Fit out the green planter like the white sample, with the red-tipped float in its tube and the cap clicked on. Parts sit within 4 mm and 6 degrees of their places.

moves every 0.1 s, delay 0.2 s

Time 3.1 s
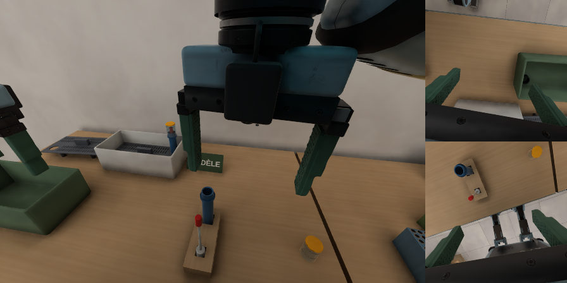C532 R510536284500600501595500469110e575517267 L416547302499600500405500530110e361524258

hold
B500501500
B499503499
B499506499
B498510498
B497514497
B496517497
B496519496
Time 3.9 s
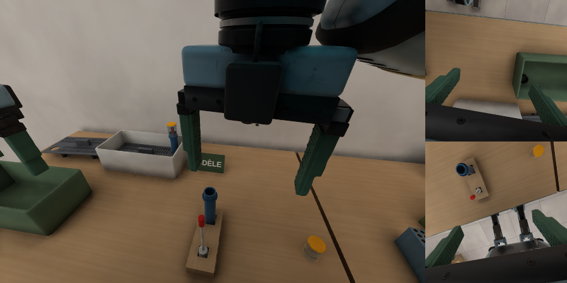C532 R510536284500600501595500469110e574517267 L416547302499600500405499530110e360524258

B496522496
B495525495
B494527495
B494529494
B494532494
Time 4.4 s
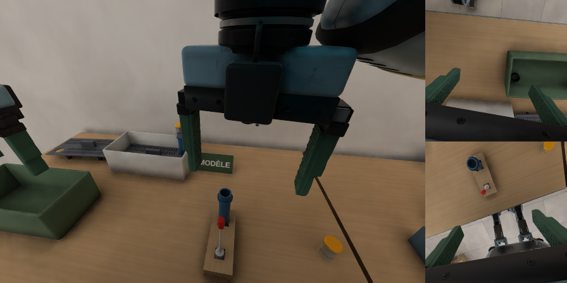C532 R510536284500600501595500469110e574517267 L416547302499600500405499530110e360524258

B493534493
B493535493
B493536493
B492537493
B492538492
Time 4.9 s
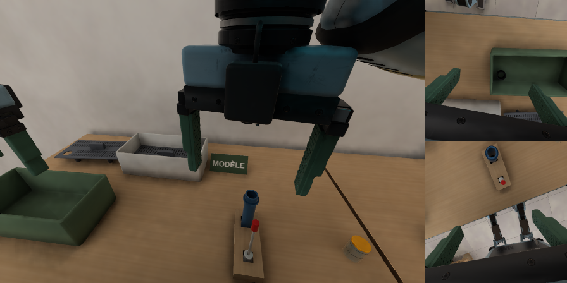C532 R510536284500600501595500469110e574517267 L416547302499600500405499530110e360524259

B492539492
B492539492
B492539492
B493538493
B493538493
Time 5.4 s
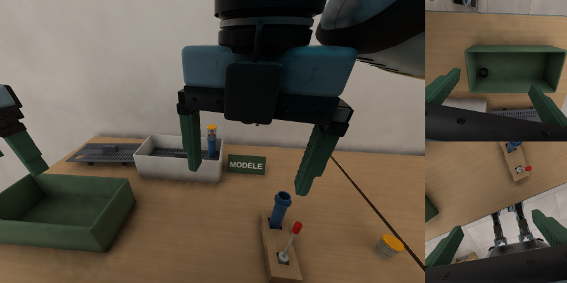C532 R510536284500600501595500469110e574517267 L416547302499600500405500530110e359524259

B493537493
B493536493
B493534493
B493532493
B493531494
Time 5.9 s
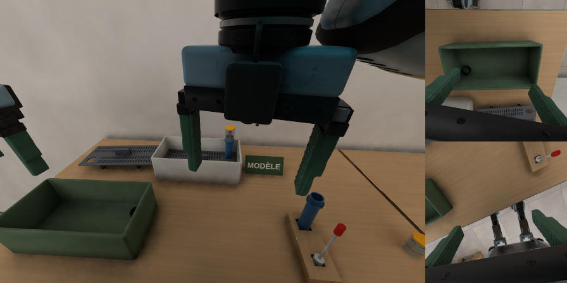C532 R510536284500600501595500469110e576517267 L416547302499600500405500530110e361524258

B494529494
B495526495
B495523495
B496521496
B496518497
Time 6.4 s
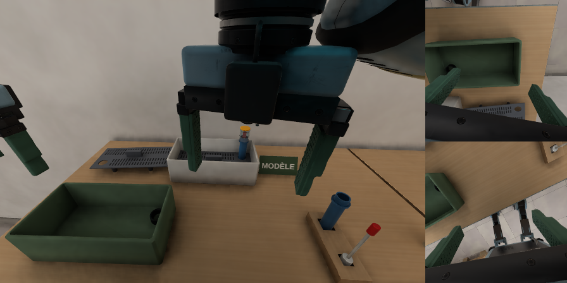C532 R510536284501600501595500469110e575517267 L416547302499600500405500530110e361524258

B497515497
B498512497
B498509498
B499505499
hold
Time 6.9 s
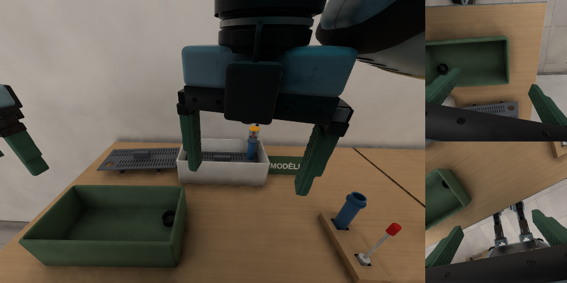C532 R510536284501600501595500469110e575517267 L416547302499600500405500530110e361524258

hold
hold
hold
hold
hold
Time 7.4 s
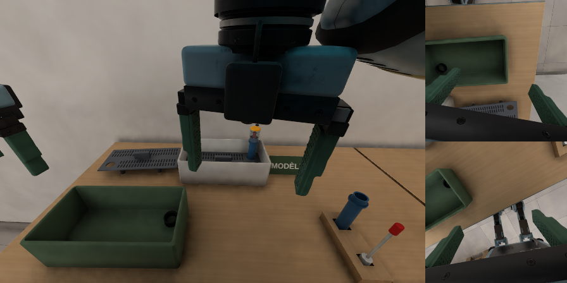C532 R510536284500600501595500469110e575517267 L416547302499600500405499530110e361524258

hold
L503505512500496500460e504487498
L505510523500491500460e509478500
L505511526500486500460
L505511525500483500460
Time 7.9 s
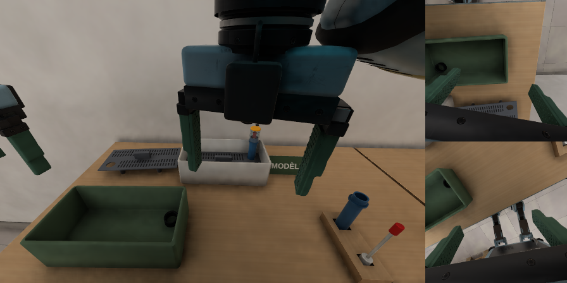C532 R510536284500600501595500469110e576517267 L417549306499600499403500526099e363519258

L504511524501482500462
L505511524501482500500
L505510524500482500500
L505510524500482500500
L505511524501482500500
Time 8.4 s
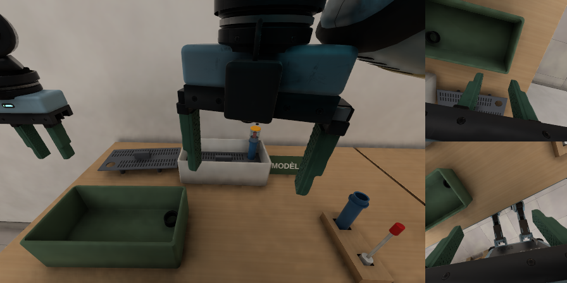C532 R510536284501600501595500469110e575516267 L420554319499600499400499494040e370510263

L505511524501482500500e511495515
L504511523501482500500e511497516
L504511523500481499500
L505511523500481499500
L505511524501482500500
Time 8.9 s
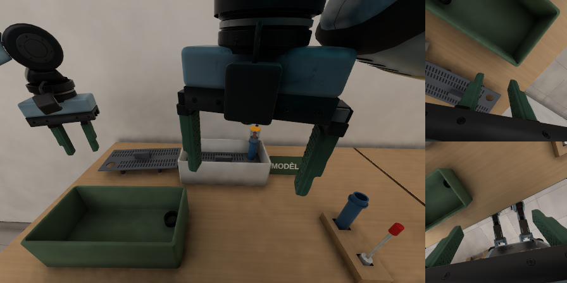C532 R510536284500600501595500469110e575517267 L422560331499600499407499463040e376507270

L505511523501482500500
L505511523500482500500
L504511523500482500500
L504511523501482500500
L504512523501482500500
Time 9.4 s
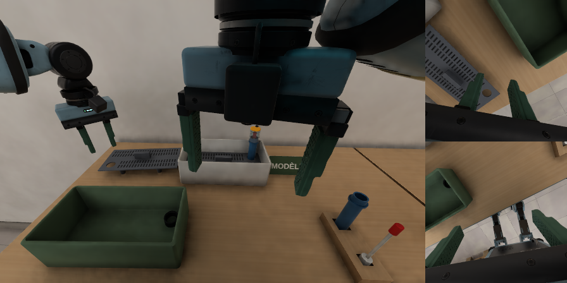C532 R510536284501600501595500469110e576517267 L425567345500600499428499431040e387504281

L505512523500482500500
L505512523500482500500e516508518
L504512523501482500500e511513518
L503513522501482500500e510515517
L504513522500481500500e512516518
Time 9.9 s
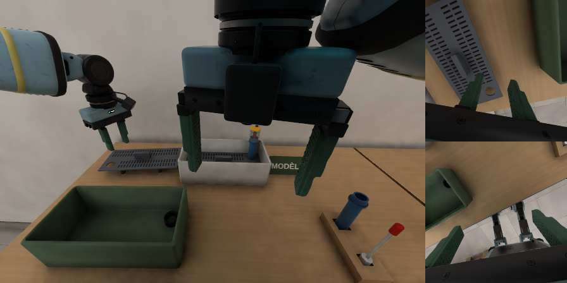C532 R510536284500600501595500469110e575517267 L428573358500600499456499410040e396507290

L504514522500481500500e513517518
L504514522501482500500e512517516
L503516520501483500500e511519516
L503516519500484500500e514517515
L502519516500488500500e512517513
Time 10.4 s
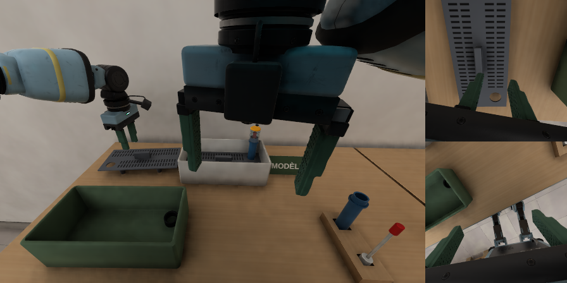C532 R510536284500600501595500469110e575517267 L430580370500600500490500401040e402517300

L502520511501493500500e505517510
L501513506501497500500e501511505
hold
hold
hold
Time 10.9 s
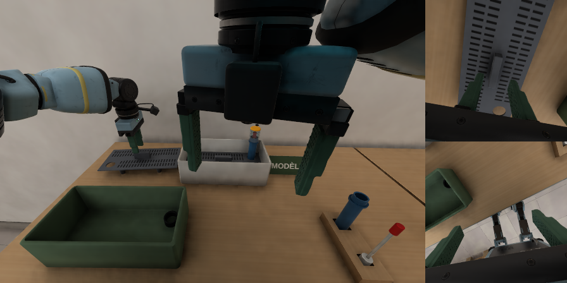C532 R510536284500600501595500469110e575517267 L431589377500600500505500400040e406524304

L501510502
L503519504500499500500
L503522504
L501518501
L500511500
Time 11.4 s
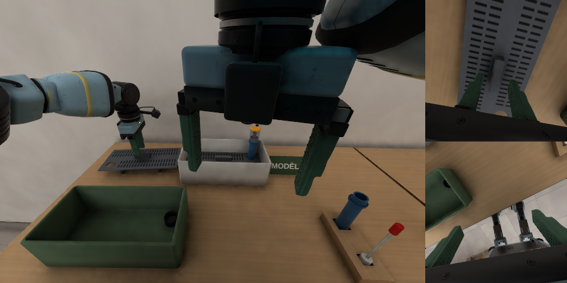C532 R510536284500600501595500469110e575517267 L432594378500600500506500400040e407527306

hold
hold
L500500500500500500460
hold
hold
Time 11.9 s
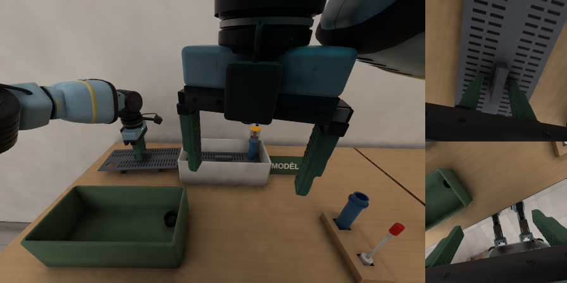C532 R510536284500600501595500469110e575517267 L432598378500600500506500400039e407528306

hold
hold
hold
L500499500
L500494500
L500488500
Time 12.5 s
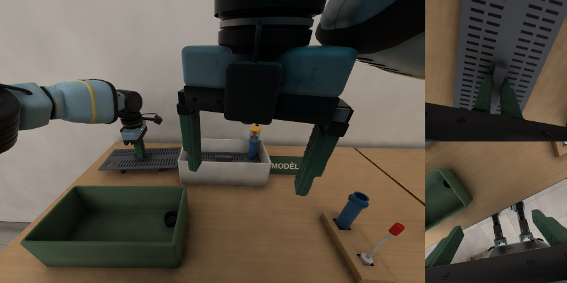C532 R510536284500600501595500469110e575517267 L432598378500600500506500400014e407528306

L501485500
L501485500
L500491500
hold
hold
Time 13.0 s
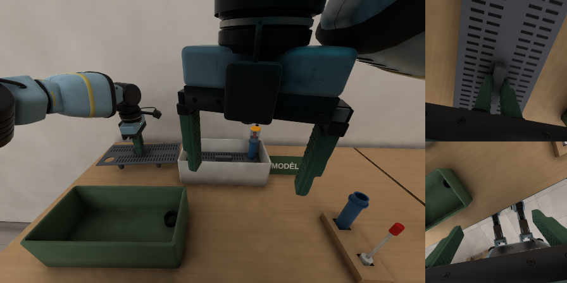C532 R510536284500600501595500469110e575517267 L432591378500600500506500400014e407525305

L501488497500504500500
L501477494500509500500
L502476492500514500500
L502481491500517500500
L502483490500518500500
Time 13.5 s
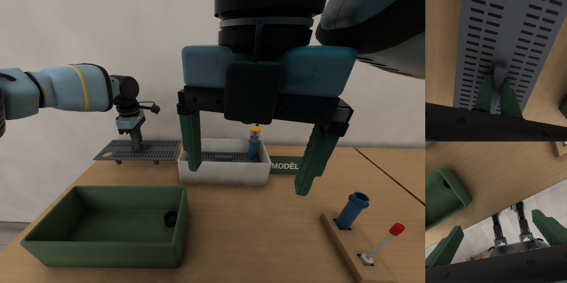C532 R510536284500600501595500469110e575517267 L433584376500600500494500400014e406522304

L502485489500518500500
L503485489500518500500
L503486488499518500500
L503487487499519500500
L503487487500519500500
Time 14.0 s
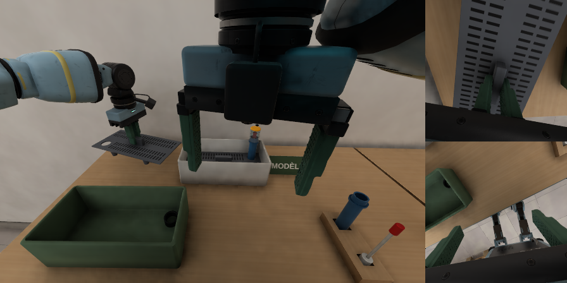C532 R510536284500600501595500469110e575517267 L434576370500600500460500408014e401517300

L503487486500518500500
L502487486500518500500
L503488486500518500500
L503489486500518500500
L503489485500518500500
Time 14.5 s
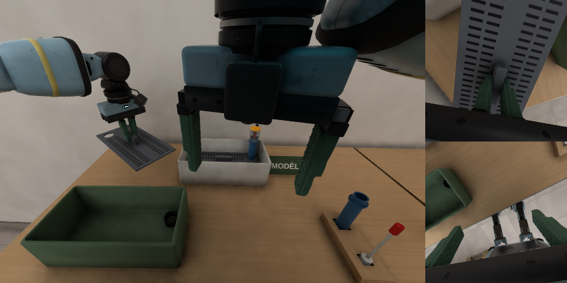C532 R510536284500600501595500469110e575517267 L435569362500600500430500428014e396514295

L503489485500518500500
L503490484499518500500
L503491484499518500500
L504490484500518500500
L503490484500518500500
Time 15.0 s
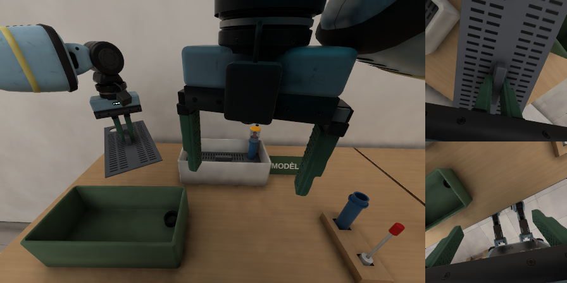C532 R510536284500600501595500469110e575517267 L437564353500600500410500457014e391513291

L503491484500518499500
L503492484500518499500
L503492483500518500500
L504493483500518501500
L504494483500519500500e493504496
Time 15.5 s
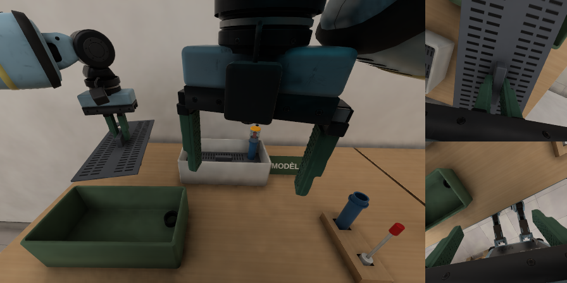C532 R510536284500600501595500469110e576517267 L439560344500600500400500490014e387512287

L504494483499519500500
L503494483499518500500
L503494482500518500500
L504496482500518500500
L504497482500518500500
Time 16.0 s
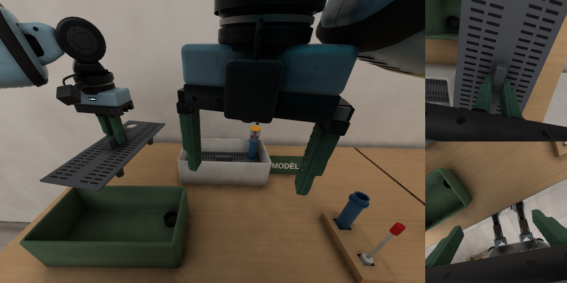C532 R510536284500600501595500469110e575516267 L440557336500600500402500522014e384513284

L504497482500518500500
L503497482500518500500
L503499482500518500500
L504501482500518500500
L504502482500518500500
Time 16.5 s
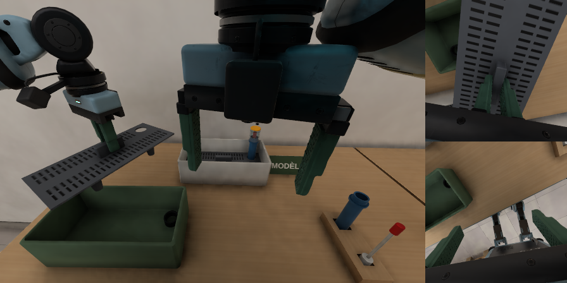C532 R510536284500600501595500469110e575516267 L442555325500600500418500557014e379514281

L503503482500518500500
L503504483499518500500e494508499
L504506484499518500500
L504509485500518500500
L503511485500518500500
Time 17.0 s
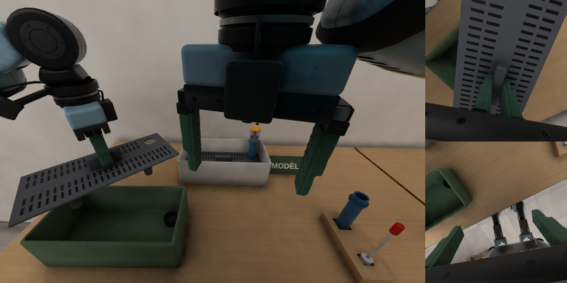C532 R510536284500600501595500469110e575517267 L444558315500600500443500582014e377517280

L502512487500518500500
L502514489500518500500
L502515491500518500500
L502516492500518500500
L501518493500518500500
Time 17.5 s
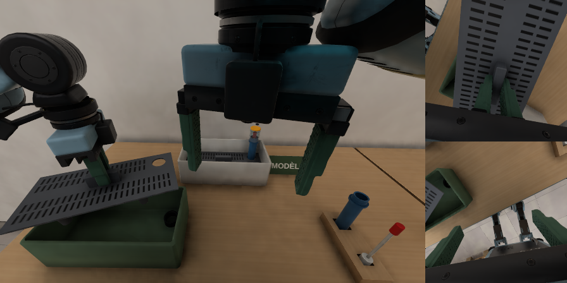C532 R510536284500600501595500469110e575517267 L445564309500600500471500596014e375520279

L501521495500517500500
L500522497500512500500
L500521499500507500500
L500513499
hold
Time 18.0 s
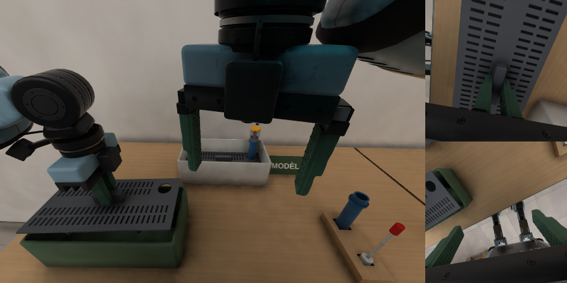C532 R510536284500600501595500469110e575517267 L446577306500600500500500600014e373525280

hold
hold
L500500501
L500502501500501500500
L500504500
L500505500
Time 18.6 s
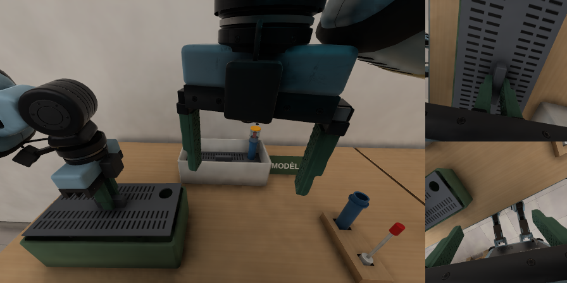C532 R510536284500600501595500469110e575516267 L446578306500600500501500600014e373525280

L500505500
L500505500e499506502
L500505500
L500505500
L500504500
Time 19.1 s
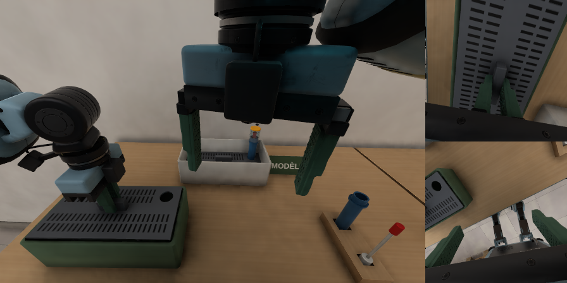C532 R510536284500600501595500469110e575517267 L446581306500600500502500600014e372528281

hold
hold
hold
L500511500
L500522499
L500524499
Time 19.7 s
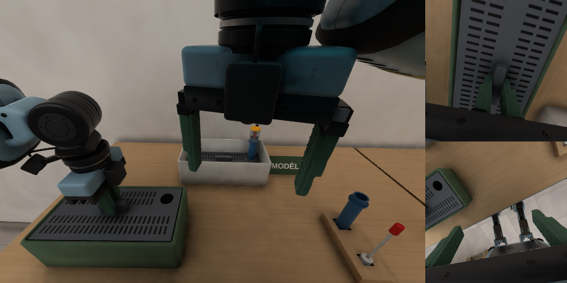C532 R510536284500600501595500469110e575517267 L446583306500600500502500600014e372529281

L500521500
L500518500
L500515500500500500523
L500509500
hold
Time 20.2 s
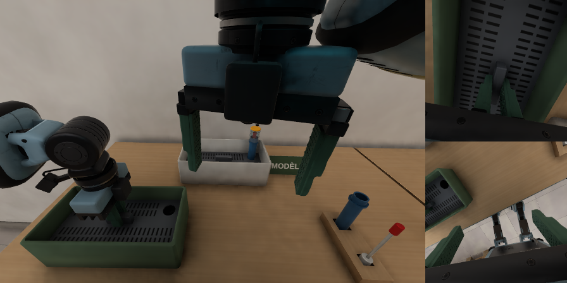C532 R510536284500600501595500469110e575517267 L446595306500600500501500600014e373532282

hold
hold
hold
L500487500
L500472500
L500462500
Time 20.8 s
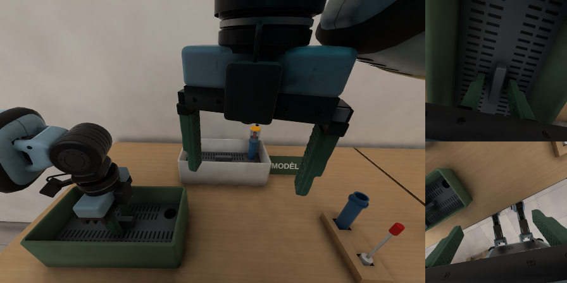C532 R510536284500600501595500469110e575517267 L446596306500600499502501600037e372531282

L500459500
L500464500e502491498
L500472500
L500486500
L500496500
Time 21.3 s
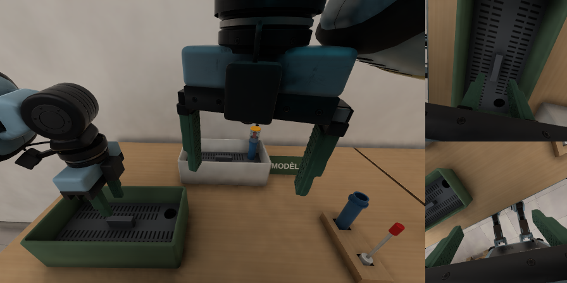C532 R510536284500600501595500469110e575517267 L446577306500600500502500600037e373526280

hold
hold
B500501505
B499505519
B497509537
B496512549
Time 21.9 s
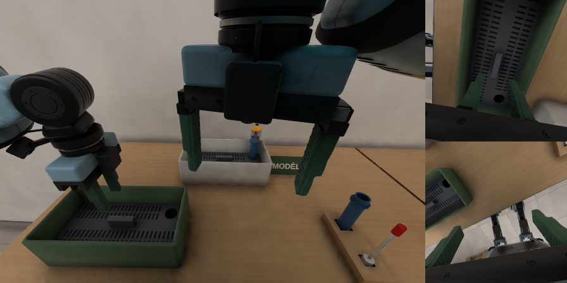C532 R510536284500600501595500469110e575517267 L446574306500600500502500600037e372525280

B496512551
B497510541
B499505523
hold
hold
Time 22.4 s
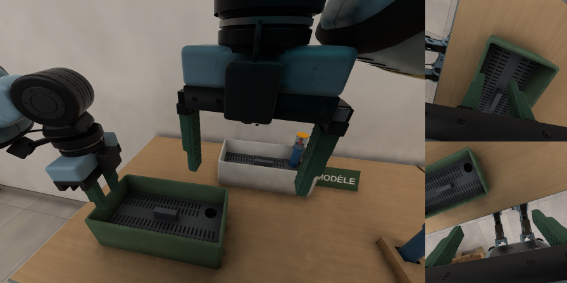C532 R510536284501600501595499469110e576517267 L446574306500600500502500600037e374525280

hold
hold
hold
hold
hold
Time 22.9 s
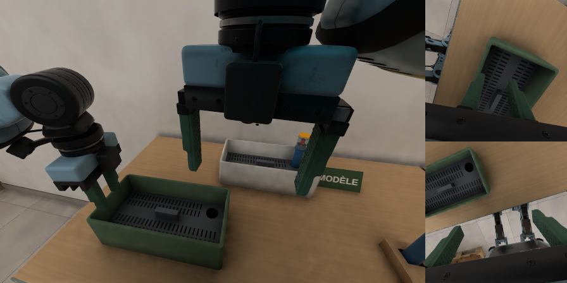C532 R510536284500600501595500469110e576517267 L446574306500600500502500600037e373525280

R516505501500500500460e517498494 L491490503
R532510503500500500460e535493485 L482479506
R544512504500500500460e545490477 L477471507
R549514504500500500463e547489471 L474468508
R550515504e545497472 L476473507
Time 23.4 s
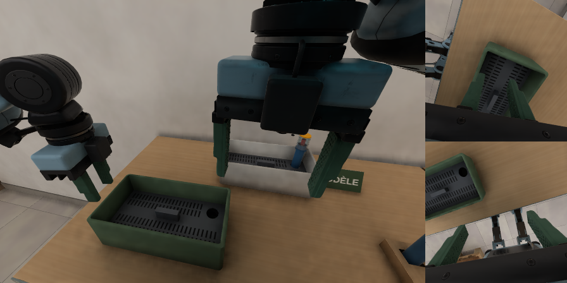C532 R522540285501600501595500470081e588514261 L439566308500600500502500600037e370526276

R551515505e541503473 L481480505
R551516505e537505473 L490489503
R551515504e535511475
R551515504e532517478
R551516505500500500500e529520479
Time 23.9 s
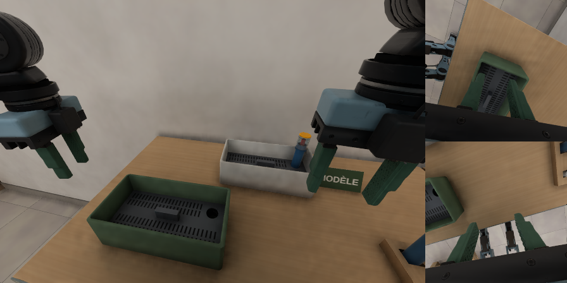C532 R547547287500600501595500470058e606514249 L431557311501600500502500600037e368527273

R550517505e526520479
R550516505e523517478
R550516504e521516477
R550517504e518516479
R550517505e516516480
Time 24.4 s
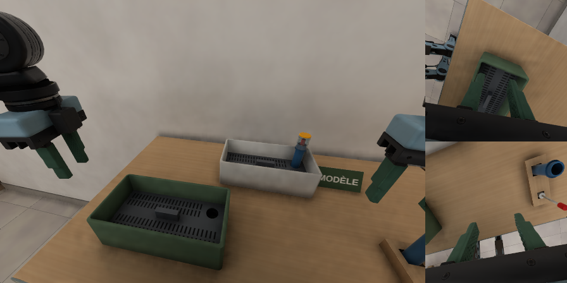C532 R577557290500600500595500470058e624526234 L431557311500600500502500600037e368527273

R551517505e514514480
R549519505 L500500500
R545519504
R534518503
R521515502
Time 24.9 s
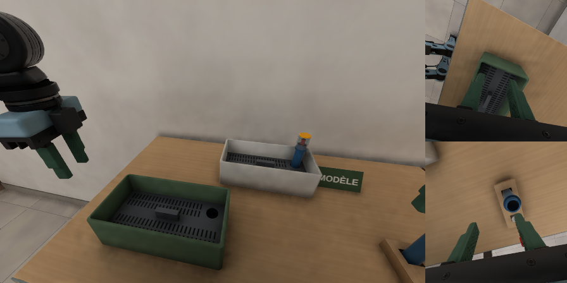C532 R604567292500600500595500470058e632534224 L432557311500600500502500600037e368527274

R510509501
hold
R500500500500500500500
hold
R499501500
R498508499
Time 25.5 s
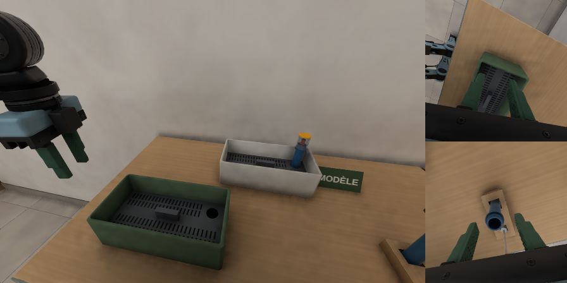C532 R610572293500600500595500470058e633537223 L432557311500600500502500600037e368527274

R498516498
R499519498
R499519499
R500518499
R500515500e501502497
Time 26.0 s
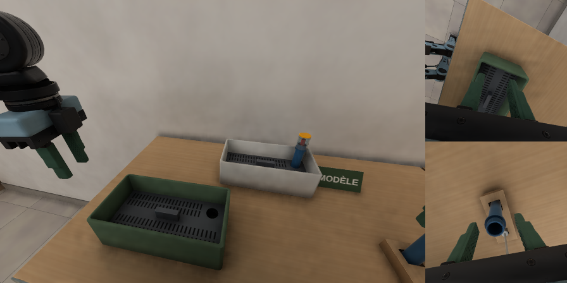C532 R609579292500600500595500470058e634540221 L432557311500600500502500600037e368527274

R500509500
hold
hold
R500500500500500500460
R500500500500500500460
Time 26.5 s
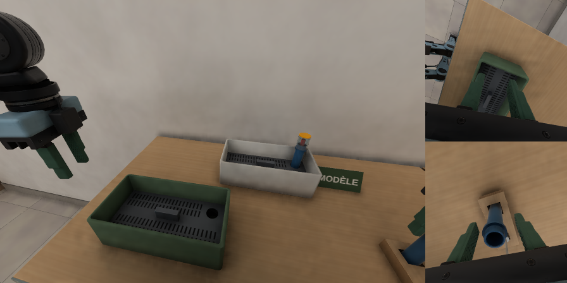C532 R609584292500600500595500470058e634541221 L432557311500600500502500600037e368527274

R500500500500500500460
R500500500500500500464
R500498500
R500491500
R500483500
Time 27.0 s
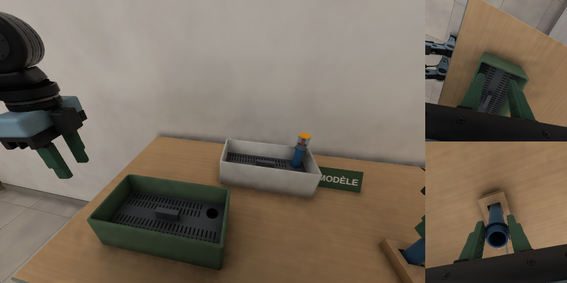C532 R609584292500600500595500470035e634541221 L432557311500600500502500600037e368527274

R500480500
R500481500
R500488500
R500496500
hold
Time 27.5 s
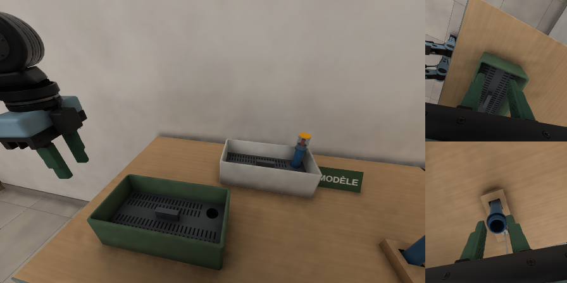C532 R609575292500600500595500470027e634538222 L432557311500600500502500600037e368527274

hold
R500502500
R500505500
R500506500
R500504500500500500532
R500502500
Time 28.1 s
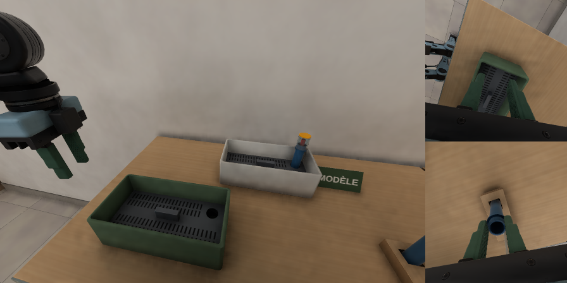C532 R609576292500600500595500470026e634539222 L432557311500600500502500600037e368527274

hold
hold
hold
hold
hold
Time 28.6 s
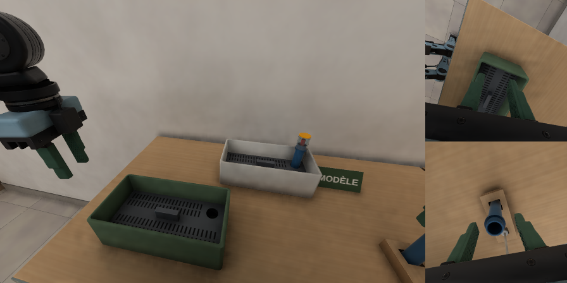C532 R609577292500600500595500470058e634539222 L432557311500600500502500600037e368527274

hold
R498507500
R497514499
R498515499
R500513500
R500508500
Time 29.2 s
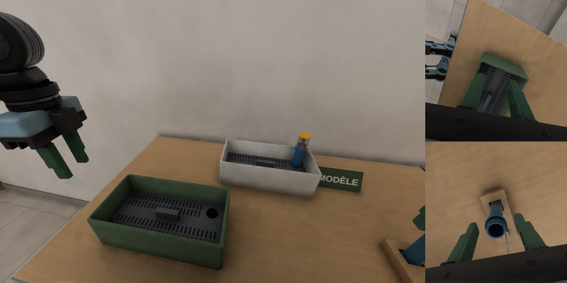C532 R609581292500600500595500470058e634541221 L432557311500600500502500600037e368527274

hold
hold
R500500500500500500460
R500500500500500500460
R500500500500500500460
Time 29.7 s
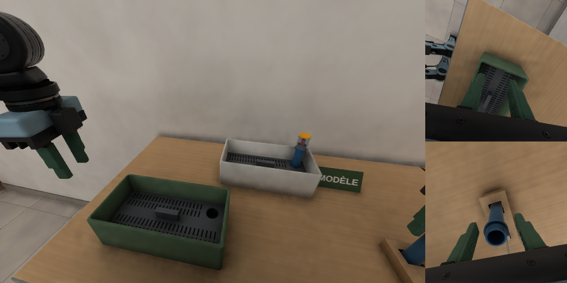C532 R609583292500600500595500470057e634542221 L432557311500600500502500600037e368527274

R500500500500500500464
R500499500
R500491501
R500483501
R499479500e498489501
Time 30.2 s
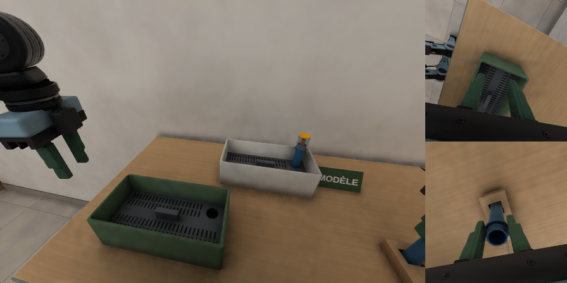C532 R609583292500600500595500470034e634541221 L432557311500600500502500600037e368527274

R500481499
R500488500
hold
hold
hold
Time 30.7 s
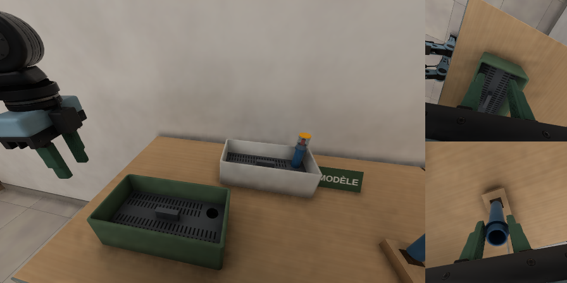C532 R609574292500600500595500470034e633537222 L432557311500600500502500600037e368527274

R485494503
R468488507
R456484510
R451483511e483485528
R449482511e480483529
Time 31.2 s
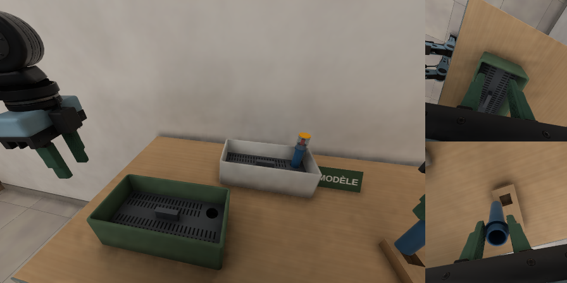C532 R597570295500600500595500470034e630535229 L432557311500600500502500600037e368527274

R449482511e477483530
R449483511
R449484512
R448485512
R448485512
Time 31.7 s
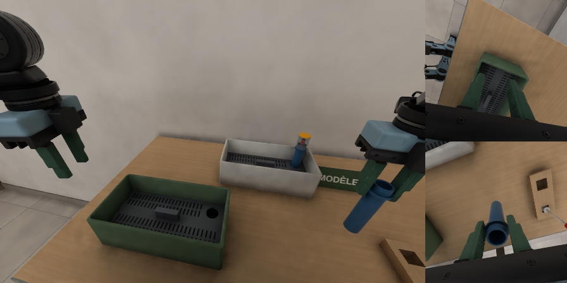C532 R569560301501600500595500470034e617526245 L432557311500600500502500600037e368527274

R448486512e464486526
R448488512e461485524
R448490511e459486522
R447491512
R447494512
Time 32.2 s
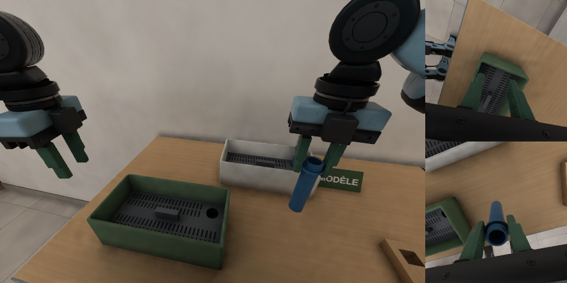C532 R540553307500600500595500470034e596519259 L432557311500600500502500600037e368527274

R447497512
R447503512
R449510512e453500512
R456520510
R466528508
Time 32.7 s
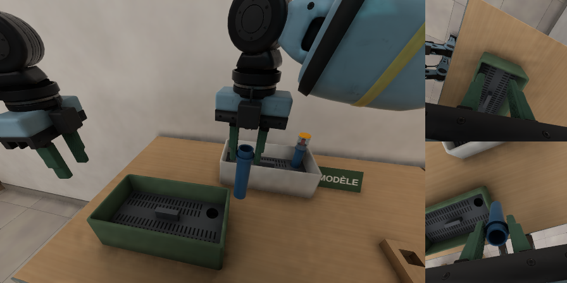C532 R511554314500600500595500470034e570517268 L432557311500600500502500600037e368527274

R480534505
R492533502
R498528500
R500521500
R500511500
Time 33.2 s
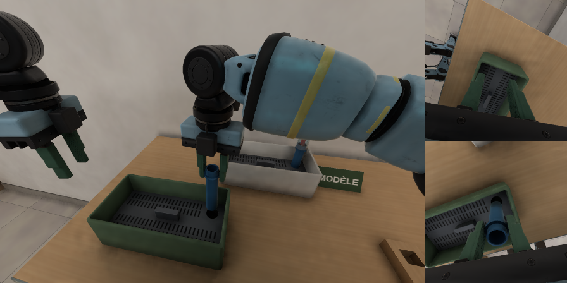C532 R501570316500600500595500470034e563525272 L432557311500600500502500600037e368527273

R500503500
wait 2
R501501500
hold
R501502500
R501504500e500498500
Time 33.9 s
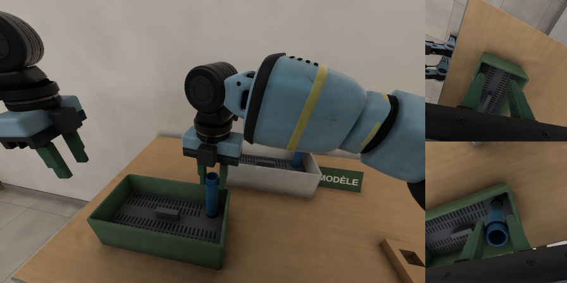C532 R501573316500600500595500470034e564527273 L432557311500600500502500600037e368527273

R501506501
R500505501
R500505500
R500505499
R500505500
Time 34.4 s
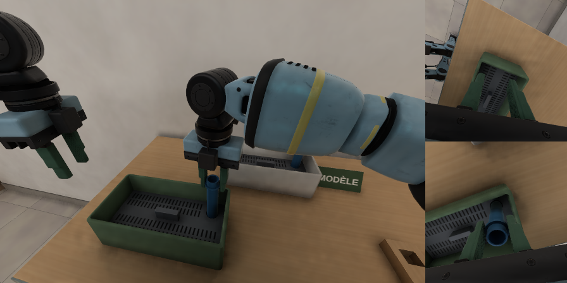C532 R501576317500600500595500470034e564528273 L432557311500600500502500600037e368527273

R500506500
R500506500
R500505500
R500505500
R500505500
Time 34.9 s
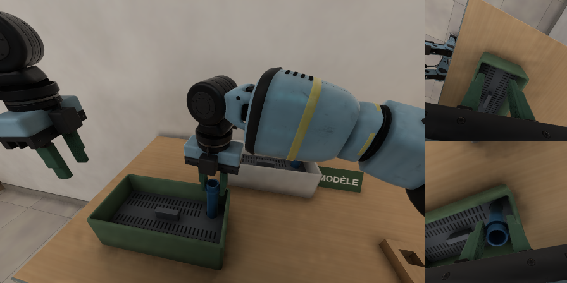C532 R501579317500600500595500470034e564529273 L432557311500600500502500600037e368527273

R500506500
R500506500
R500506499
R500505499
R500505500499500500500
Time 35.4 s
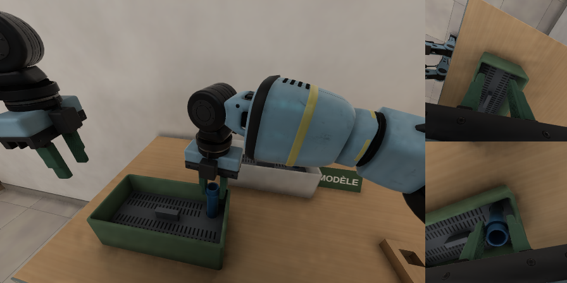C532 R501582317500600501595500470034e565531274 L432557311500600500502500600037e368527273

R500505500
R500504500
R500500500
hold
hold
hold
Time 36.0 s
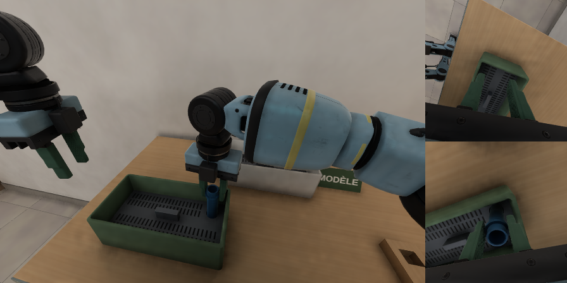C532 R501583317500600500595500470034e565532274 L432557311500600500502500600037e368527273

hold
hold
R501500500500500500518
R501500499
hold
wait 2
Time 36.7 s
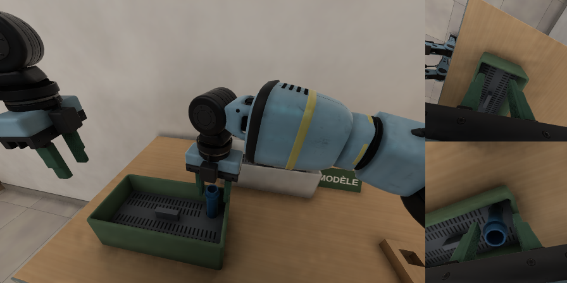C532 R501583316500600500595500470052e565532274 L432557311500600500502500600037e368527274

R500491500
R500479500
R507474497
R517476492
R530480488
R540483483e541489487
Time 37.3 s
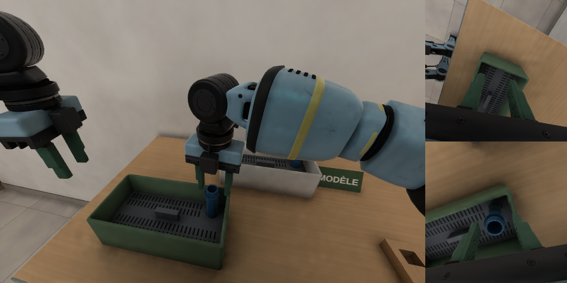C532 R504575315500600500595500470052e568527272 L432557311500600500502500600037e368527273

R546487480e545490484
R547490479499500500484
R547492480
R548494480
R549495479e543500473
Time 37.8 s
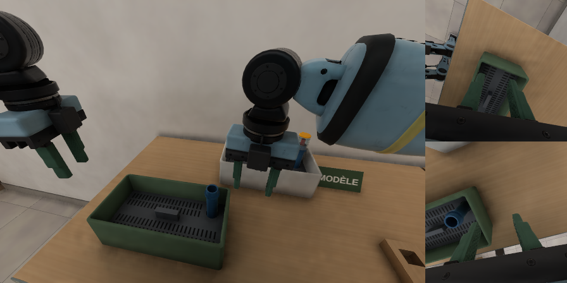C532 R526567306500600500595500470043e592524263 L432557311500600500502500600037e368527274

R549496479
R548497479
R548497479
R547498480
R548498480e531505463
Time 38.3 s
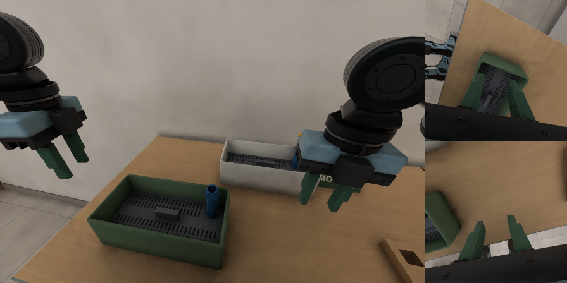C532 R553565294500600500595500470036e615526247 L432557311500600500502500600037e368527274

R548499479
R548499479
R548500480
R548500480
R547502480500500500500
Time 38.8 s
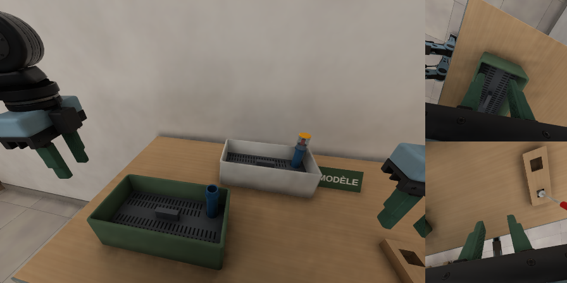C532 R579564283500600500595500470036e630531227 L432557311500600500502500600037e368527274

R546503480e514508460
R537505484e510508468
R525507490e506507479
R513506495e503506490
Re501502497
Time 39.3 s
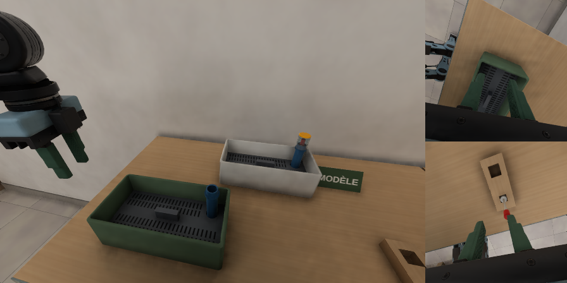C532 R602566273499600500595501470036e637536209 L431557311500600500502500600037e368527274

hold
hold
R500509501
R501517502
R501520502
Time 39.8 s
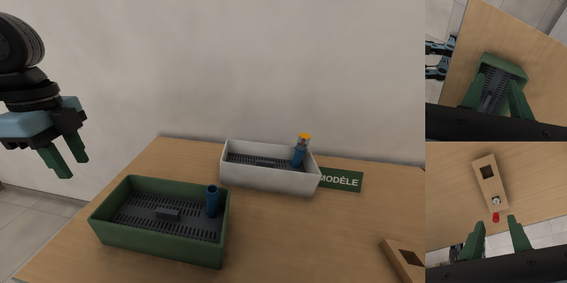C532 R604567272500600500595500470036e637538208 L432557311500600500502500600037e368527274

R500517501
R499509500
R500503500
hold
R500500500500500500464
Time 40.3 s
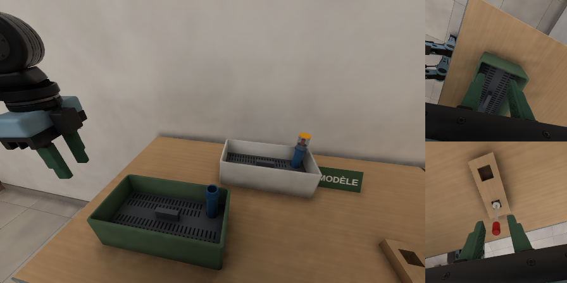C532 R605575273500600500595500470036e638540207 L432557311500600500502500600037e368527274

hold
hold
hold
hold
hold
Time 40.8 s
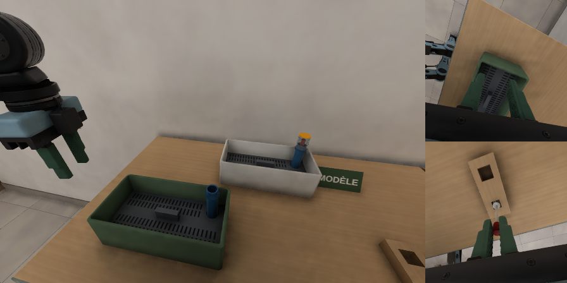C532 R605575273500600500595500470011e638540207 L432557311500600500502500600037e368527274

R500498500
R500490500
R500481500
R500476500
R500474500
R500475500
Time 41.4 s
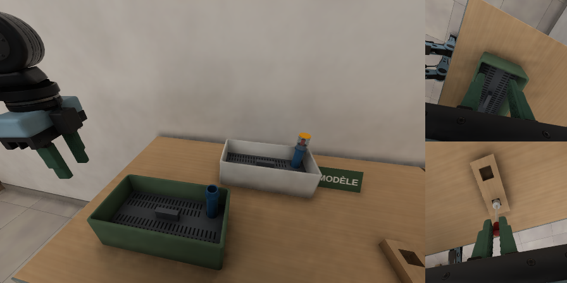C532 R605570273500600500595500470011e637539208 L432557311500600500502500600037e368527274

R500478500e497489504
R500487500
hold
R500499500
hold
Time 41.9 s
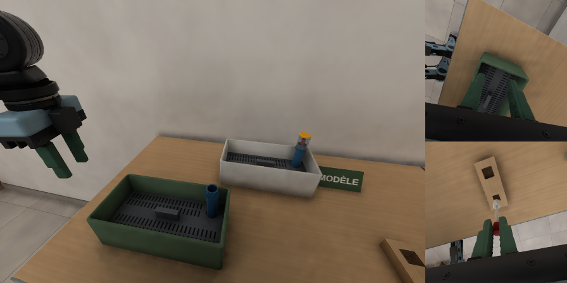C532 R604559273500600500595500470011e636534210 L431556310500600500502500600037e368527273

R500500500
B502505500
B504513500
B505519500
B506520500
B505515500
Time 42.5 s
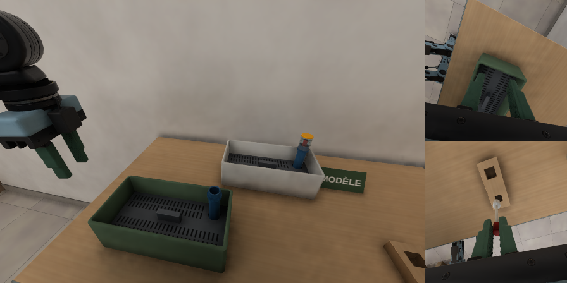C532 R604559273499600500595500470011e636534209 L431556310500600500502500600037e368527273

B502507500
hold
hold
hold
hold
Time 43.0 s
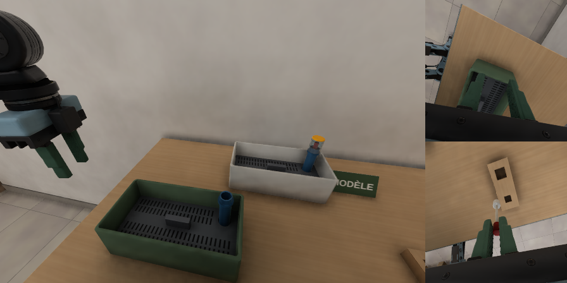C532 R604559273500600500595500470011e636534210 L431556311500600500502500600037e368527274

hold
hold
R498499501
R486496506500501500500
R472492511500503500500
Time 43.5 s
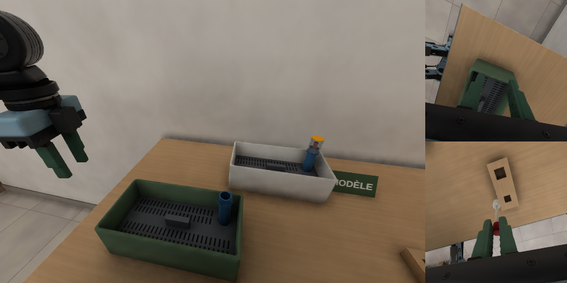C532 R604559273500600500595500470011e636534210 L431556310500600500502500600037e368527274

R461489516500505500500
R455487518500507500500
R453487519500508500500e480480535
R453487519500508500500e477479534
R453487518500508501500e474480534
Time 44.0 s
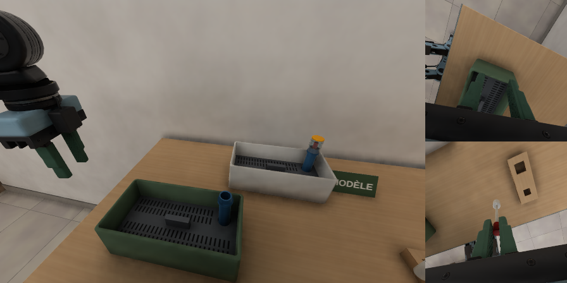C532 R586553280500600500592500461011e631528222 L432556310500600500502500600037e368527273

R453487519500508501500e472482533
R454488519500508500500e469481531
R454488519500508500500
R453488519500508500500
R453489519501507500500
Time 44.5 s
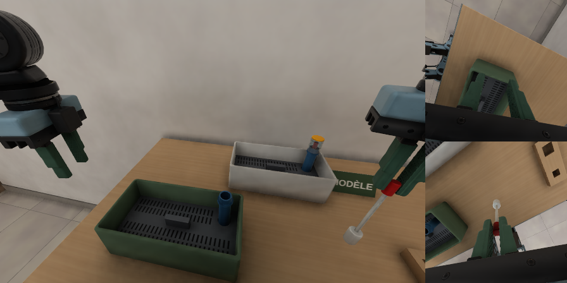C532 R558545292500600499584500446011e612515244 L432556310500600500502500600037e368527273

R453489519501507500500
R453489519501508501500
R453490520500508501500e456487518
R454491520500508500500
R456493518501507500500
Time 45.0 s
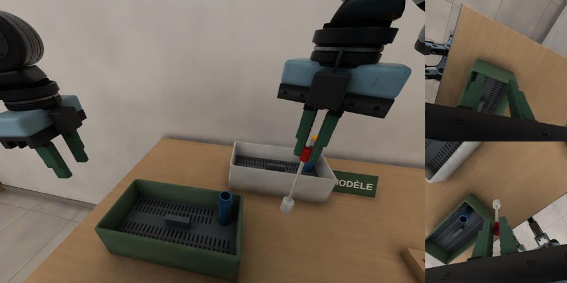C532 R532539302499600499575500434011e589508257 L432557310500600500502500600037e368527274

R460496516501507500500
R467498514501505500500
R473502511500503500500
R482507507500502500500
R490510505
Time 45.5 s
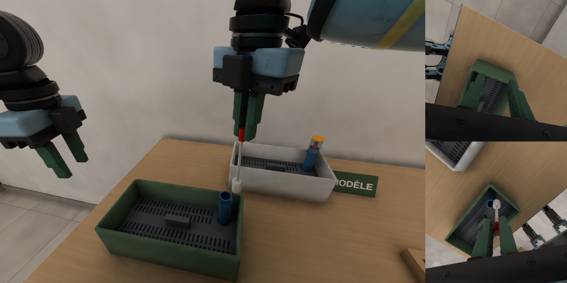C532 R512537310500600499568500426011e567507263 L432557310500600500502500600037e368527274

R496507503
hold
hold
hold
R501502499
R501504498e504498498
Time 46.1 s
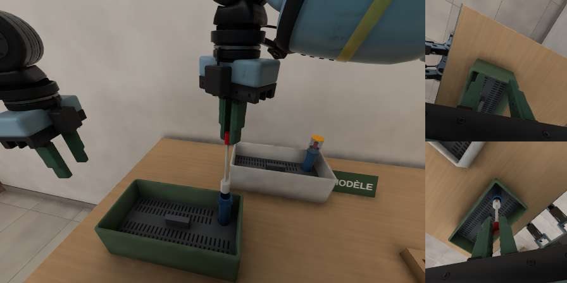C532 R509540312500600500567500426011e565508265 L432556310500600500502500600037e368527273

R501508498
R501510499
R500513500
R500515500
R500522500
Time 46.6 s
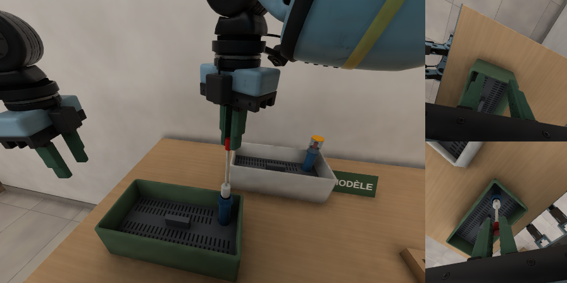C532 R509544311500600500567500426011e567509265 L432556310500600500502500600037e368527274

R500529500
R500535500
R501537500e509514505
R501537500e508513504
R500535500
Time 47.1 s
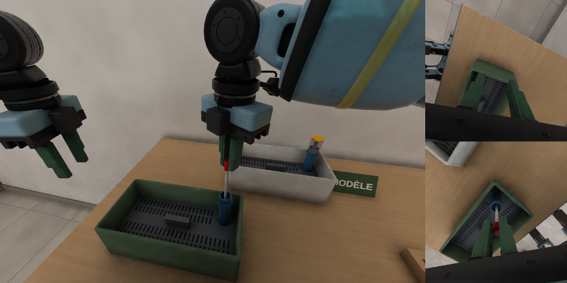C532 R509559311500600500567500426011e571516268 L432556310500600500502500600037e368527273

R499529500
R500520501
R500510500
hold
hold
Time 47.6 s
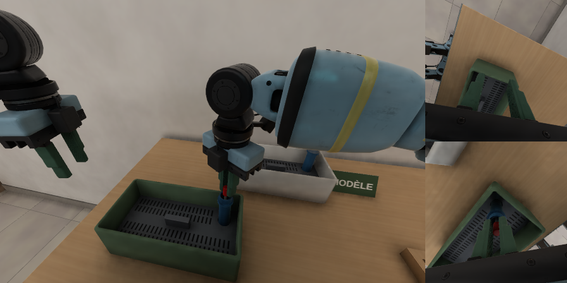C532 R509574311500600500567500426011e573522270 L431556310500600500502500600037e368527273

hold
R500500500500500500523
hold
hold
hold
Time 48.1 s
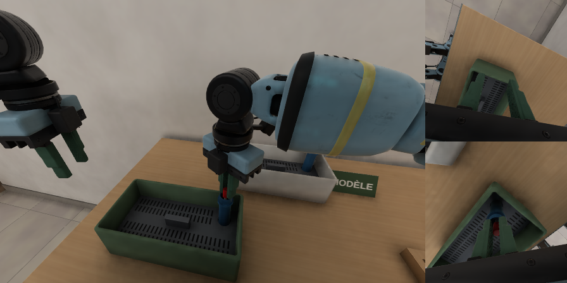C532 R509574311500600500567500426025e573522270 L431556310500600500502500600037e368527273

hold
hold
R500493500
R501482500
R506477498
R516481496
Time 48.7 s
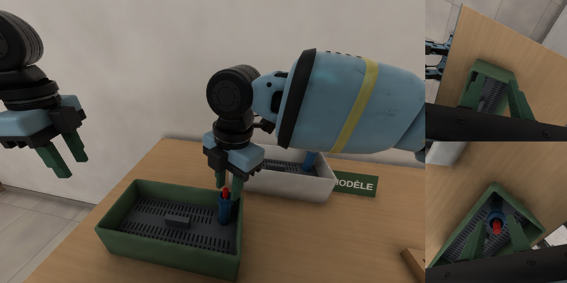C532 R509571311500600500567500426034e573521269 L431556310500600500502500600037e368527273

R529488493e526492489
R542494489e538495485
R549498487e545499481
R551501486e545503479
R551503486e544506477
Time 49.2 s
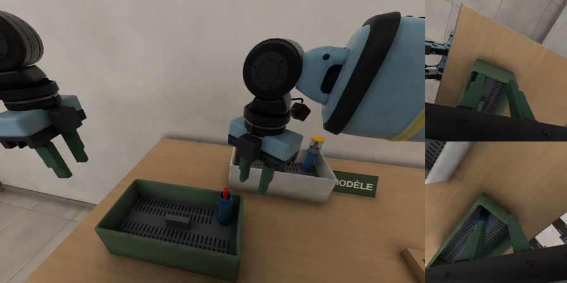C532 R527565307499600500567500426034e589518262 L432557310500600500502500600037e368527273

R551505486e541506475
R551506487500500500524
R551506487
R551506486
R551507486
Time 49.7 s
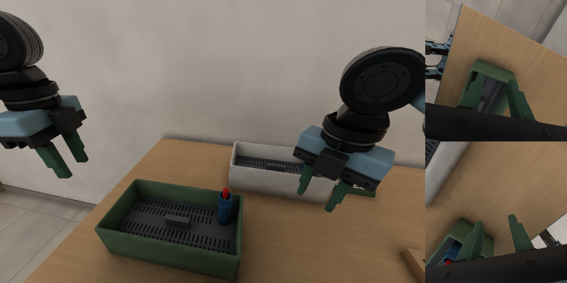C532 R555568299499600500567501426054e612522248 L431557310500600500502500600037e368527273

R551508486e527508468
R551508487
R551507487
R550508487
R550509487
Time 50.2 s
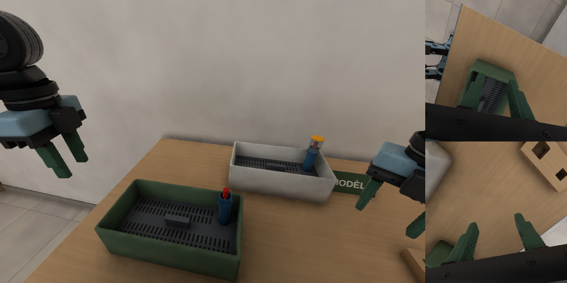C532 R583572292499600500567501426058e628529230 L431556310500600500502500600037e368527273

R551509487
R551509486e512509470
R550510486e510507470
R550510487
R550510487
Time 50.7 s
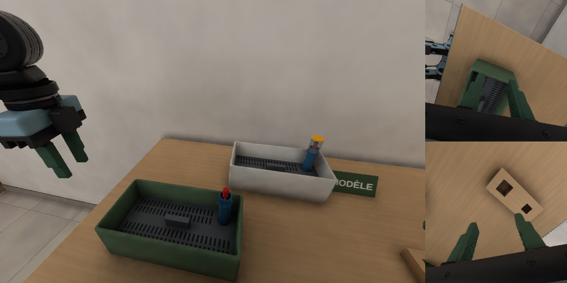C532 R611577284499600500567500426058e636535213 L432556310500600500502500600037e368527273

R551510487
R551510487
R550510487501500499500
R550511487
R550511487e501504489
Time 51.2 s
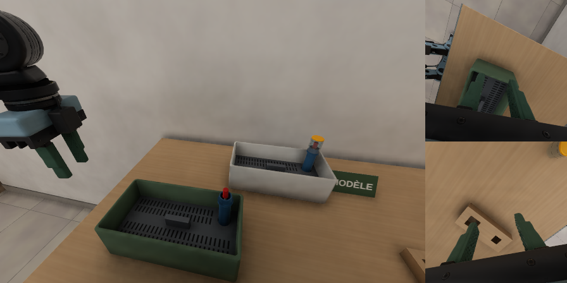C532 R639583277499600500567500426058e639541201 L432557310500600500502500600037e368527273

R550512487e501502494
R549512487e500502496
R548513487
R541513489
R528512493
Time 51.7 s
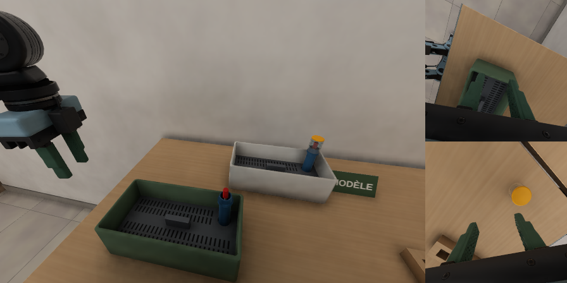C532 R666589269499600500567501426058e639543198 L431556310500600500502500600037e368527273

R515509497
R506504499
hold
hold
hold
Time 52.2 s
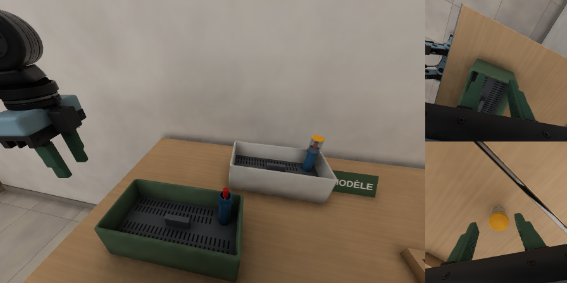C532 R674593267499600500567500426058e639544199 L431556310500600500502500600037e368527273

hold
R500510498
R500520496
R501523496
R500520499
R499512500
R500504500
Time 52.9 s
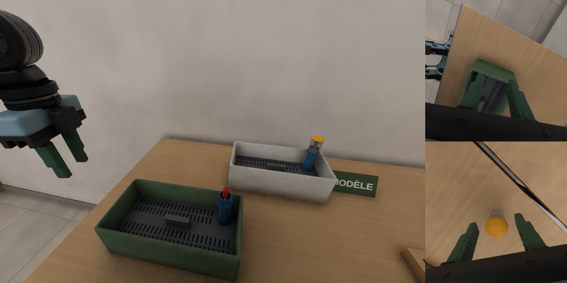C532 R674600266500600500567500426058e639546198 L431556310500600500502500600037e368527273

hold
R500500500500500500460
R500500501500500500460
R500500501500500500460
R500500500500500500461
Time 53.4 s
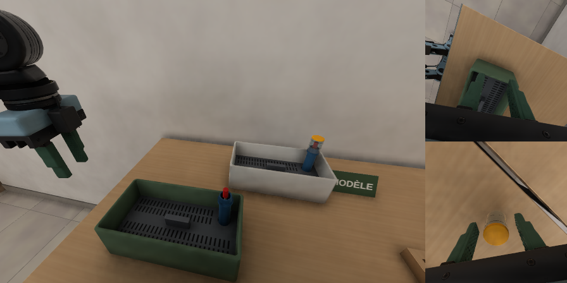C532 R674603266500600500567500426046e639547198 L431556310500600500502500600037e368527273

hold
hold
R500499500
R500494500
R500488500
R500486500
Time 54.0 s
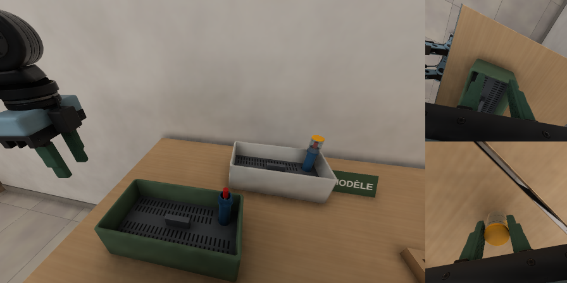C532 R674602266499600500567500426034e639547198 L431556310500600500502500600037e368527273

R500486500
R500491500
hold
hold
R484496504
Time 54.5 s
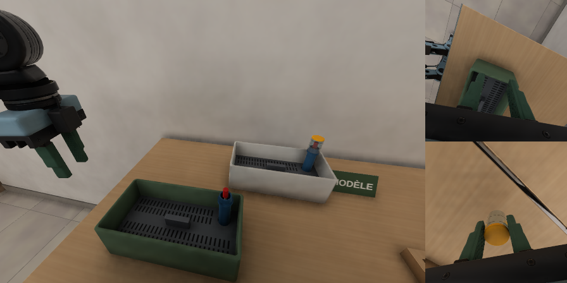C532 R674596266500600500567500426034e639546198 L431556310500600500502500600037e368527273

R467492509e500495494 Le500500500
R456488512
R450486513
R448487514
R448486514
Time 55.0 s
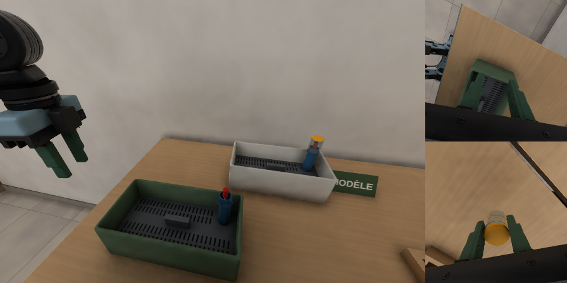C532 R659593270500600500567500426034e639544196 L432556310500600500502500600037e368527274

R448486514e498491512
R447486515
R447487514
R448487514
R449487514
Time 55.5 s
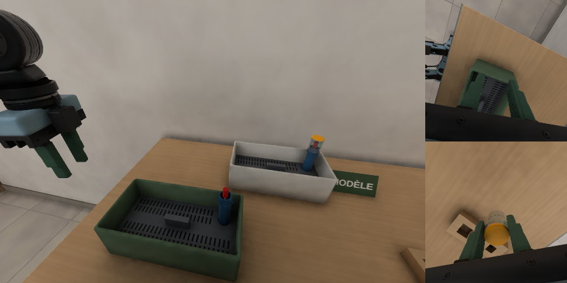C532 R631585278501600500567500426034e638540203 L431556310500600500502500600037e368527273

R448487514499500501500e493488527
R448487514e490485531
R448486515e488485532
R448487515e486485532
R448488514
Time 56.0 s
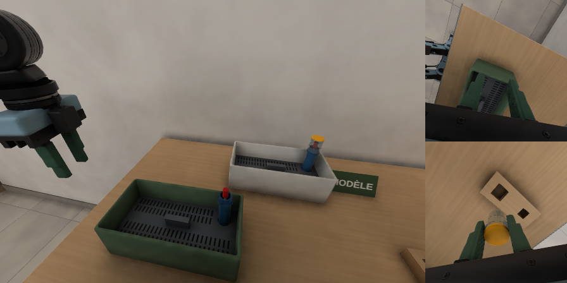C532 R605579285500600500567500426034e635535215 L432556310500600500502500600037e368527274

R448487514
R448487514
R449487514
R449488514e471484533
R448488514e468484532
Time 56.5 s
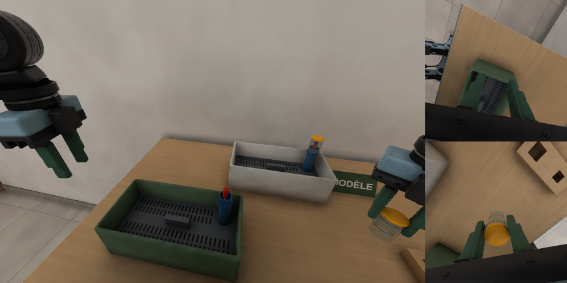C532 R574571294500600500567500426034e622526238 L432556310500600500502500600037e368527273

R448489514e465485531
R448489515
R448489514
R448490514
R448491514
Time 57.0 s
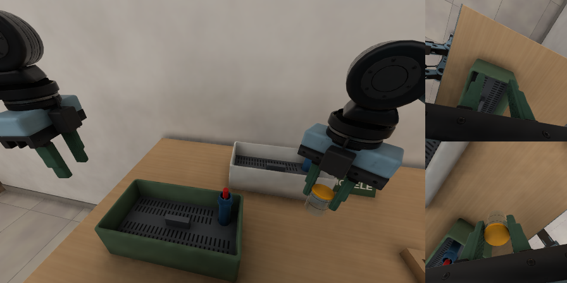C532 R545564301500600500567500426034e602519255 L432556310500600500502500600037e368527274

R450492514e455492520
R454494513e457493516
R461497511e463496512
R469499509
R478504506
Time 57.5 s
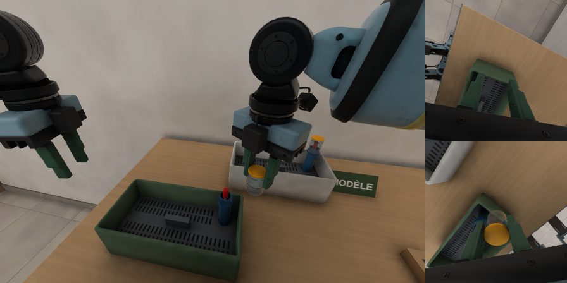C532 R518560309500600500567500426034e578515265 L432557310500600500502500600037e368527274

R486508504
R494507502
hold
hold
hold
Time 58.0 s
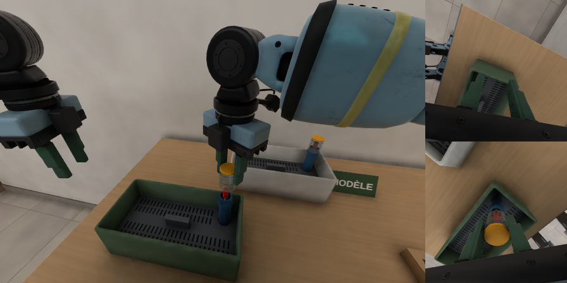C532 R509562311500600500567500426034e572517268 L432556310500600500502500600037e368527273

hold
R499502500
R498504500
R498505500
R499505500
R500506500
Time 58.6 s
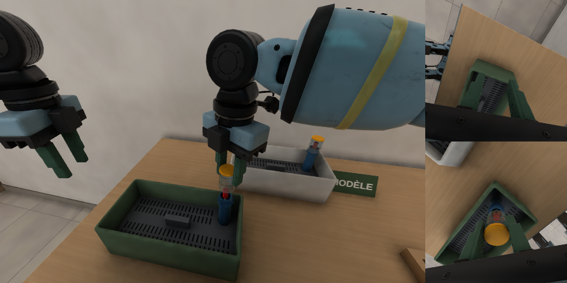C532 R509563311500600500567500426034e572517268 L432556310500600500502500600037e368527273

R500506500
R500505500
R500505500
R501505500
R501506500
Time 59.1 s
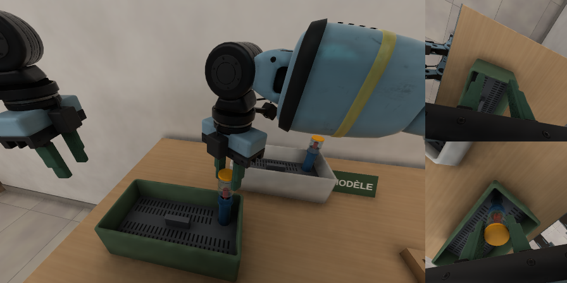C532 R509566311499600500567500426034e572519269 L431556310500600500502500600037e368527273

R500506500
R500506500
R500505500
R500505500
R500505500
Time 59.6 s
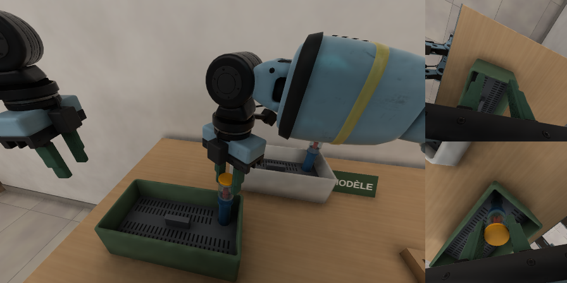C532 R509570311500600500567500426034e573520269 L432556310500600500502500600037e368527273

R500505500
R500503500
hold
hold
hold
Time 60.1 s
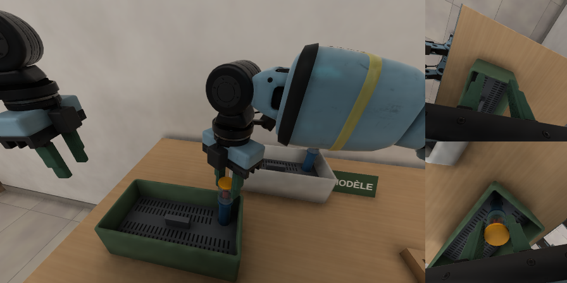C532 R509572311499600500567500426034e573521269 L432556310500600500502500600037e368527273

R500502500
R500504500
R500505500
R500506500
R500508500
R500509500
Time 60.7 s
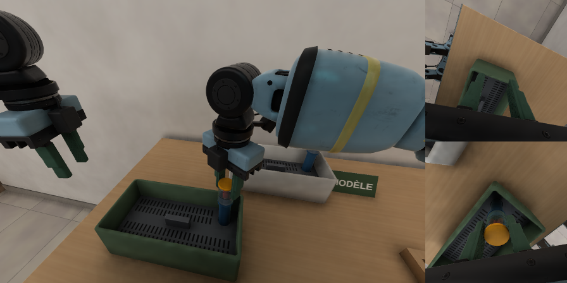C532 R509573311499600500567501426034e574522270 L432556311500600500502500600037e368527274

R500509500
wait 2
R500505500e499499500
R500501500499500499522
hold
R500500500500500500500
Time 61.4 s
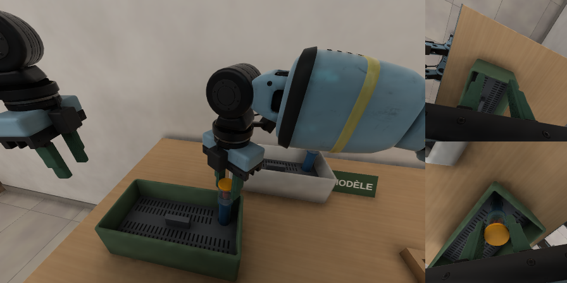C532 R509573311500600500567501426034e573521270 L431557310500600500502500600037e368527274

hold
R500497500
R500489500
R500479499
R502473495
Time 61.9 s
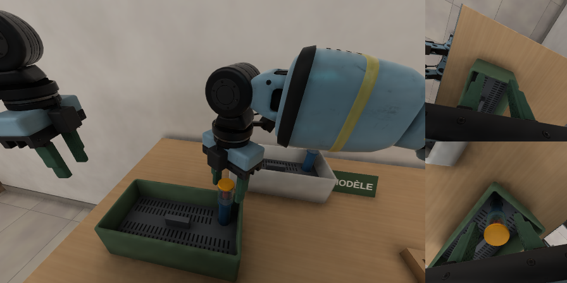C532 R509571311500600500567500426056e573520269 L431556310500600500502500600037e368527273

R505472490500500500540
R511472481500500500540e514482488
R516474473500500500540
R518477468499500500536
R518481467
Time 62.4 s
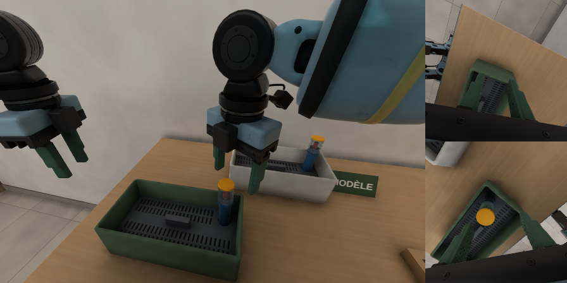C532 R513557305500600501567500426081e576514266 L432556310500600500502500600037e368527273

R516486472
R512491479
R506495489
hold
R500500500
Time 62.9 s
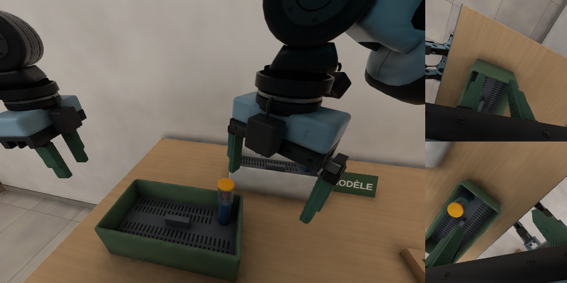C532 R521549291500600500567500426110e588509258 L431556310500600500502500600037e368527274

hold
hold
hold
hold
hold
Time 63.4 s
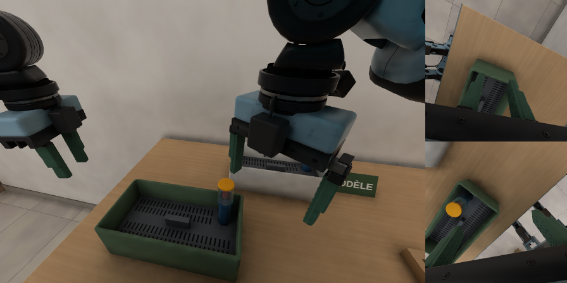C532 R521549290500600500567500426110e588508258 L431556310500600500502500600037e368527274

hold
hold
hold
hold
hold
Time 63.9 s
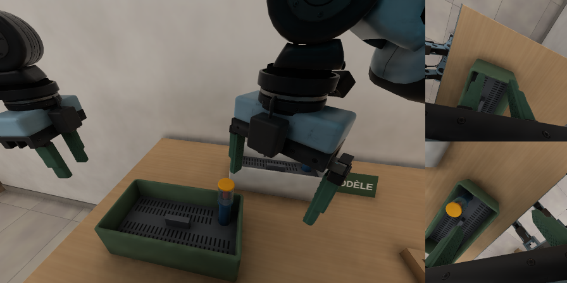C532 R521549290500600500567500426110e588509258 L432556310500600500502500600037e368527273

done
